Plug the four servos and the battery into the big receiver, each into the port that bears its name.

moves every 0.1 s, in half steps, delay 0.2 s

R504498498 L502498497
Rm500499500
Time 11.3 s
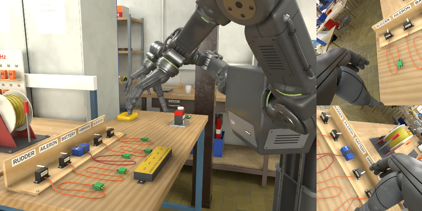C511 R477543533500600500401500490080t513490603i518589604m503590605r489590602l476588586e563512575 L492539434500600500599500510081t513510603i518411604m503410605r489410602l476412586e538474366

Ri498500500m500484499r500491501l500498501
Ri496500500m500463488r500464495l502480506 L503500500
Ri496500500m501453468r502446473l505455497 L503500500
Ri497500500m502465463r502457456l506449473
Rl503468461
Rl502489471
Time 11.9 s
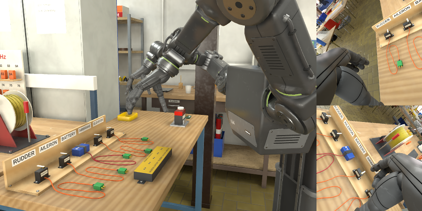C511 R478543533500600500401500490064t513490603i514589604m504545584r490543587l479554589e563512575 L492539434500600500599500510081t513510603i518411604m503410605r489410602l476412586e538474366

Rm500499494l501499488
Rr500500496l501500495
R501494498m500500497r500501497l500501497 L502494497
R501484498r500501497l500501497e497486500 L502484497e500486500
R503468500r500500499e500470500 L502468497e500468500
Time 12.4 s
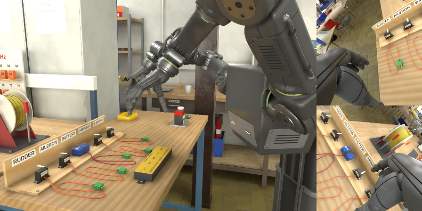C511 R477543533500600500401500490061t513489603i513589604m505537563r491533557l482532552e563512575 L492539434500600500599500510081t513510603i518411604m503410605r489410602l476412586e538474366

R504450498e500452500 L504450498e500452500
R504434498e498444499 L504434498e501444498
R504430498e497440500 L503432500e501442498
R503436500e497442500 L501436498e500442500
R501438498e498442499 L501440498e500442500
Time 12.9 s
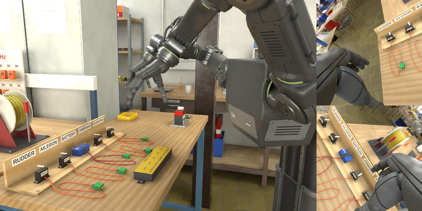C511 R477535533500600500401500490061t513489603i513589604m505537563r491534556l482533550e563506575 L492531434500600500599500510081t513510603i518411604m503410605r489410602l476412586e539467366

R501442498e498444499 L502442497e500444500
R502444497e498446499 L504444498e500446500
R504446498e500448500 L504446498e497448500
R504446498e500448500 L504446498e497446500
R504444498e500446500 L502444497e497444500
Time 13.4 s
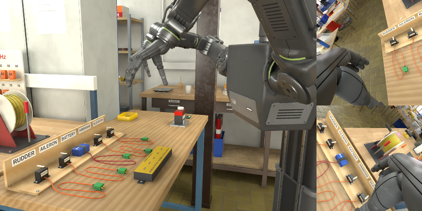C511 R477523533500600500401500490061t513489603i513589604m505537563r491534556l482533550e563494575 L492519434500600500599500510081t513510603i518411604m503410605r489410602l476412586e539456366

R504448498e500444500 L502448497e496444502
R504458498e500452500 L501460498e495450504
Re500468500 Le495468504
hold
hold
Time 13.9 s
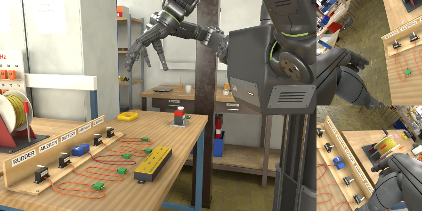C511 R477513533500600500401500490061t513489603i513589604m505537563r491534556l482533550e563483575 L492510433500600500599500510081t513510603i518411604m503410605r489410602l476412586e539445366

hold
hold
hold
L504498498 B496498506
B487493520
B478487535
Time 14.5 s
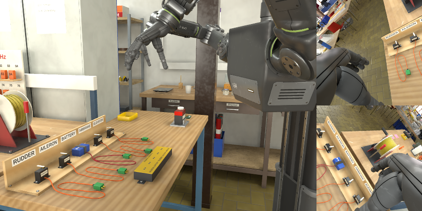C511 R477513533500600500401500490061t513489603i513589604m505537563r491534556l482533550e563481575 L492509434500600500599500510081t513510603i518411604m503410605r489410602l476412586e538443366

B475485540
B480489531
hold
hold
hold
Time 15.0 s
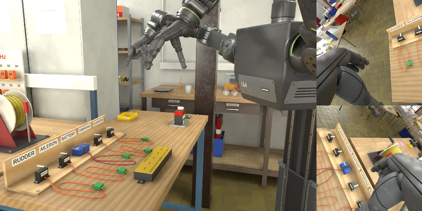C511 R480512527500600500402500479061t513489603i513589604m505537563r491534556l482533550e560481578 L506508431499600499598501521081t513510603i518411604m503410605r489410602l476412586e556443367

hold
hold
hold
hold
hold
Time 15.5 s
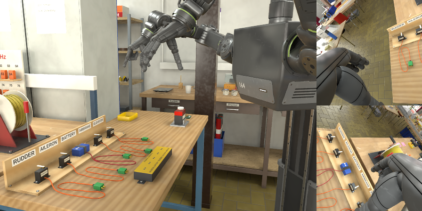C511 R477513526501600500402501479061t513489603i513589604m505537563r491534556l482533550e559481578 L502510429501600500598499521081t513510603i518411604m503410605r489410602l476412586e556443367

R498500496
hold
hold
hold
hold
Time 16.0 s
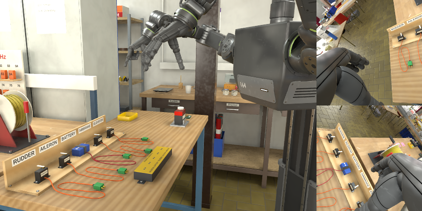C511 R478513526500600500402500479061t513489603i513589604m505537563r491534556l482533550e559481578 L503509429500600500598500521081t513510603i518411604m503410605r489410602l476412586e556443367

hold
R503500495498500499500
R503502485488502496500
R503506468473504493500e493516503
R504508449452510488500e490524503
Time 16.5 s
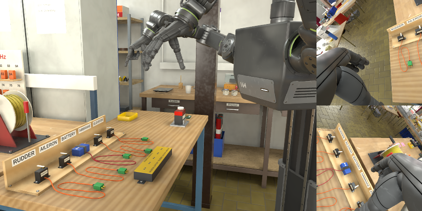C511 R478513526501600499402500479061t513489603i513589604m505537563r491534556l482533550e559481578 L503509430500600500598500521081t513510603i518411604m503410605r489410602l476412586e557443367

R505506427429514479500e485538504
R504498407407520469500e476550503
R501484391386526456500e472562502
R493462385368532444500
R482440387353538428500
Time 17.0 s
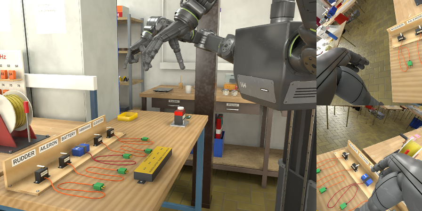C511 R479514513511590459401506487061t513489603i513589604m505537563r491534556l482533550e557487579 L503509430500600500598500521081t513510603i518411604m503410605r489410602l476412586e557443367

R464418401338544410500
R442404427326546389500e453592484
R413408460319546367500e451598475
R384430494316542348500e447604465
R357474519314536330500e444606455
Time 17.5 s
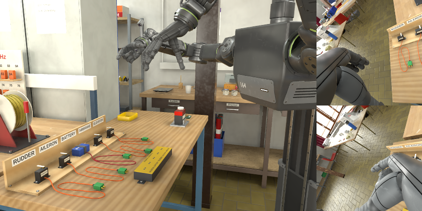C511 R473497491516498401414549485061t513489603i513589604m505537563r491534556l482533550e550502578 L503509430500600500598500521081t513510603i518411604m503410605r489410602l476412586e557443367

R343534528315530315500e443606445
R340602519317522302500e440602436
R358668490323514294500
R389722453332510288500
R426752421350512289500e442576415
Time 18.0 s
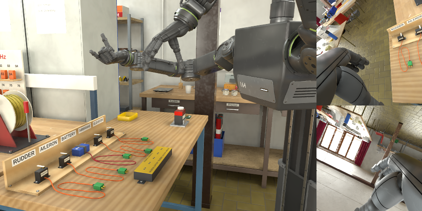C511 R441496496435430470482552417061t513489603i513589604m505537563r491534556l482533550e539522569 L503509430500600500598500521081t513510603i518411604m503410605r489410602l476412586e557443367

R464760409379518294500e443554418
R500746417413522304500e441530424
R532716434445522314500
R560674449468514330500
R583626458482506345500e444478448
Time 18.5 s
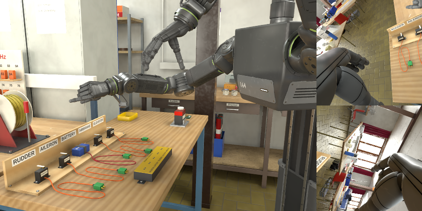C511 R427549484413550500486474404061t513489603i513589604m505537563r491534556l482533550e528537554 L503509429500600500598500521081t513510603i518411604m503410605r489410602l476412586e557443367

R598580462488496361500e447474453
R601538464488490379500e451470458
R597508470489486397500e459474461
R586486475490486414500e465478466
R569476482492486431500e472480470
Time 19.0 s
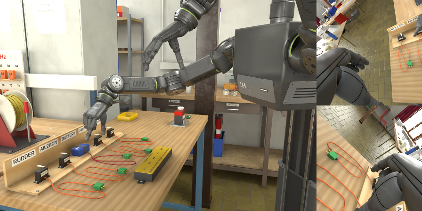C511 R444572477487599492463488408061t513489603i513589604m505537563r491534556l482533550e517534544 L503509429500600500598500521081t513510603i518411604m503410605r489410602l476412586e557443367

R552474488494488449500e476484475
R535480493495490465500e484488481
R521486495
hold
hold
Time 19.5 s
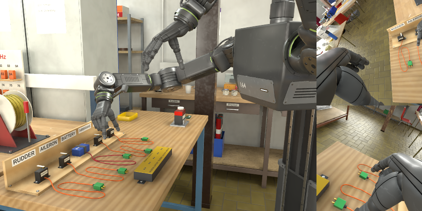C511 R459569473536593488469499405061t513489603i513589604m505537563r491534556l482533550e512530539 L503509429500600500598500521081t513510603i518411604m503410605r489410602l476412586e557443367

hold
R503498500
hold
hold
hold
R504498498
R506496499
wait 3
R503520500t500501500i500499500e496500495
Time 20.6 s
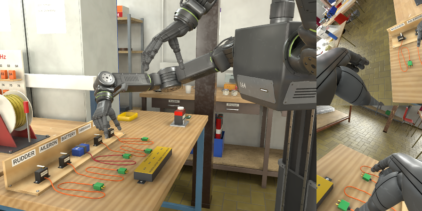C511 R460568473538592488470500405061t513489603i513589604m505537563r491534556l482533550e512530539 L503509429500600500598500521081t513510603i518411604m503410605r489410602l476412586e557443367

R501542498t500506501i500494501e497502493
R501562498t500512501i500489501
R502572497t500515501i500485501
R504574498t500513500i500486500
R503570500t500511500i500489500
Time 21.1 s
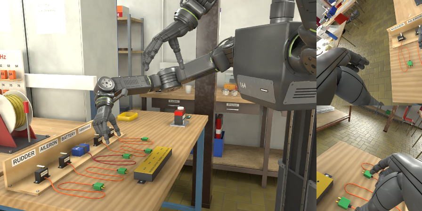C511 R460574473538592488470500405047t513498604i513580605m505537563r491534556l482533550e512530538 L503509429500600500598500521081t513510603i518411604m503410605r489410602l476412586e557443367

R504558501t501517499i501484499m500500499r500500499
R503544500t500503500i500498500
R503526500t501513498i501488498
Rt499496500i499505500
Rm500500501
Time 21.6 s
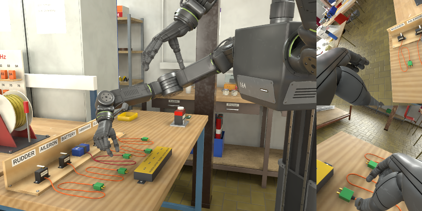C511 R460587473538592488470500405022t513515604i513563605m505537562r491534555l482533550e513535535 L503509429500600500598500521081t513510603i518411604m503410605r489410602l476412586e557443367

R503500500
hold
hold
R514526490t500506500i500495500
R526552484t500506500
R534570480501498498500
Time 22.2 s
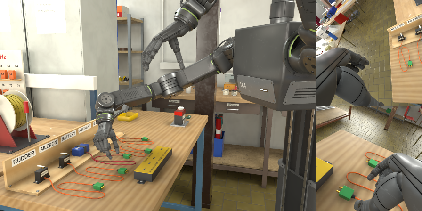C511 R460588473538592488470500405027t512512604i513566605m505537563r491534555l482533550e513536534 L503509429500600500598500521081t513510603i518411604m503410605r489410602l476412586e557443367

R533568484t500504500i500496500
R527552490t500504500i500496500
R517534493
R510518497t500504500i500496500
R506508499t500504500i500496500
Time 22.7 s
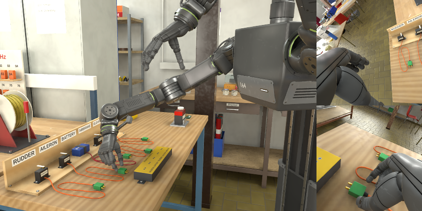C511 R465599470539592489471500404016t513519604i513560605m505537563r491534555l482533550e515541532 L503509429500600500598500521081t513510603i518411604m503410605r489410602l476412586e557443367

Rt500504500
Rt500504500i500496500
Rt500505500i500496500
Rt500505499i500496499m500500499
Rt501516495i502485495m500500498r500501498l500500499
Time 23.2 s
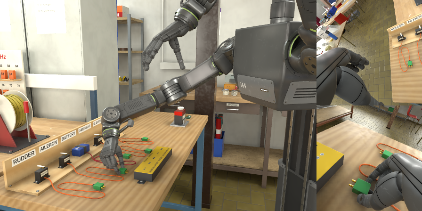C511 R466602470538592489471500404010t513523605i513556605m505537563r491534555l482533550e516542532 L503509430500600500598500521081t513510603i518411604m503410605r489410602l476412586e557443367

Rt502527489i504475489m500500497r500500497l500500498
R504494498499500504500t503530486i505473487m500500497l501500498
R504482498503500510500t503530486i505472486m500500497r500500498l501500498e502488518
R504468498506500519500t503526489i503474488m500500497r500500498l501500498e503476537
R507454497510500531500t503517494i502482493r500500498e509472550
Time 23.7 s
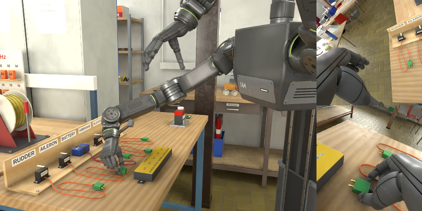C511 R466601470538592489471500404007t512526604i515554605m505537559r492534552l482533548e516542532 L503509429500600500598500521081t513510603i518411604m503410605r489410602l476412586e557443367

R510446497513500541500t502513496i502487496m500500497r500500498l500500498
R511444498514500546500r500500498
R512444496515500548500m500500498r500500498l500500498
R513444495514500546500t501517494i503484494m500500498r500501498l500501498
R517444493514500546500t502520493i504481493
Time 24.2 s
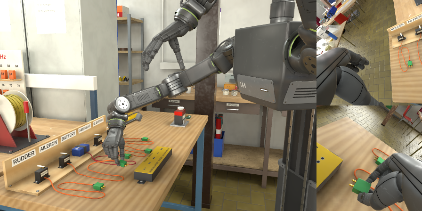C511 R466593470515599497470501404008t513525604i513554605m505537555r492534550l482533545e518537542 L503509429500600500598500521081t513510603i518411604m503410605r489410602l476412586e557443367

R523446492514500546500t502523491i504478491m500501498
R530450489515500548500t502526489i503475489r500501499l500501499
R536456487515500548500t504528488i502473487
R543466484515500548500t506528487i502471485
R547476482515500548500i503471486r499501499
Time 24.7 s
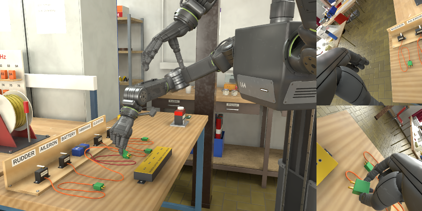C511 R469583469483598507470501405007t510526604i516554605m505538553r492535548l482535543e521532550 L503509429500600500598500521081t513510603i518411604m503410605r489410602l476412586e557443367

R554486479514500549500t507529487i505472486
R555492478514500549500
R557498479514500549500
R555502478514500549500
R554510479514500549500e522550479
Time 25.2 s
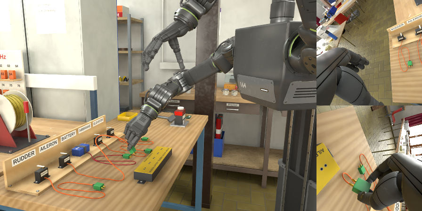C511 R477579466452586517469501405007t514526604i513554605m505538553r491536547l482535543e525535552 L503509429500600500598500521081t513510603i518411604m503410605r489410602l476412586e557443367

R554516479515502548500
R549522483517502549500
R540528484517502549500
R530532489515500548500t502529487
R520532492515500545500t500522492i504479492
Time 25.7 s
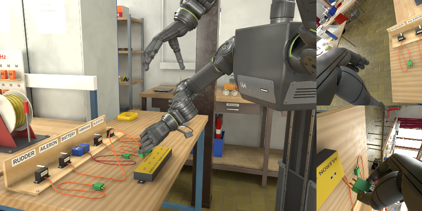C511 R487581462427564525468501405007t515526604i513554605m505538553r491536547l482535543e530546548 L503509429500600500598500521081t513510603i518411604m503410605r489410602l476412586e557443367

R512528496512500538500t499513496i502487496r500501500
R508522499508500530500
R506516499506498519500
Rt502514496
hold
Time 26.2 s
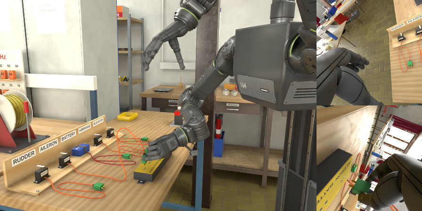C511 R489586461414541530468501405008t513525604i514554605m505538553r491536547l482535543e536554544 L503509429500600500598500521081t513510603i518411604m503410605r489410602l476412586e557443367

hold
hold
hold
hold
hold
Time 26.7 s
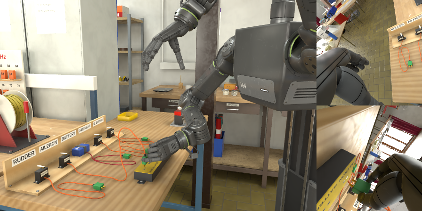C511 R489587461412537530469501405008t513525604i513554605m505538553r491536547l482535543e537555544 L503509429500600500598500521081t513510603i518411604m503410605r489410602l476412586e557443367

R500500500
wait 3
R500504500499500502500
R500510500
R500514500
R503512500
R503510500
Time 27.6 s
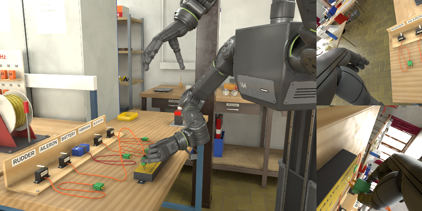C511 R489588461412537529469501405008t513525604i513554605m505538553r491536547l482535543e537555544 L503509429500600500598500521081t513510603i518411604m503410605r489410602l476412586e557443367

R503508500
R503510500497500500500
R503510500494500501500
R502508501492500494500t502516495i503485495
R500504503490500486500t503519494i503482494
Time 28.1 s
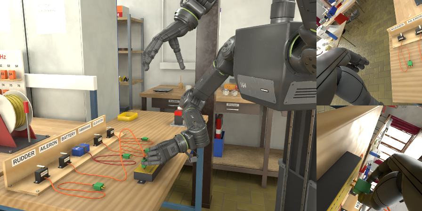C511 R489590461412537529469500405008t512525604i513554605m505538553r491536547l482535543e538555543 L503509429500600500598500521081t513510603i518411604m503410605r489410602l476412586e557443367

R499502502488500475500t505521492i504479492
R499500502488500465500t506524491i504476490
R499498502487498459500t507526489i505473488
R499498504488498455500t508528487i504470485e475466519
R500498503486498454500
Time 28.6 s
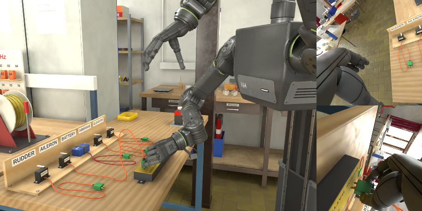C511 R489591461417550526468497405007t510526604i515555605m505538553r491536547l482535543e537554545 L503509429500600500598500521081t513510603i518411604m503410605r489410602l476412586e557443367

R500496503486498454500i506471486
R500498503485498452500
R500498503485498452500
R499498502485498452500
R498496503486498454500
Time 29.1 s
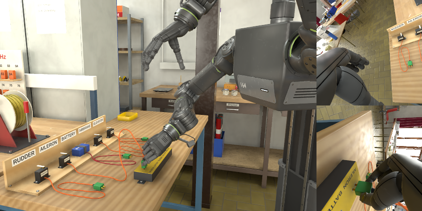C511 R489591461436575519469498405007t511526604i513554605m505538553r491536547l482535543e533548548 L503509429500600500598500521081t513510603i518411604m503410605r489410602l476412586e557443367

R496496502486498454500
R496498502486498454500t504530487i506470486
R496498502486500451500
R496498502486500454500
R499498502490500466500
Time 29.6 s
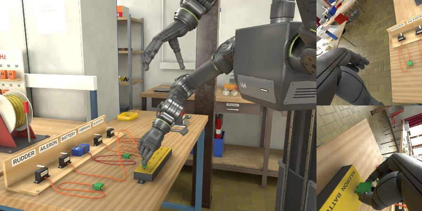C511 R489591462463592511469499405007t511526604i513554605m505538553r491537547l482535543e528541551 L503509429500600500598500521081t513510603i518411604m503410605r489410602l476412586e557443367

hold
hold
hold
hold
R504502498
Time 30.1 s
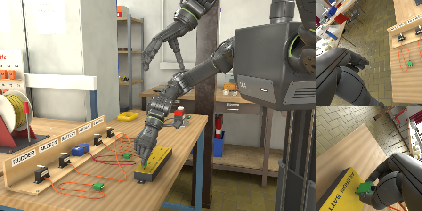C511 R488591462479598506469499405007t510527604i513555605m505538553r491537547l482535543e526536552 L503509429500600500598500521081t513510603i518411604m503410605r489410602l476412586e557443367

hold
hold
hold
R506508502
R506514502497500500500t507534482i508465481
R507524505494500501500t507535481i508464480
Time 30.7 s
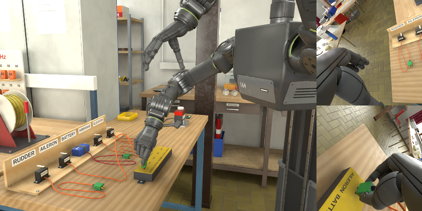C511 R488590462480598506469499405007t510527604i513555605m505538553r491537547l482535543e525536552 L503509429500600500598500521081t513510603i518411604m503410605r489410602l476412586e557443367

R507532505t507536481
R504532505494498501500t507535481
R502528504
R502514504501500498500
R502500501504500498500
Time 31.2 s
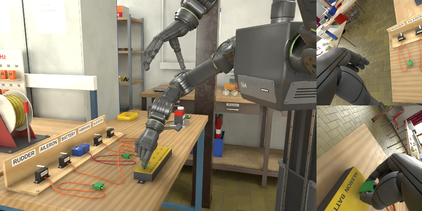C511 R489593462479598503469496405006t510528604i512555605m505538552r491537547l482535543e527537552 L504509429500600500598500521081t513510603i518411604m503410605r489410602l476412586e557443367

hold
R502498501504500498500
R502500501
hold
hold
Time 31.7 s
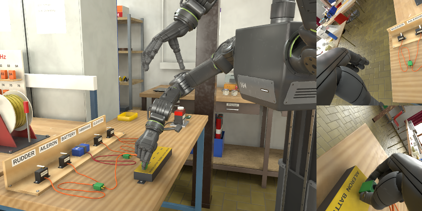C511 R489594462479598503469497405006t511528604i512555605m505538552r491537547l482535543e527537552 L503509429500600500598500521081t513510603i518411604m503410605r489410602l476412586e557443367

R502498501
hold
R500498500
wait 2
R501498498
Rt504524489i505473488m500500502r500500501l500500501
R500496497t502503498i501494497m500499506r500498505l501499504
R500492497t501487501i500510500m500498507r501497506l501497505
R500470497t502485500i500512500m500499506r500498506l501498505
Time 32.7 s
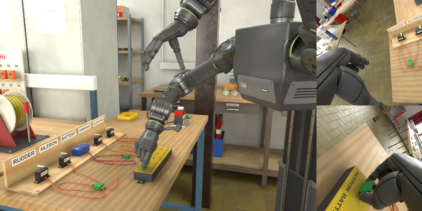C511 R489594462480598504469497405006t511527604i513555605m505538552r491537547l482535543e527537552 L503509429500600500598500521081t513510603i518411604m503410605r489410602l476412586e557443367

R496444495500500497500t501484500i500513500m500500505r500499504e482472502
R475422487499500492500t500493500i500505500m500502507r500500502l500500503
R447414477496500485500t500499500m500501503r500500502l500500501
R417428466493502478500l500500501
R395448455491502474500
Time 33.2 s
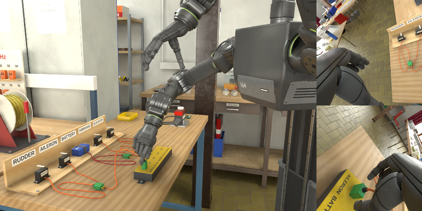C511 R487587461481598504469498405029t513511604i513568605m505536562r492534554l482532549e524534552 L503509430500600500598500521081t513510603i518411604m503410605r489410602l476412586e557443367

R379470449491504471500
R374484446489504470500
R372500446490504469500
R378516448489504470500
R399538456491504471500
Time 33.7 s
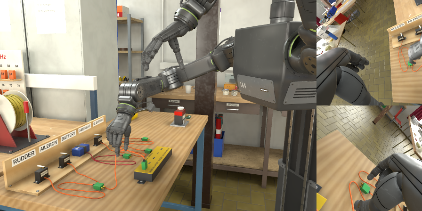C511 R467577453499600499467499406027t513512604i513567605m505537563r492534556l482532550e512530539 L503509429500600500598500521081t513510603i518411604m503410605r489410602l476412586e557443367

R427558465491504471500
R459566478491504474500
R484560488493502478500
R498542496496502488500
hold
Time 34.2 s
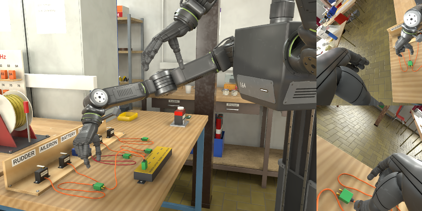C511 R448584444520598492465500406027t513512604i513567605m505537563r492534556l482532550e505532514 L503509429500600500598500521081t513510603i518411604m503410605r489410602l476412586e557443367

hold
hold
hold
hold
hold
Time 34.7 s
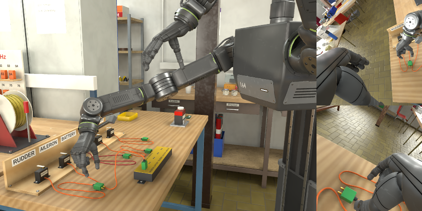C511 R448590444525596490464500407027t513512604i513567605m505537563r492534556l482532550e505533508 L503509429500600500598500521081t513510603i518411604m503410605r489410602l476412586e557443367

hold
R506498502
hold
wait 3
R508522499t500505500i500495500
R515546496
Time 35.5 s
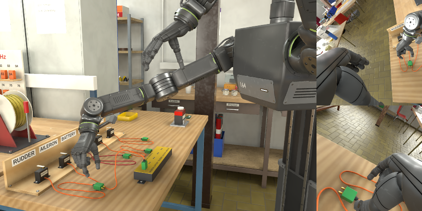C511 R448590444525596490464500407027t513512604i513567605m505537563r492534556l482532550e505533509 L503509429500600500598500521081t513510603i518411604m503410605r489410602l476412586e557443367

R519560494i500495500
R519560494t500504500i500496500
R517546497i500496500
R512530496t500503500i500496500
R508514499t500504500i500496500
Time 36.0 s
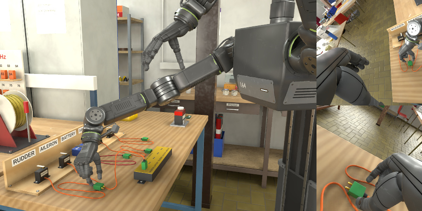C511 R450599443526596490464500407018t513518604i513561605m505537563r492534556l482532550e507537506 L503509429500600500598500521081t513510603i518411604m503410605r489410602l476412586e557443367

Ri500496500
Rt500504500i500496500
Rt500505500i500496500
Rt500505500i500496500
Rt500506500i500495500
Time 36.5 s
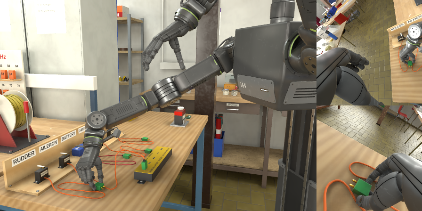C511 R451601443525596490464500407013t513520605i513556605m505537563r492534556l482532550e508538505 L503509429500600500598500521081t513510603i518411604m503410605r489410602l476412586e557443367

Rt500507500i499500500
Rt500510498i501492498m500500499
R503490500502498504500t502523493i504480493m500500497r500500498l500501498
R503468500503498510500t503533486i506471486l501500498
R506442499508498520500t503534485i505469484m500500497r500500497l501500498e492480560
R509416501510500531500m500500497l501500498e490466584
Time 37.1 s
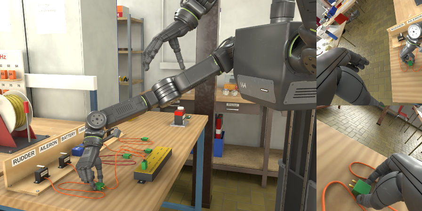C511 R451601443525596491464501407009t513522605i514552606m505537562r492534555l482533550e508538505 L503509429500600500598500521081t513510603i518411604m503410605r489410602l476412586e557443367

R517404504514498539500r500500498
R523398509515498545500m500500497r500500498l500500498
R533402516515498545500r500500498l500500498
R542408524517498546500
R555422536517498546500m500500498r500500498l500501498
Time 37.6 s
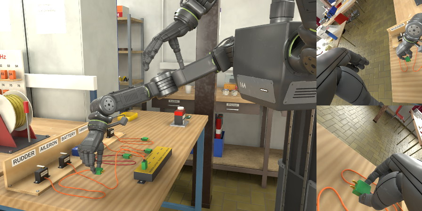C511 R452587443505600499465501406007t510524605i514552606m506537557r492534552l483533547e506532520 L503509429500600500598500521081t513510603i518411604m503410605r489410602l476412586e557443367

R567438547517498546500
R576454556517498546500
R581470562517498546500m500501498r500501498l500501499
R581482565518498547500
R583490566519498545500
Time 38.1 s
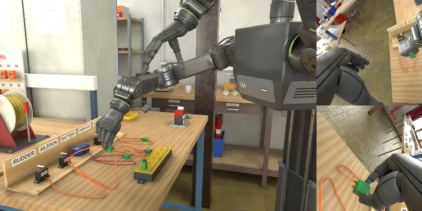C511 R461572451473596510466500406007t510524605i514552606m506537555r492534549l482534544e510526537 L503509429500600500598500521081t513510603i518411604m503410605r489410602l476412586e557443367

R583498566519498545500
R583504566519498545500
R583508566518498547500t507532486r500501499l500501499
R582512568518498547500
R582518568518498547500
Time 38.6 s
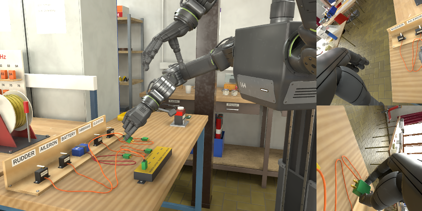C511 R476569465444580520467501406008t510524605i514552606m506538553r492534548l482535543e520527551 L503509429500600500598500521081t513510603i518411604m503410605r489410602l476412586e557443367

R580524567518498547500
R573534559518500547500e559522534
R562544551518500547500
R546552535518498547500
R531556522518498544500e541550494
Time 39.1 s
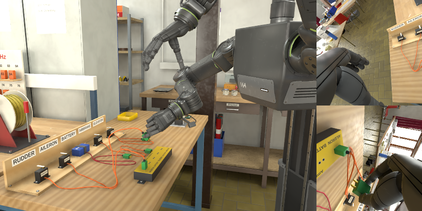C511 R491573479421555528468502405008t510524605i514552606m506538553r492535547l482535542e533531562 L503509430500600500598500521081t513510603i518411604m503410605r489410602l476412586e557443367

R519550508514498539500e535552488
R510542503511498530500e529546486
R507528500e520530489
R504516498503500510500
hold
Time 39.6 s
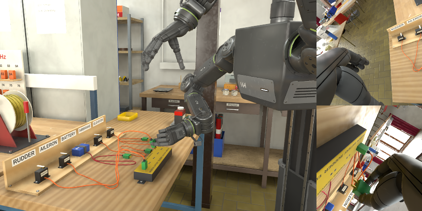C511 R496582484409528531468503405008t510524605i514552606m506538553r492535547l482535542e541540561 L503509429500600500598500521081t513510603i518411604m503410605r489410602l476412586e556443367

hold
hold
R503498500
R503500500500500503500
R502506501499498512500e513510499
R502514501498498520500e525522496
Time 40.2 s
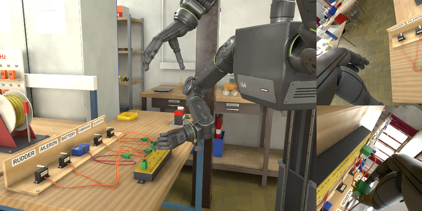C511 R497584483408524532468503405008t510524605i514552606m506538553r492535547l482535542e542542560 L503509429500600500598500521081t513510603i518411604m503410605r489410602l476412586e556443367

R504520501496496529500e535532493
R504522501494496533500e537536489
R504522501496496534500e536536487
R504522501494496533500e535534485
R504516501497496525500e525526488
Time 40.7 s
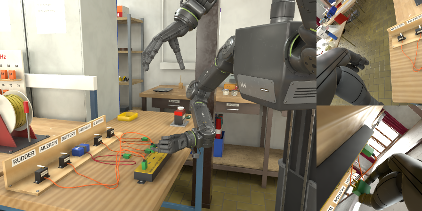C511 R497587484405510529470495405008t510524605i514552606m506538553r492535547l482535542e547546559 L503509429500600500598500521081t513510603i518411604m503410605r489410602l476412586e556443367

hold
hold
hold
hold
hold
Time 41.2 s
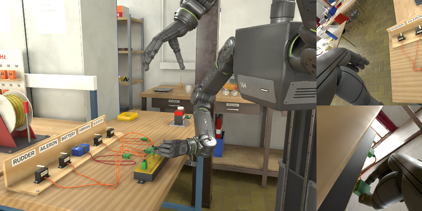C511 R497589484404498527473490404008t510524605i514552606m506538553r492535547l482535542e552551557 L503509429500600500598500521081t513510603i518411604m503410605r489410602l476412586e557443367

hold
hold
R501500498
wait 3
R504502498
R504508498e510506497
R504510498e515510496
R501510498e517510497
R501508498
R503508500
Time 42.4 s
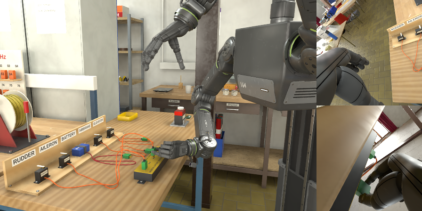C511 R497590484404498527473490404008t510524605i514552606m506538553r492535547l482535542e553552557 L503509429500600500598500521081t513510603i518411604m503410605r489410602l476412586e557443367

R506508499497500500500
R506510499494500501500e512508494
Re512508496
Rt509532485r499501500
hold
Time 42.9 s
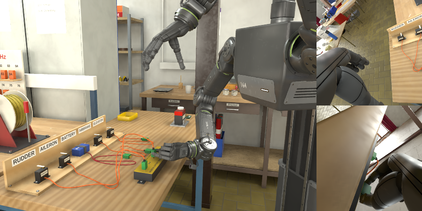C511 R497591483404497527473489404008t508525605i513552606m506538553r492535547l482535542e554553556 L503509429500600500598500521081t513510603i518411604m503410605r489410602l476412586e556443367

hold
Rt511531486
hold
R503502500498500496500
R503502500495500489500
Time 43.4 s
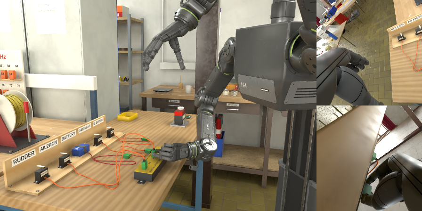C511 R497592483404498528473487405007t507525604i513553606m506538553r491536547l482536542e556554556 L503509429500600500598500521081t513510603i518411604m503410605r489410602l476412586e556443367

R503500500491500479500
R502498501488498465500
R503496502485498455500t512531486
R503496502486498451500
R504496501484498450500
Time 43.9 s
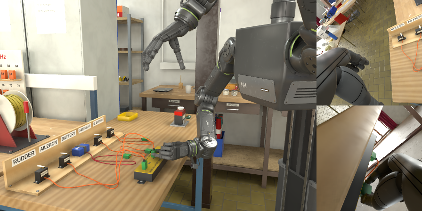C511 R497592483404507527472486405007t507525604i513553606m506538553r491536547l482536542e556553557 L503509429500600500598500521081t513510603i518411604m503410605r489410602l476412586e556443367

R503496502484498450500
R502492501483498448500
R500492500484498447500
R500492500484498447500
R500494500485498448500
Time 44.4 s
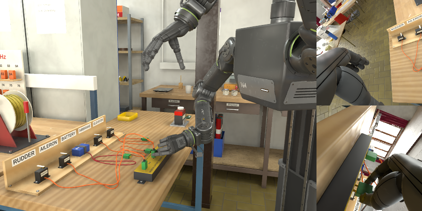C511 R497592484412541524468486406008t510525605i513553606m506538553r491536547l482536542e554545563 L503509429500600500598500521081t513510603i518411604m503410605r489410602l476412586e556443367

R500494500484498450500
R498494499484498450500
R498494499483498448500
R497494500484498450500
R496496502484498450500
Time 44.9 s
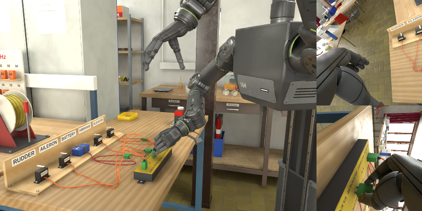C511 R497592484432571517465488407008t511525605i513553606m506538553r491536547l482536542e549537567 L503509429500600500598500521081t513510603i518411604m503410605r489410602l476412586e556443367

R494496501484498450500
R494496501484500450500t504533485i506467483
R494496501483500448500
R497498500487500456500
R500498500491500471500
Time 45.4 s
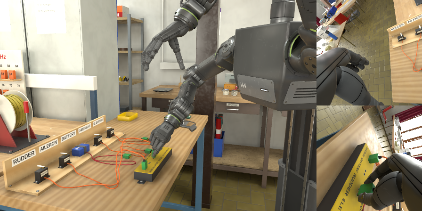C511 R497592484460591508462491408008t511525605i513553606m506538553r491536547l482536542e544528569 L503509429500600500598500521081t513510603i518411604m503410605r489410602l476412586e557443367

hold
hold
hold
hold
R504504501t508536482i508464479
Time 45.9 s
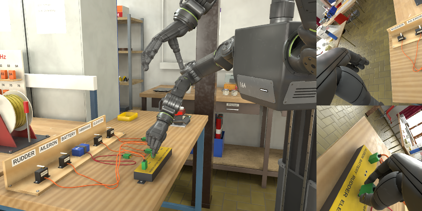C511 R497591484478598502461493408008t509525604i513553606m506538553r491536547l482536542e541525570 L503509430500600500598500521081t513510603i518411604m503410605r489410602l476412586e557443367

R504508501497500500500t508538480i508462477
R505514503494500501500
R505520503494500501500
R503522502i509461476
R503522502497500500500
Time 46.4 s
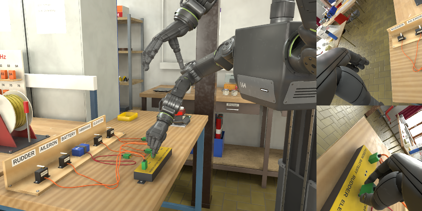C511 R497592484478598500461491409007t509526604i513553606m506538553r491536547l482536542e541524570 L503509430500600500598500521081t513510603i518411604m503410605r489410602l476412586e557443367

R502514501501498498500
R501508498504498498500
hold
hold
R503508500
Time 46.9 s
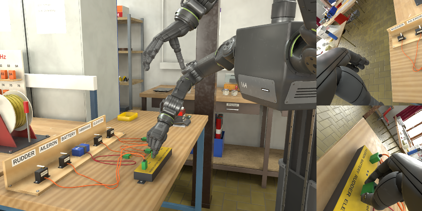C511 R497593484478597499461490409006t508527604i512554606m506538553r491536547l482536542e542525570 L504509429500600500598500521081t513510603i518411604m503410605r489410602l476412586e556443367

hold
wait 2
R501504498t508533484i508463480l500499501
R501502498t506518493i504479491m500500503r500500501l500500502
R501498496t505499499i501499498m500497506r500499504l501498505
R501496496503500500500t504492500i500507499m500497507r500498505
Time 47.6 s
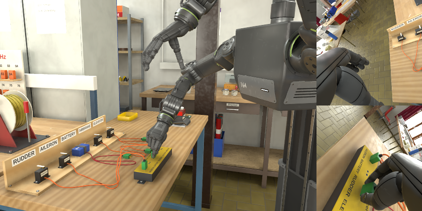C511 R497592484478598499461491408007t509526604i513554606m506538553r491536547l481535543e542525570 L503509430500600500598500521081t513510603i518411604m503410605r489410602l476412586e556443367

R502494497506496499500t504492500i499508499m500500506r500499505l500499503
R502490497511490498500t503493501i499507500r500499504e482490495
R502490497514486498500t500497500i499502500m499501503r500500504l500500501
R502490497515484496500t499500500r500500505l500500501
Rt499501500m500500501r500500503l501500501
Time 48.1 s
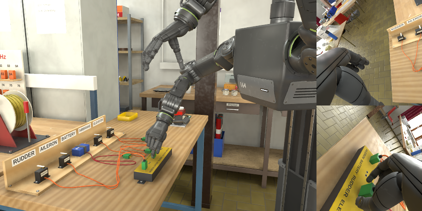C511 R497592484479598502464494407019t514517604i513562605m506537561r491534553l481534547e540524569 L503509430500600500598500521081t513510603i518411604m503410605r489410602l476412586e557443367

Ri500499500r500500501l501500501
Rr500500499
Rl500500501
hold
hold
R494496501
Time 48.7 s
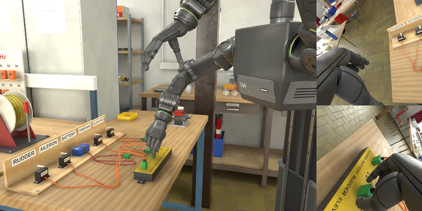C511 R497591484480598506469500405018t513518604i512561605m505536563r491534556l482533549e538523568 L503509430500600500598500521081t513510603i518411604m503410605r489410602l476412586e557443367

R489494502
hold
R494496501
hold
hold
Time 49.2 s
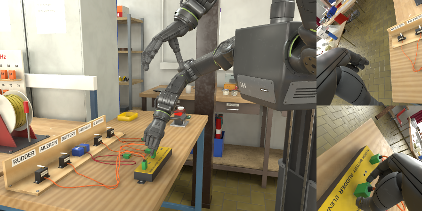C511 R495590484480598506469500405018t513518604i512561605m505536563r491534556l482533549e537523568 L503509430500600500598500521081t513510603i518411604m503410605r489410602l476412586e557443367

hold
Rt500502500i500498500l501499501
Rt500504500i500496500
Rt500504500
R503500500t500504500i500496500
Rt500504500i500496500
Rt500504500i500496500
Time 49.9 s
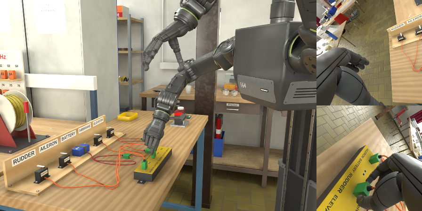C511 R495590484480598506469500405013t513521604i513558605m505536563r491534556l482533550e537522568 L503509430500600500598500521081t513510603i518411604m503410605r489410602l476412586e557443367

Ri500498500
Rt501512496i502487496m500500499r500500498l500500499
Rt503526490i505473489m500500497l500500498
Rt504536481i507465480r500500497
Rt504535482i507466481m500500497l501500498
R502500497m500500497r500500498l501500498
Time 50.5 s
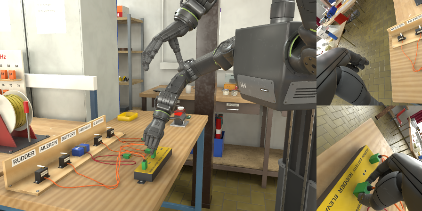C511 R495590484480598506469500405008t513525604i513554605m506537561r491534555l482533549e537522568 L503509429500600500598500521081t513510603i518411604m503410605r489410602l476412586e557443367

R502502497i507466481r500500498
R502504497m500500497r500500498l500500498
hold
R501506498m500500497r500500498l500500498
hold
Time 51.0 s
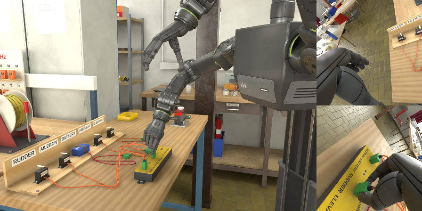C511 R495590484480598506469500405007t512526604i513554605m506537556r492534551l482533546e537523568 L503509430500600500598500521081t513510603i518411604m503410605r489410602l476412586e557443367

hold
Rm500501498r500501498l500501499
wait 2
R504508501
R508512503497498500500t505534482r500501499l500501499
R508520506
R508528506494498501500
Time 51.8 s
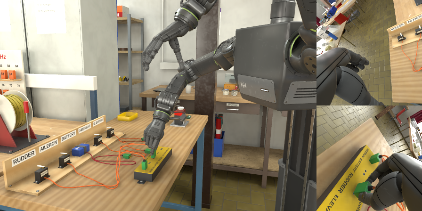C511 R495590484480598506469500405007t512526604i513554605m506538553r492535548l482534544e537523568 L503509430500600500598500521081t513510603i518411604m503410605r489410602l476412586e556443367

R505530506494500501500
R502526504
R500514503501500498500
R500504500504500498500
hold
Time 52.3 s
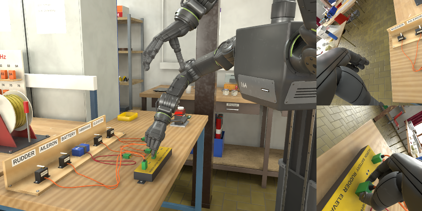C511 R496592485479598503470496405006t511527603i513554605m506538553r492535548l482535543e539523569 L504509429500600500598500521081t513510603i518411604m503410605r489410602l476412586e556443367

R500504500504500498500
R502504501
hold
hold
hold
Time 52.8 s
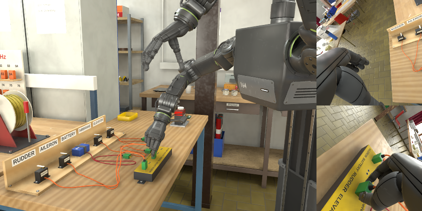C511 R496592485480598504470498405007t512527604i513554605m506538553r492535548l482535543e538523569 L503509429500600500598500521081t513510603i518411604m503410605r489410602l476412586e556443367

R502500501
R501496498
hold
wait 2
Rt503527488i505472487r500501499
Rt501510497i502490497r500500499
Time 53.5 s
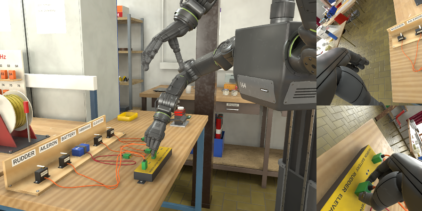C511 R496592485480598505470499405007t512526604i513554605m506538553r492535548l482535543e538523569 L503509430500600500598500521081t513510603i518411604m503410605r489410602l476412586e557443367

R502496497t500499500i500501500r500499500
R501492496t500499500i499501500r500500501
R500472497t500499500i500501500
R497448500500500497500t500499500i500502500
R479428512497500490500t500494500i500505500m500500502r500499501l500500501
R457422526494502484500t500488500i500511500m500499505r500498503l501498502
R428436542493502475500t500490500i500509500m500498506r500499502l500499504
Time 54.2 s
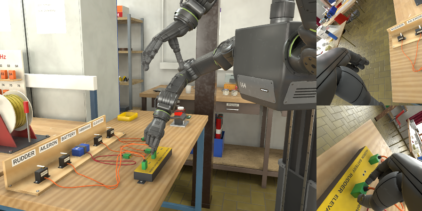C511 R495588485480598505470499405011t512523604i513556605m506538553r492536548l482535543e538521569 L503509430500600500598500521081t513510603i518411604m503410605r489410602l476412586e557443367

R409454553492502470500i500505500m500499506r500500502l500499503
R396472561490502466500m500500505r500501504
R392486563488502465500l500500501
R392502563487502466500l500500501
R398518558487502466500r500500501l500500501
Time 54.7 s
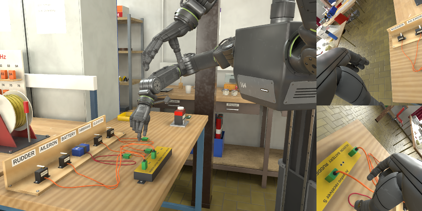C511 R482577493496600501468500405026t512512604i513566605m506536560r492535551l482533547e535515569 L503509430500600500598500521081t513510603i518411604m503410605r489410602l476412586e557443367

R420540547487502466500r500499501l501500501
R445560532487502466500r500499501l501500502
R471564516490502469500
R490556507493502475500
R500536500497502483500l500500501
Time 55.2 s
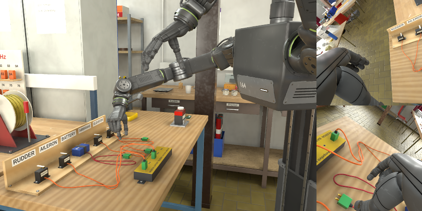C511 R464582504521598492467499406027t512512604i513566605m506536562r492534555l482533548e525522560 L503509430500600500598500521081t513510603i518411604m503410605r489410602l476412586e557443367

hold
R504506498500500497500
hold
hold
hold
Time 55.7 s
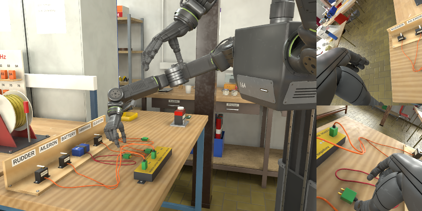C511 R462589505532594489466500406027t512512604i513566605m506536562r492534555l482533550e521527553 L503509430500600500598500521081t513510603i518411604m503410605r489410602l476412586e557443367

R510524497t500505500i500495500e499506494
R516546494e500514490
R522562493501502498500t500505500i500495500
R520560492t500504500i500495500
R519546494t500504500i500495500
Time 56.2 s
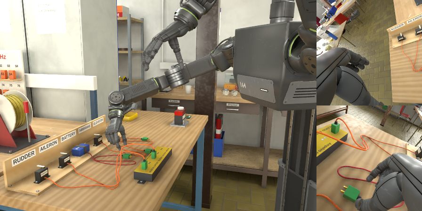C511 R463594504532594488467500406021t512516604i513562605m506536562r492534555l482533550e521528553 L503509430500600500598500521081t513510603i518411604m503410605r489410602l476412586e557443367

R512530496500500500500i500495500
Rt500504500i500494500
Ri500494500
R504500498t500504500i500494500
Rt500499500i500497499
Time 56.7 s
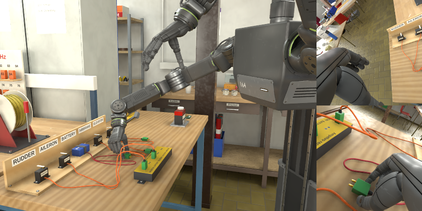C511 R466602504533594488466500406012t513521604i513555606m506536562r492534555l482533550e522531551 L503509430500600500598500521081t513510603i518411604m503410605r489410602l476412586e557443367

Rt501511498i502488496l500500499
Rt502523492i504478490m500500497r500500498l500500498
Rt504531487i506472486
Rr500500498l501500498
Rm500500497r500500498l501500498
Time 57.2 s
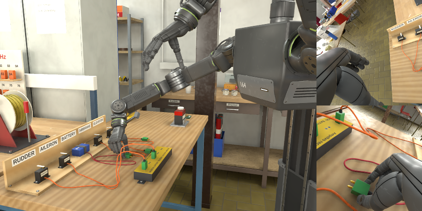C511 R466602504533594488466500406009t513522604i515551605m506537560r492534554l482533549e522532551 L503509430500600500598500521081t513510603i518411604m503410605r489410602l476412586e557443367

Rt503527490i505474488r500500498
R502488497500500503500t502518494i503482493m500500497r500500498l500500498
R504470498503500510500t501513496i502486495m500500497r500500498l500500498
R504448498506500519500r500500498
R507430497511500530500m500500498r499500498l500500498
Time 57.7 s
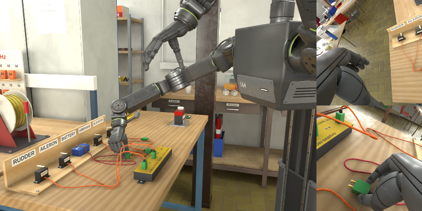C511 R466601503532594489466500406008t513523604i513552605m506537556r492534551l483533546e522531551 L503509430500600500598500521081t513510603i518411604m503410605r489410602l476412586e557443367

R511420495514500539500
R513414492515500545500m500501498r500501498l500501499
R515412489515500548500
R519414484515500548500t502516496i503485495r500501499l500501499
R525420476517500546500t502514496i503486495r500501499
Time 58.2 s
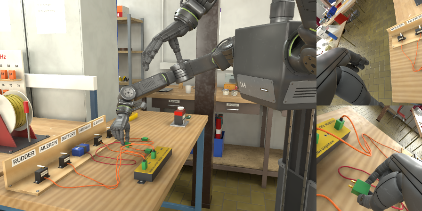C511 R466588503510599497466501406009t513522604i513552605m506537553r492534548l482534544e528523562 L503509430500600500598500521081t513510603i518411604m503410605r489410602l476412586e557443367

R534426465517498546500t502516496i503485495l500501499
R542436454517498546500t501514496i501486495
R551450445515498548500t502514496r499501499
R555466439515498548500
R559480434515498548500t502516496i503485495
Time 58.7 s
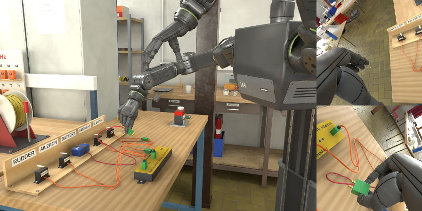C511 R471573498478597509466501406009t513523604i513552605m506538552r492535547l482535543e535514569 L503509430500600500598500521081t513510603i518411604m503410605r489410602l476412586e557443367

R560490432515500548500t501514496i502486495e491528489
R560498429515500548500t502517495i503483494
R560504429517500549500t501516495i502484494
R558512431516500550500t502519494i503482493
R556522434516500550500t502516495i503485494
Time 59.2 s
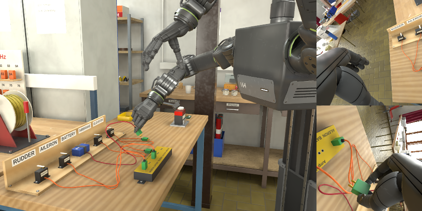C511 R481570486449584519467501406009t513523604i513552605m506538552r491536547l482535543e536517569 L503509430500600500598500521081t513510603i518411604m503410605r489410602l476412586e556443367

R553534439514500549500t502519494i503482493
R544546448515500548500t502515496i503485495
R534556463517500549500t501514496i502486495
R525558476515500548500
R516556487515498545500e535568468
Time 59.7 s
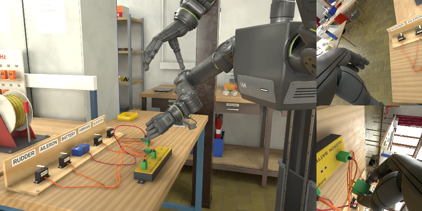C511 R490576474425560527466501406009t513523604i513552605m506538552r491536547l482535543e533535559 L503509429500600500598500521081t513510603i518411604m503410605r489410602l476412586e557443367

R510546493512498538500e538556478
R508536496511498530500e536544484
R506524499508500520500e525528488
Re515516493
R502506501502500504500
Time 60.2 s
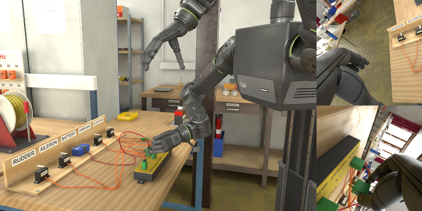C511 R492585472412535531467500406009t513523604i513552605m506538552r491536547l482535543e539548553 L503509429500600500598500521081t513510603i518411604m503410605r489410602l476412586e557443367

hold
hold
hold
R503508500500496500500
R504516501500494500500
R504520501
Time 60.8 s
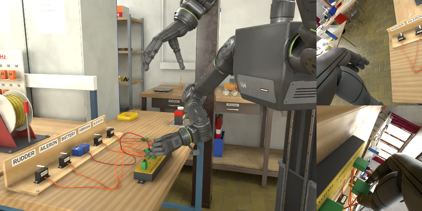C511 R492586472411532532467500406009t513523604i513552605m506538552r491536547l482535543e541550552 L503509429500600500598500521081t513510603i518411604m503410605r489410602l476412586e557443367

R503518502
R502514501
R503510500
R503510500497500500500
R503510500494500501500
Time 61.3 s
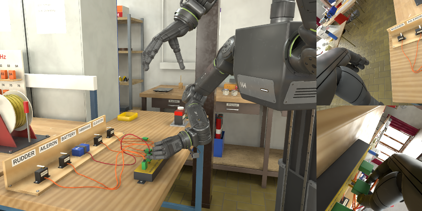C511 R493589472410532529469500405009t513523604i513552605m506538552r491536547l482535543e541550553 L503509429500600500598500521081t513510603i518411604m503410605r489410602l476412586e557443367

R502508501492500494500t502515495i503484494
R500504500490498486500t503518494i503481493
R499500502488498475500t504521493i504478491
R499498502487498464500t505524491i505476489
R499496502487498456500t506526490i505473487
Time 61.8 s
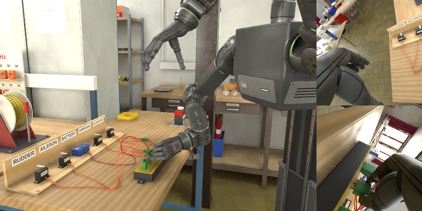C511 R493591472411537527470497405009t510523604i513552605m506538552r491536547l482535543e542550553 L503509429500600500598500521081t513510603i518411604m503410605r489410602l476412586e557443367

R500496503485498452500t507529488i506470485
R500496503486498451500t507528488
R500496503486498451500
R499496502486498451500
R499496502486498451500
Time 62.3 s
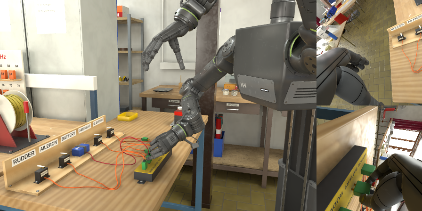C511 R492591472425563522470497405008t510525603i513553606m506538552r491536547l482535543e539544557 L503509429500600500598500521081t513510603i518411604m503410605r489410602l476412586e556443367

R499494502484498450500
R499494502484498450500t506525490i505473487
R499494502486500451500t504517495i503481493
R497494500485500452500t501514496i503483494e473454508
R497494500485500452500
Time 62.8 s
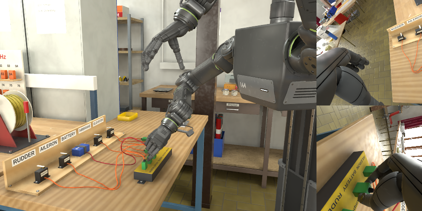C511 R492591473451586514470498405008t513524604i513552606m506538552r491536547l482535543e535536560 L503509429500600500598500521081t513510603i518411604m503410605r489410602l476412586e557443367

R497494500485500455500t501517495i503481493
R497494500490500466500t502520494i503478492
Rt502523492i504476490
Rt501515496i502483494
Rt501518495i500480492
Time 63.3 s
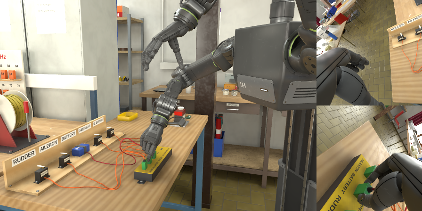C511 R492591473478597505470498405009t513523604i516552606m506538552r491536547l482535542e530528561 L503509429500600500598500521081t513510603i518411604m503410605r489410602l476412586e557443367

Rt502521493i502477490
Rt502525491i503474488
Rt502528489i502471486
R504500498t504535483i506464479
R503504500497500500500t505537481i507463477
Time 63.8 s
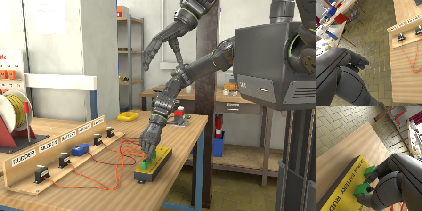C511 R492591473480598505470498405009t513523605i514552606m506538552r491536547l482535542e530528561 L503509429500600500598500521081t513510603i518411604m503410605r489410602l476412586e557443367

R502510501i508463477
R500516503494500501500t505535484i507465480
R500520503t505537481i508462477
R499522504496500502500
R498518503i508461476
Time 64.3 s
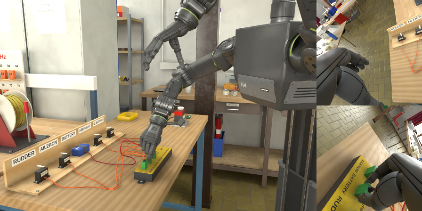C511 R492592473479598503470496405008t512524604i513552606m506538552r491536547l482535542e530528561 L504509430500600500598500521081t513510603i518411604m503410605r489410602l476412586e557443367

R499510502501500498500t506537481
R498502499504500498500
hold
hold
R500504500
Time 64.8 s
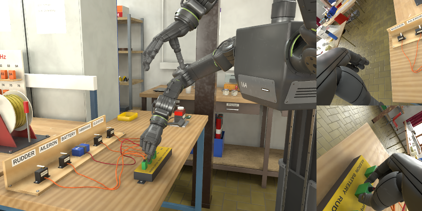C511 R492592473479598502470496405008t511524604i513552606m506538552r491536547l482535542e530528561 L503509429500600500598500521081t513510603i518411604m503410605r489410602l476412586e556443367

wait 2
R500500500
R501496498
hold
R501496498
hold
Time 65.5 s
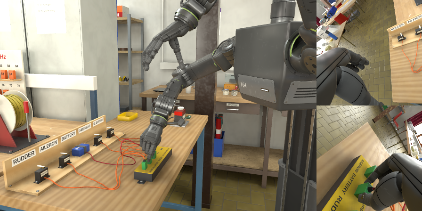C511 R492592473479598503470496405008t512524604i513552606m506538552r491536547l482535542e530528561 L503509429500600500598500521081t513510603i518411604m503410605r489410602l476412586e556443367

hold
Rt505534484i507465480m500500501r500500501l500500501
R500498497t503517494i503483493l500500502
R501496496t501496500i500506499m499499505r500498505l501498505
R501490496t500489500i499515499m499499509r500498507l501498506
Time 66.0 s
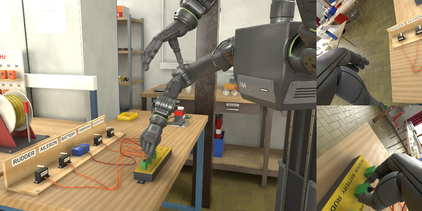C511 R492591473479598503470496405008t512524604i513552606m506538552r491536547l482535543e530528561 L503509429500600500598500521081t513510603i518411604m503410605r489410602l476412586e557443367

R502470497t500488500i498517499r500498507l500499503
R502446497t500490500i499512500m500500506l500500501
R501416498t500496500i500503500l500500501
R501394498m500500501
R503394500t500501500
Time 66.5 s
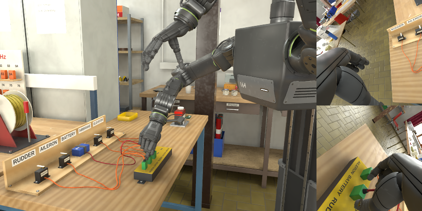C511 R492588472479598503470496405027t513512605i513568605m505536562r491533555l482533548e530526562 L503509429500600500598500521081t513510603i518411604m503410605r489410602l476412586e557443367

R503408500
R504438498l501500501
hold
hold
R503496500
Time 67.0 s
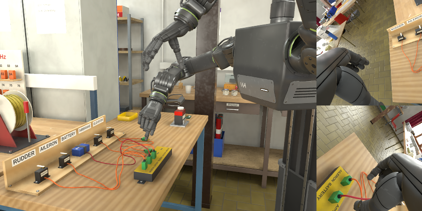C511 R492569472479598503470496405027t513512605i513567605m505536563r491533555l482533549e529519564 L503509429500600500598500521081t513510603i518411604m503410605r489410602l476412586e557443367

hold
hold
B500498496
B501491484
B503481466
B504471450
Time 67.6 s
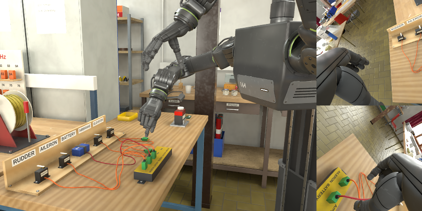C511 R492568473479598503469496405027t513512605i513567605m505536563r491533556l482533550e529518565 L503509430500600500598500520081t513510603i518411604m503410605r489410602l476412586e556443368

B504465439
B504462433
B504462433
B504465439
B503472450
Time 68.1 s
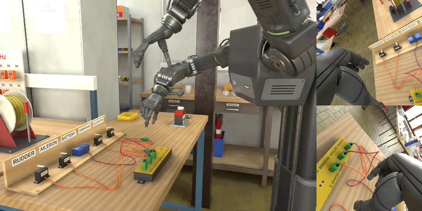C511 R492568507480598507453496412027t513512605i513567605m505536563r491533556l482533550e546518590 L495509463500600500600500502081t513510603i518411604m503410605r489410602l476412586e537443392

B502481465
B501491483
hold
hold
hold
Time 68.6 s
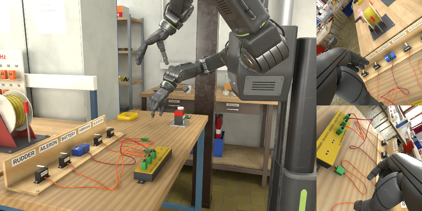C511 R498568537481598509440496420027t513512605i513567605m505536563r491533556l482533550e563519610 L494509493500600499599500487081t513510603i518411604m503410605r489410602l476412586e524443415

hold
hold
hold
hold
hold
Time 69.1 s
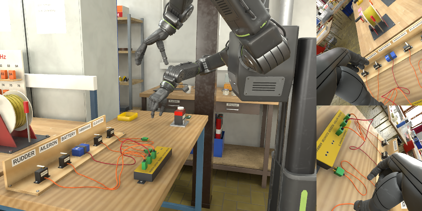C511 R498568535481598510440496420027t513512605i513567605m505536563r491533556l482533550e564518609 L494509491500600500599500487081t513510603i518411604m503410605r489410602l476412586e524443415

R492504487500500497500
R482512480498498496500
R470522469495494489500
R462530463493490483500
R457534457488488475500
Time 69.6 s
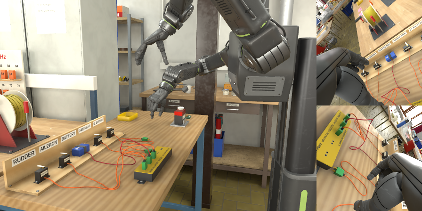C511 R497569534482598509440497420027t513512605i513567605m505536563r491533556l482533550e562519609 L494509491500600500599500487081t513510603i518411604m503410605r489410602l476412586e524443415

R454536455484484467500
R454536455482482463500
R452538457481480462500
R458544458481480462500
R463548462481482462500
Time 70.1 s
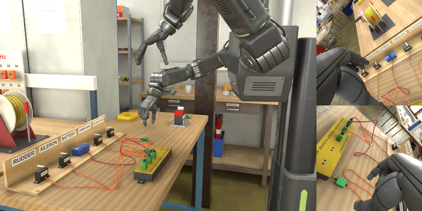C511 R488576527500600501447500415027t513512605i513567605m505536563r491533556l482533550e549524601 L494509491500600500599500487081t513510603i518411604m503410605r489410602l476412586e524443415

R475552470481482462500
R486552478481482462500
R495544487481484467500
R500534493485486472500
R502520497490490483500
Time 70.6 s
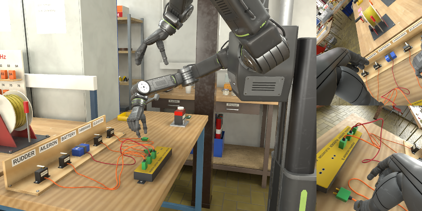C511 R482585520528596489459502409027t513512605i513567605m505536563r491533556l482533550e537531589 L494509491500600500599500487081t513510603i518411604m503410605r489410602l476412586e524443415

hold
hold
hold
hold
hold
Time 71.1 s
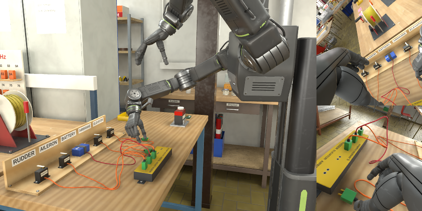C511 R482590519540590485465500406027t513512605i513567605m505536563r491533556l482533550e534535582 L494509491500600500599500487081t513510603i518411604m503410605r489410602l476412586e524443415

hold
R511522495501500498500t500505500i500495500
R520546492
R527562490t500505500i500495500
R527560490t500504500i500495500e510524490
R520544492500500500500t500504500e506516492
R515528493t500504500i500496500e502508494
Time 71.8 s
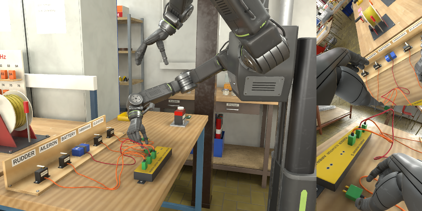C511 R485597518541590485465500406020t513517605i513562605m505536563r491533556l482533550e535538581 L494509491500600500599500487081t513510603i518411604m503410605r489410602l476412586e524443415

R510514497t500504500i500496500
Rt500504500i500496500
Rt500505500i500495500
Rt500505500i500495500
R501500498t500503500i500497500
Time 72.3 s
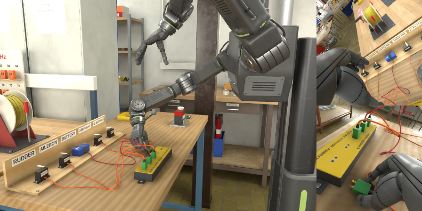C511 R487602517541590485465500406012t513522605i513556605m505536563r491533556l482533550e536540581 L494509491500600500599500487081t513510603i518411604m503410605r489410602l476412586e524443415

Rt500511497i501489497m500500499r500501499l500500499
Rt501522491i503479491m500500497r500500498l500500498
Rt503531486i505471485r500500497
R503494500500500503500t502521492i504480492m500500497l501500498
R504484498503500510500t500513496i502488496m500500497r500500498l501500498
R504470498506500519500r500500498
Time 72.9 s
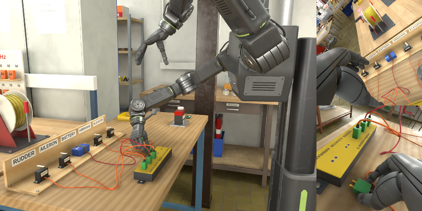C511 R487602517541590485465500406007t513524604i513553605m505536561r491533554l482533548e536540581 L494509491500600500599500487081t513510603i518411604m503410605r489410602l476412586e524443415

R507460497511500530500t501513496m500500497r500500498l500500498
R507452497514498539500t502513496r500500498
R510450497517498546500
R511448495517498546500t502514496i502486495m500500498r500500498l500501498
R511448495515498548500m500500498r500501498
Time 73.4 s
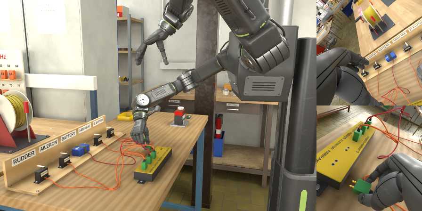C511 R487597517528595490466500406008t512524604i513554605m505537556r492533551l482533545e538536586 L494509491500600500599500487081t513510603i518411604m503410605r489410602l476412586e524443415

R513450495517498546500m500500498
R516450492515498548500t502518494i503483494m500501498r500501499l500501499
R518452488517498549500t501515495i502486495r500501499
R522456486517498549500t502518494i503483494
R529462484518498547500t502516495i503485495r500501499e518500513
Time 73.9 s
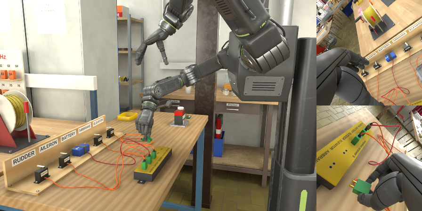C511 R488587517496600502467501406008t513524604i513553605m505537554r492534548l482535544e543530594 L494509491500600500599500487081t513510603i518411604m503410605r489410602l476412586e524443415

R535468478517498546500t501515495i502486495e517510507
R540478474517498546500t501513496i502488496r500501499
R544488472515498548500t502516495i502485494
R544496472517498549500t501513496i502487496
R546504474517498549500
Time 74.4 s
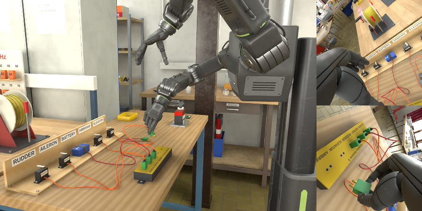C511 R492580514465593513468501405009t513524604i513554605m505538553r492535547l482535543e547531596 L494509491500600500599500487081t513510603i518411604m503410605r489410602l476412586e524443415

R544510472517498549500t501514495i502486495
R543518474517498549500t501513497i502487496
R536524477517500549500
R530532482517500549500
R521534488515500548500t502516495i503484495
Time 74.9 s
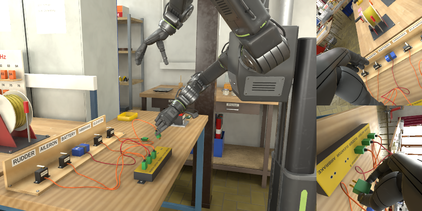C511 R500580509437574522469502405009t513524604i513554605m505538553r492536547l482535543e553542593 L494509491500600500599500487081t513510603i518411604m503410605r489410602l476412586e524443415

R515532493515498545500t501513496i502487496e535538481
R511526495514498539500e526528484
R507520497511498530500
R504514498508498520500
hold
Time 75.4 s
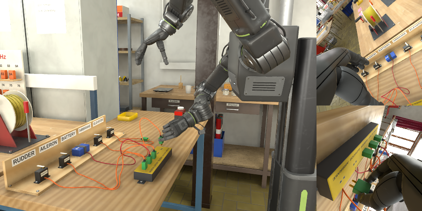C511 R503586507417549529468502405009t513524604i513554605m505537553r492536547l482535543e561552589 L494509491500600500599500487081t513510603i518411604m503410605r489410602l476412586e524443415

hold
hold
hold
R503506500
R503510500
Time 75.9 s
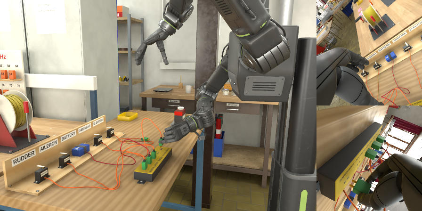C511 R503588507413540529469502405009t513524604i513554605m505537553r492536547l482535543e562554588 L494509491500600500599500487081t513510603i518411604m503410605r489410602l476412586e524443415

R506512499
R504512498
R504510498
R503510500
R503510500497500500500
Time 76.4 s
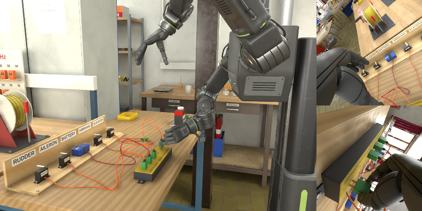C511 R504590507413540529469502405009t513524604i513554605m505537553r492536547l482535543e563554587 L494509491500600500599500487081t513510603i518411604m503410605r489410602l476412586e524443415

R502510501494500501500
R500506500492500494500t503516495i503484494
R500504500489500485500t504519493i504481492
R499500502488500472500t505522492i504478491
R499500502486500461500t506524490i504476489
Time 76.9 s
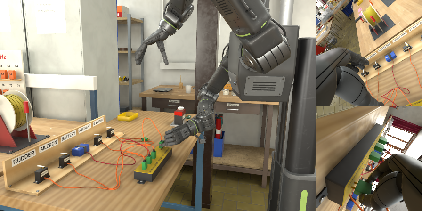C511 R504591507413541528469500405008t511525604i513554605m505537553r492536547l482535543e564554587 L494509491500600500599500487081t513510603i518411604m503410605r489410602l476412586e524443415

R498498503486498454500t507525489i503472487
R499498504484498450500t508526489i504471486
R499496504485498448500t509527488
R499496502485498448500e456452518
R498498503485498448500
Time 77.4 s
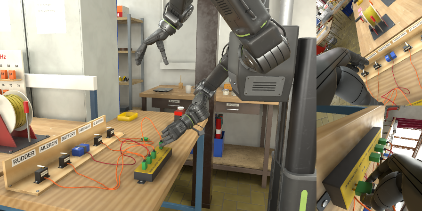C511 R504591507428566522469499405007t509526603i513554605m505537553r492536547l482535543e560550590 L494509491500600500599500487081t513510603i518411604m503410605r489410602l476412586e524443415

R498496503484498447500
R496498502484498447500
R496498502484500447500
R495498504485500448500t503529487i506470486
R496498502486500451500
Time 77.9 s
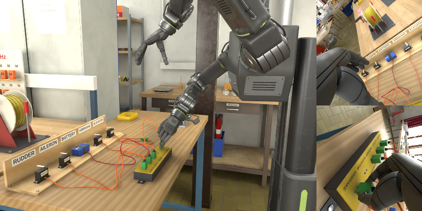C511 R504591507455588514471500404007t513526604i513554605m505537553r492536547l482535543e552541593 L494509491500600500599500487081t513510603i518411604m503410605r489410602l476412586e524443415

R497498500489500463500
hold
hold
R504500501
hold
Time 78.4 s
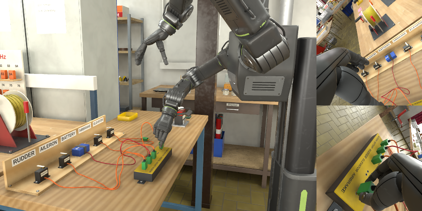C511 R503591507479597507470500404007t512526604i513554605m505537553r492536547l482535543e546534594 L494509491500600500599500487081t513510603i518411604m503410605r489410602l476412586e524443415

hold
hold
hold
hold
hold
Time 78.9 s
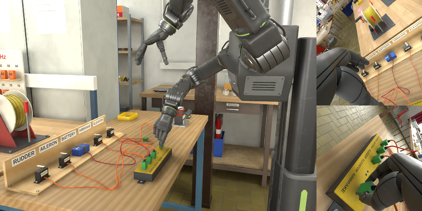C511 R503591507480598507470500404007t511526604i513554605m505537553r492536547l482535543e545533594 L494509491500600500599500487081t513510603i518411604m503410605r489410602l476412586e524443415

R504508501498498499500t505532484i507466482
R504514501t506534483i508464480
R503522502496500499500t506534482
R502530504494500501500
R502530504t506534482
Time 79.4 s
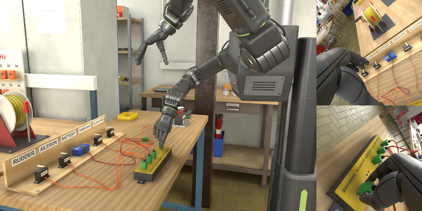C511 R503592507479598506471499404006t511527604i513554605m505537553r492536547l482535543e546533594 L494509491500600500599500487081t513510603i518411604m503410605r489410602l476412586e524443415

R502526504497500500500
R502512501500500500500i508463479
R501502498504500498500
hold
R501502498
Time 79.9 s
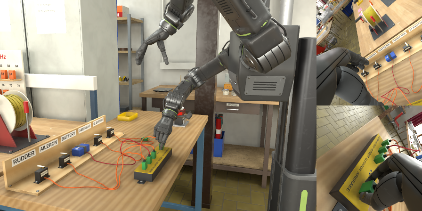C511 R504594507478598503471496404006t511527603i513555605m505538552r492536547l482535543e547534595 L495509491500600500599500487081t513510603i518411604m503410605r489410602l476412586e523443415

hold
hold
R501500498
R501496498
hold
hold
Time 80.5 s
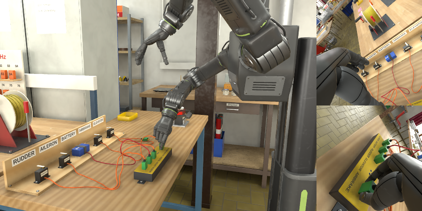C511 R504593507479598504471498404006t511527604i513554605m505537552r492536547l482535543e547534594 L494509491500600500599500487081t513510603i518411604m503410605r489410602l476412586e524443415

Rt504529487i506469485r500501500
Rt503521493i504477491m500501499r499501499l500500499
Rt502517494i503480493m500501500
Rt503519493i503479492
R504498498t503523491i503475490
Rt502518494i502480493
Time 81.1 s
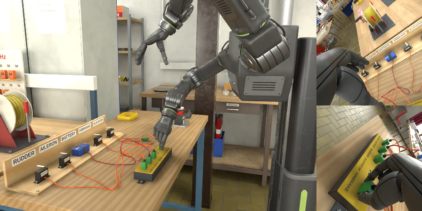C511 R503593507479598505471498404008t512526604i514554606m505538552r491536546l481535542e547534594 L494509491500600500599500487081t513510603i518411604m503410605r489410602l476412586e524443415

Rt502520493i502478492r500500501
Rt502518494i503480493
Rt503520493i504479492l500500501
Rt503522492i503477491
Rt502519493i503480492m500499501
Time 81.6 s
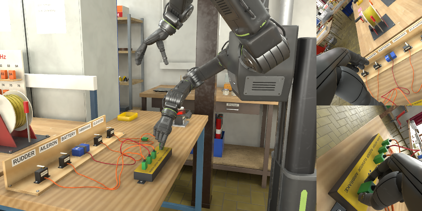C511 R503593507479598505471498404008t512525604i514554606m505538552r491536547l481535542e546534594 L494509491500600500599500487081t513510603i518411604m503410605r489410602l476412586e524443415

R504498498t501507498i500492497m500499504r500498503l501498502
R502498497t501492500i500507500m500499507r500498506l501499504
R501496496t501487500i500512500r500498507l501499504
R501480496t501486500i499513500m500500505
R500458497501500498500t500492500i500508500m500500507r501499504
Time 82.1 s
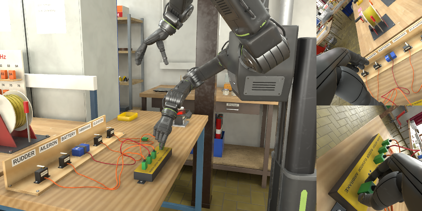C511 R503593507479598505471498404010t512524604i513555605m505537555r491535550l482534545e546534594 L494509491500600500599500487081t513510603i518411604m503410605r489410602l476412586e524443415

R491434513499500494500i500502500m500500507l500500501
R480420539498500489500m500500503r500500501l500500501
R463422569494500484500m500500499l500499503
R450440595493502478500
R440460609492502473500l500500501
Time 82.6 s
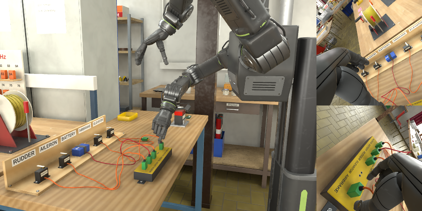C511 R502585509482598504471499404028t513511604i513567606m505537565r492533556l482534548e545529596 L494509491500600500599500487081t513510603i518411604m503410605r489410602l476412586e524443415

R435476616491502471500
R433486619489502470500
R433492619489502470500
R435502620491502471500
R437512620492502470500
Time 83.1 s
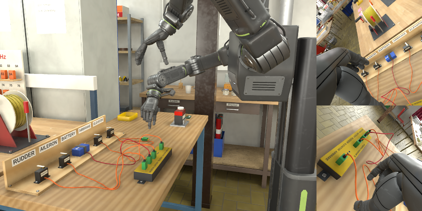C511 R491577530499600500470500405027t513511604i513567606m505537563r491534556l482533550e549519603 L494509491500600500599500487081t513510603i518411604m503410605r489410602l476412586e524443415

R445528606492502470500
R457548585492500470500e451524458
R472560556492500473500e447528453
R486562530495500477500
R497548510497500483500
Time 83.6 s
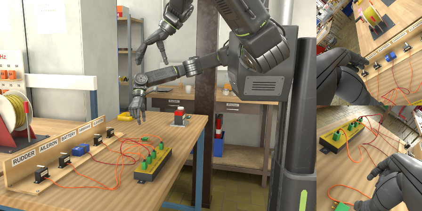C511 R479580552520598493468499405027t513511604i513567606m505537563r491534556l482533550e544521599 L494509491500600500599500487081t513510603i518411604m503410605r489410602l476412586e524443415

hold
R504512498501500496500
hold
hold
hold
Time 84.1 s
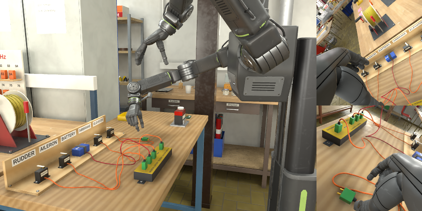C511 R478589556531594490468500405027t513511604i513567606m505537563r491534556l482533550e539525593 L494509491500600500599500487081t513510603i518411604m503410605r489410602l476412586e524443415

R510522497500502500500t500503500i500497500
R518546495t500505500i500495500
R525562493t500505500i500494500
R523560492t500504500i500494500
R517546493500500500500t500504500i500494500
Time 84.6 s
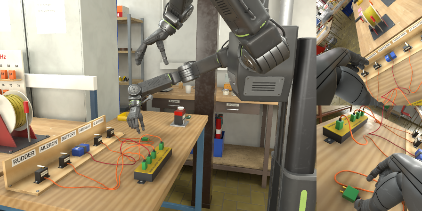C511 R479593556532594490468500405023t513514604i513563606m505537563r491534556l482533550e539526593 L494509491500600500599500487081t513510603i518411604m503410605r489410602l476412586e524443415

R512530494t500504500i500494500
R508516496t500504500i500493500
Rt500504500i500493500
Rt500504500i501493500
Rt500504500i501492499
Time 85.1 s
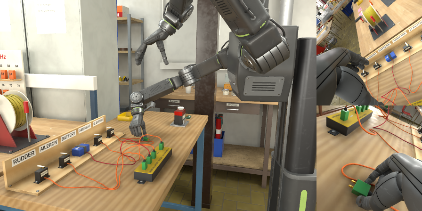C511 R482601555532594489468500405013t513520604i513555606m505537562r491534556l482533550e540531591 L494509491500600500599500487081t513510603i518411604m503410605r489410602l476412586e524443415

Rt500507499i501490497
Rt501520494i503478491m500500498r500500498l501500499
Rt503530488i506469484m500500497l501500498
Rt503533486i503468482r500500497
Rt505531487i497470483m500500497l501500498
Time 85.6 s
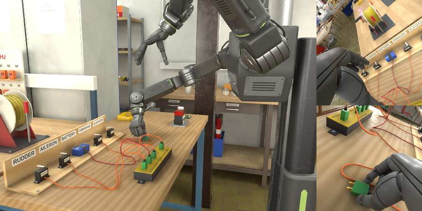C511 R482601555532594489468500405008t512522605i521550606m505537561r491534555l482533549e540531591 L494509491500600500599500487081t513510603i518411604m503410605r489410602l476412586e524443415

Ri503468482m500500497r500500498l500500498
Rr500500498
R503490500500500503500m500500497r500500498l500500498
R503470500501502508500
R504442498503504520500m500500498r500500498l500501498e530462544
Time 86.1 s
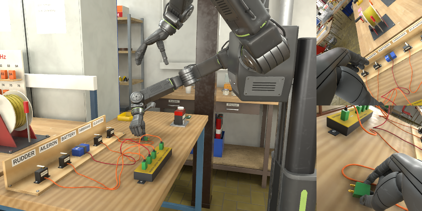C511 R482601555532594490468500405008t508523604i514550606m505537557r492533552l482533546e540531591 L494509491500600500599500487081t513510603i518411604m503410605r489410602l476412586e524443415

R506418495505508531500m500500498r500500498
R511402491506510541500
R514396483507512546500
R518400471507512549500m500501499r500501499l500501499
R522408455509512550500
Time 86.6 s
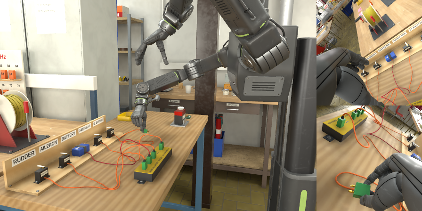C511 R482589555515599492464498407008t508523604i514550606m506537554r492533549l482534544e547524600 L494509491500600500599500487081t513510603i518411604m503410605r489410602l476412586e524443415

R527422438509512550500
R531436421507512549500
R535452409506510551500r500501499
R539468400506510551500
R541480397506510551500
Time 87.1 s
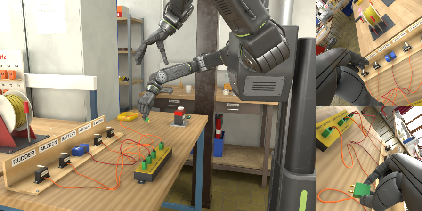C511 R485573545480598499458491410008t508523604i514550606m506538553r492534548l482535543e560515609 L494509491500600500599500487081t513510603i518411604m503410605r489410602l476412586e524443415

R539486393506510551500
R538492394505510552500
R535496395506512553500
R534502397506512553500
R534506397506514553500r500501499
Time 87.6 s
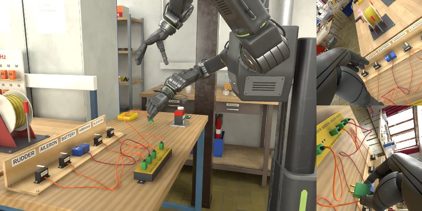C511 R492570525449586506457481412008t508523604i514550606m506538553r492535547l482535543e562524607 L494509491500600500599500487081t513510603i518411604m503410605r489410602l476412586e524443415

R533510398506514553500e504626412
R534516399506514553500e510622402
R533526405509514553500
R530538416509512553500
R525546434510512551500
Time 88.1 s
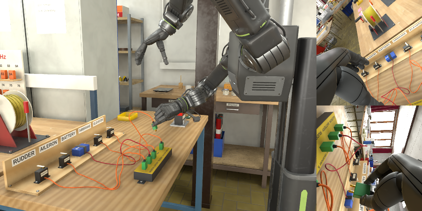C511 R497571506423562516458470415008t508523604i514550606m506538553r492536547l482535543e561548593 L494509491500600500599500487081t513510603i518411604m503410605r489410602l476412586e524443415

R518552457508510547500
R513550475507508542500
R508542489506506533500
R506530495504504522500
hold
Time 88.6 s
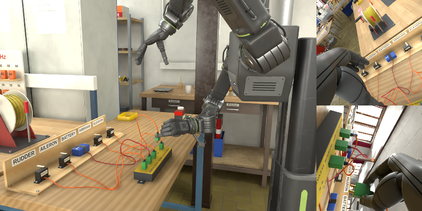C511 R500580495409534525462462416008t508523604i514550606m506538553r492536547l482535543e568564577 L494509491500600500599500487081t513510603i518411604m503410605r489410602l476412586e524443415

hold
hold
hold
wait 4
R502500501t507531487
hold
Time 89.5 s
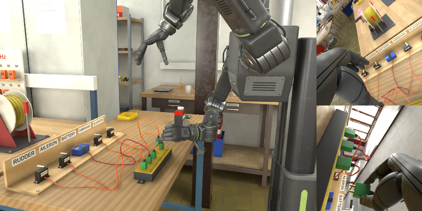C511 R501583495408527527464460416008t508523604i514550606m506538553r492536547l482535543e570566574 L494509491500600500599500487081t513510603i518411604m503410605r489410602l476412586e524443415

hold
hold
hold
hold
hold
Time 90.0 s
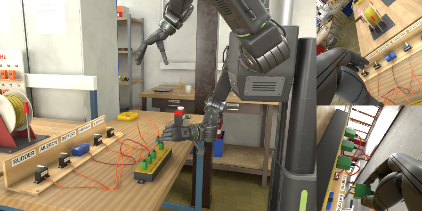C511 R501583495408527527464460416008t506523604i514550606m506538553r492536547l482535543e570566574 L494509491500600500599500487081t513510603i518411604m503410605r489410602l476412586e524443415

R501508498503498495500
R501520498507496490500
R502528497509494484500
R502530497510494483500
R502522497
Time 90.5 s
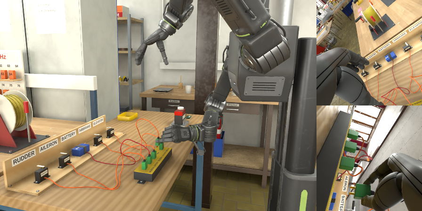C511 R501585495408530526464463415008t505523604i514550606m506538553r492536547l482535543e570566575 L494509491500600500599500487081t513510603i518411604m503410605r489410602l476412586e524443415

R501512498
R501504498502498497500t511531487
hold
hold
hold
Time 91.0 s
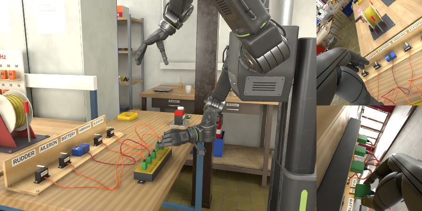C511 R501589495410535525463469412008t505523604i514550606m506538553r492536547l482535543e570565575 L494509491500600500599500487081t513510603i518411604m503410605r489410602l476412586e524443415

R501506498498500499500e493498500
R501512498496500499500
R501514498
R501512498
R503510500496500499500
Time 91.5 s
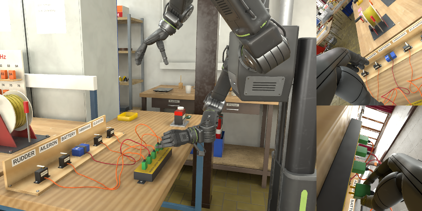C511 R500590494410536525463468413008t506523604i514550606m506538553r492536547l482535543e569565575 L494509491500600500599500487081t513510603i518411604m503410605r489410602l476412586e524443415

R502510501493500500500
R502510501492500494500
R499506502490500486500
R499502502488500475500t514530487i506469483
R498500503488500465500
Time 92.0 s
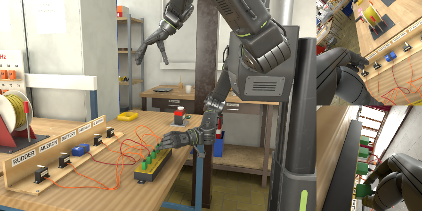C511 R501591494410538523463465414007t504524603i514550606m506538553r492536547l482535543e569565575 L494509491500600500599500487081t513510603i518411604m503410605r489410602l476412586e524443415

R498498503487498456500
R499498502486498454500
R499498502486498454500
R500498500486498454500
R500500500486498454500e460474516
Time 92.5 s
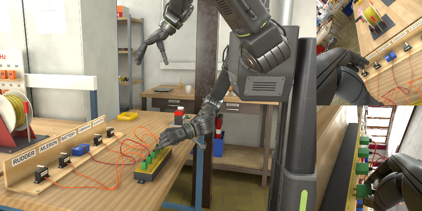C511 R500591495422560519455468417007t504525603i513551606m506538553r492536547l482535543e567563577 L494509491500600500599500487081t513510603i518411604m503410605r489410602l476412586e524443415

R500500500486498454500
R499498502486498454500
R499498502487498452500t516530488
R496498502486500451500
R496498502486500451500t511532487i507466482
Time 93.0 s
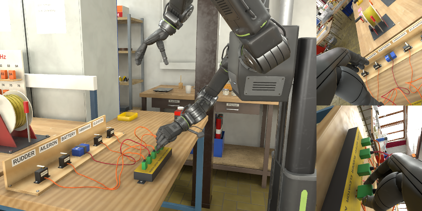C511 R500592495444582511447476419007t504524603i513550606m506538553r492536547l482535543e560559580 L494509491500600500599500487081t513510603i518411604m503410605r489410602l476412586e524443415

R496498502486500454500
R496500502488498455500
R499500502490500466500
hold
R504502501497500490500t511533487i507465481
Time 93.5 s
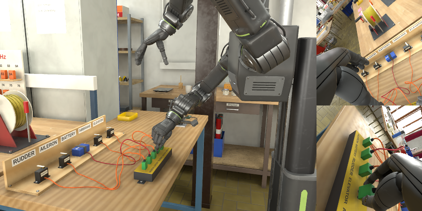C511 R500591495473596503441486420007t504524603i513550606m506538553r492536547l482535543e552553582 L494509491500600500599500487081t513510603i518411604m503410605r489410602l476412586e524443415

R504502501
hold
hold
Rt512533486i507463480
Rt513537482i509459475
R504508501500500500500t513538481i509458474
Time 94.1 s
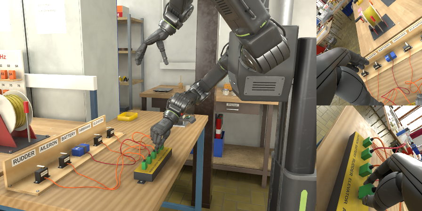C511 R500591495478598501441488421007t504525604i513551607m506538553r492536547l482535543e551551583 L494509491500600500599500487081t513510603i518411604m503410605r489410602l476412586e524443415

R506514502497500500500t513538481
R506522502494500501500i509457473
R505528503
R505530503496500499500
R500524503
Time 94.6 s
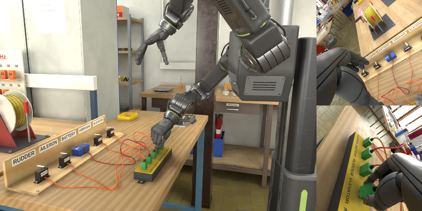C511 R500592495477597499441485421005t502527603i513552607m506538553r492536547l482535543e552552583 L494509491500600500599500487081t513510603i518411604m503410605r489410602l476412586e524443415

R500508500501498498500
R500502500505498496500
hold
R501502498504500498500
hold
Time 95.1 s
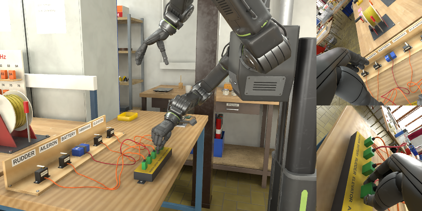C511 R501593495477597499441485421005t503527603i514552607m506538553r492536547l482535543e553552583 L494509491500600500599500487081t513510603i518411604m503410605r489410602l476412586e523443415

hold
hold
R501500498
R501496498
hold
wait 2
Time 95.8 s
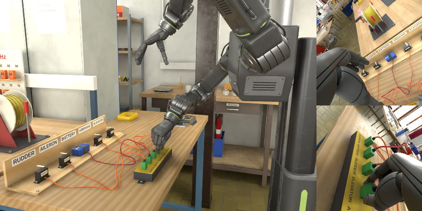C511 R501593495478598500440486421006t503526603i514552607m506538553r492536547l482535543e552552583 L494509491500600500599500487081t513510603i518411604m503410605r489410602l476412586e524443415

hold
R502498497t511527489i505468484m500500502r500499501l500500501
R502496497t510505499i501493496m500497504r500499503l500499502
R501492496t509488501i499513498m500499508r500498507l501498506
R502472497t510486501i499517498m500500505r500499505l500499504
R502450497t508487500i498518498m500501503r500499504
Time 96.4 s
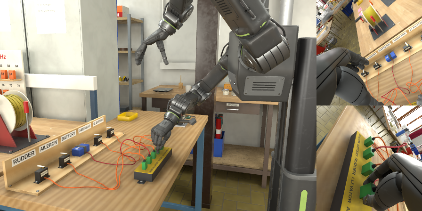C511 R500593495478598500441486421007t504525603i514551607m506537555r492535548l481535544e552552583 L494509491500600500599500487081t513510603i518411604m503410605r489410602l476412586e524443415

R502424497t503493500i499508500m500500503r500500502l500500501e470474508
R501402498t500499500i500501500r500500503l501499502
R501388498i500498501
R506384499
R519394494t499501500i500499500
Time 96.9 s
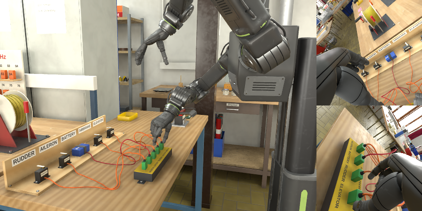C511 R500584494478598500441486421030t514510604i512569605m506536562r492534554l482534548e548549584 L494509491500600500599500487081t513510603i518411604m503410605r489410602l476412586e524443415

R535412488e461464497
R552440483e465468497
R559468483e471470496
R546488486e482482497
R527496492500500500500e491490499
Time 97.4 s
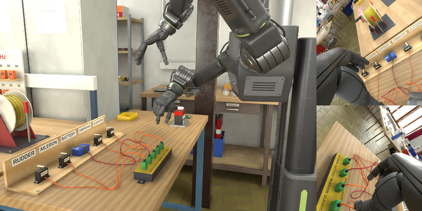C511 R504563493478598500441486421027t513512604i512567605m506536563r492534556l482533550e540542583 L494509491500600500599500487081t513510603i518411604m503410605r489410602l476412586e524443415

hold
hold
hold
hold
hold
R504500498
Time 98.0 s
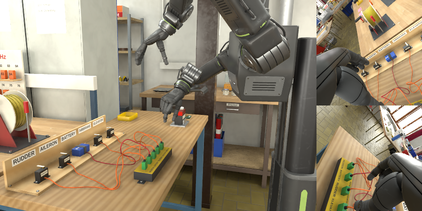C511 R510561491478598500441486421027t513512604i512567605m506536563r492534556l482533550e538539583 L494509491500600500599500487081t513510603i518411604m503410605r489410602l476412586e524443415

R504502498
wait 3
R491500523503494500500t500503500i500497500e504470530
R478504548506486499500t500505500i500495500
R466524576510478497500
R460546587512470496500t500504500i500496500
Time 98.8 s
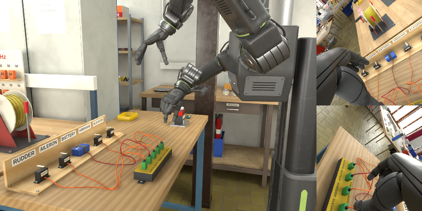C511 R510562492478598500441487420026t513512604i513566605m506536563r492534556l482533550e538539584 L494509491500600500599500487081t513510603i518411604m503410605r489410602l476412586e524443415

R469572571515466496500t500504500i500495500m500500499
R480586545515464496500t501516496i502484496m500500498r500500498l500500499
R491582520514466498500t500502500i500498500m500501500r499500500l500500501
R498566506511472498500t500497501i500504501m500500501
R502542501508482499500r500500501l500500501
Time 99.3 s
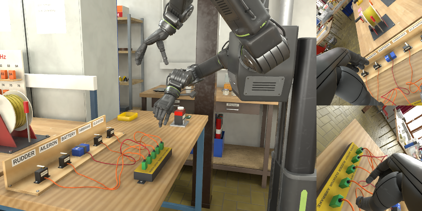C511 R503571506480598504458495410012t513521604i513556605m506536562r492534555l482533550e545531596 L494509492500600500599500487081t513510603i518411604m503410605r489410602l476412586e524443415

hold
hold
hold
hold
hold
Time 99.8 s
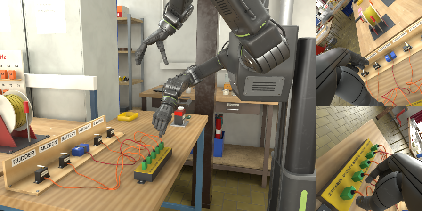C511 R503580507480598507470501405017t513519605i513560606m506536563r492534556l482533550e545531595 L494509491500600500599500487081t513510603i518411604m503410605r489410602l476412586e524443415

R500522497
R500542497
R500556500
R502552501
R503540500
R501526498
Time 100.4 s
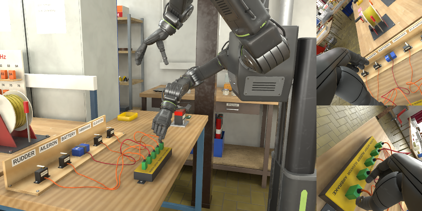C511 R503587507480598507470501405017t513519605i513560606m506536563r492534556l482533550e545534594 L494509491500600500599500487081t513510603i518411604m503410605r489410602l476412586e524443415

R501514498
hold
hold
hold
Rm499501500
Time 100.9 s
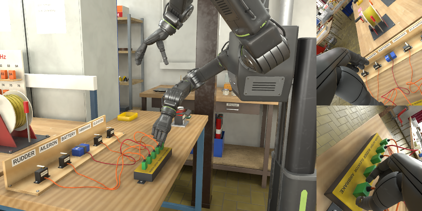C511 R503591507480598507470501405017t513519605i513560606m506536563r492534556l482533550e546536593 L494509491500600500599500487081t513510603i518411604m503410605r489410602l476412586e524443415

Rt500507500i500495500
hold
Rt500507500i500494500
Rt500501500i500494500
R502500497t500500499i500494500
Rt500510498i500492498
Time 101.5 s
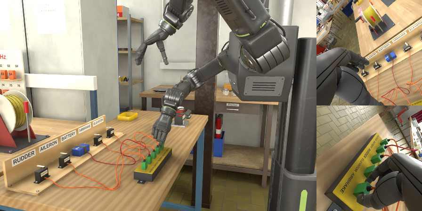C511 R503591507480598507470501405010t513523605i513555606m505537562r492534556l482533550e547536593 L494509491500600500599500487081t513510603i518411604m503410605r489410602l476412586e524443415

Rt502526491i503479491m501500498r500500498l500500498
Rt504538483i506468482m501500497
R503500500t506540479i508466479r500500497l501500498
R501502498m500500497l501501498
Rt505539479r500500498
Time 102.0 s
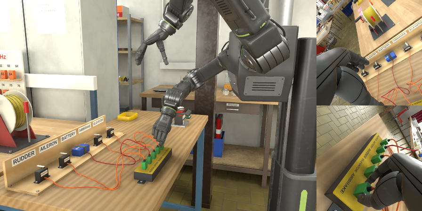C511 R503591507480598507470501405008t512524605i513552605m506537560r492534554l482533549e547536593 L494509491500600500599500487081t513510603i518411604m503410605r489410602l476412586e524443415

R501504498t505539479m500500497r500500498l500500498
R501506498i508465479r500500498l500500498
hold
R501506498t506540479m500500498r500500498l500500498
hold
Rm500500498r500500498l500500498
hold
Rm500500498r500501499l500501499
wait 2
R503508500r499501499l500501499
R504510501497498500500
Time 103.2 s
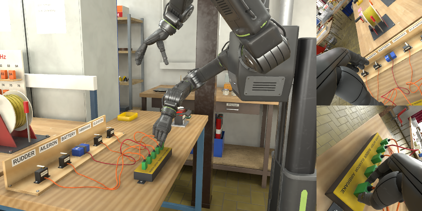C511 R503591507480598507469501405007t512525605i513552605m506537553r492534548l482534543e547536593 L494509491500600500599500487081t513510603i518411604m503410605r489410602l476412586e524443415

R503514502494498501500
R503522502494500501500
R502524504494500501500
R503524502
R502514501501500498500
R501504498504500498500
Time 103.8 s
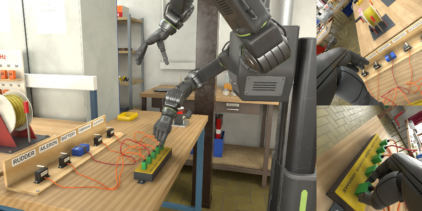C511 R503592507479598503470497405007t511525605i513553605m506537553r491535547l482535542e548536594 L495509491500600500599500487081t513510603i518411604m503410605r489410602l476412586e524443415

R501500498
hold
hold
hold
R501500498
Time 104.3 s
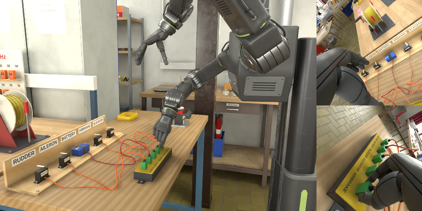C511 R503592507479598505470498405007t512525605i513553605m506537553r491535547l482535542e548537594 L494509491500600500599500487081t513510603i518411604m503410605r489410602l476412586e524443415

R502498497
R502496497
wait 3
R502498497t504532486i506472486r500501500
Rt501511497i502490497
R501496496t500499500i500501500r500499500
R501490496t500499500r500499500
R501466496t500499500i499502500e488482504
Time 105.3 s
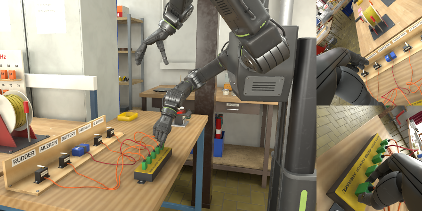C511 R503592507480598505470498405008t512524605i513553605m506537553r491536547l482535542e548537594 L494509491500600500599500487081t513510603i518411604m503410605r489410602l476412586e524443415

R502438497t500499500i500502500e483468507
R502402497t501496499i500506500m500500501r500500501l500500501
R504376498t501492499i500510500m500498503r500500503l500499503
R513364495t501491499i500511500m500498506r500499503l500498505
R526370491i500507500m499500507r500499506l500499503
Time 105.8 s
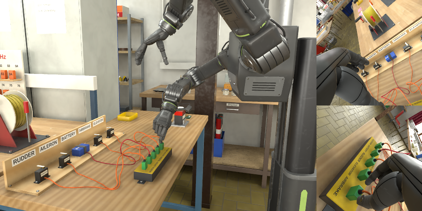C511 R503584506479598505470498405014t512520605i513556606m506537553r491535547l482535542e546533595 L494509491500600500599500487081t513510603i518411604m503410605r489410602l476412586e524443415

R548406485t500498500m499500505l501498503
R563448481m500501504l501499502
R554480482r500500502l501499502
hold
Rl500500501
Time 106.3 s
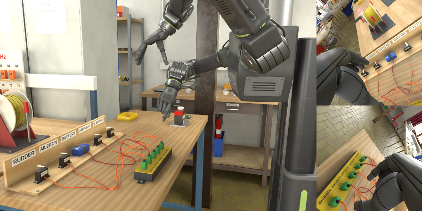C511 R508562505479598505470498405027t513512604i513566606m505536561r492534554l482532548e542524597 L494509491500600500599500487081t513510603i518411604m503410605r489410602l476412586e524443415

hold
hold
Rl500501501
hold
hold
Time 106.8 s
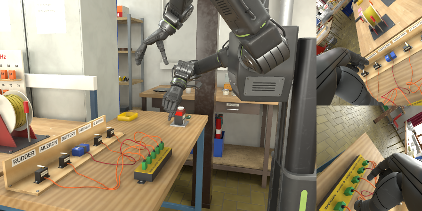C511 R512562503480598505470498405027t513512604i513566606m506537562r492533555l482532549e542525596 L494509491500600500599500487081t513510603i518411604m503410605r489410602l476412586e524443415

hold
hold
hold
hold
hold
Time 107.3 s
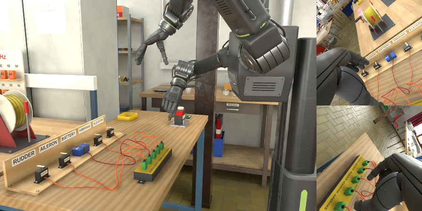C511 R512562503480598505470498405027t513512604i513566606m506537562r492534555l482533550e542525596 L494509491500600500599500487081t513510603i518411604m503410605r489410602l476412586e524443415

done
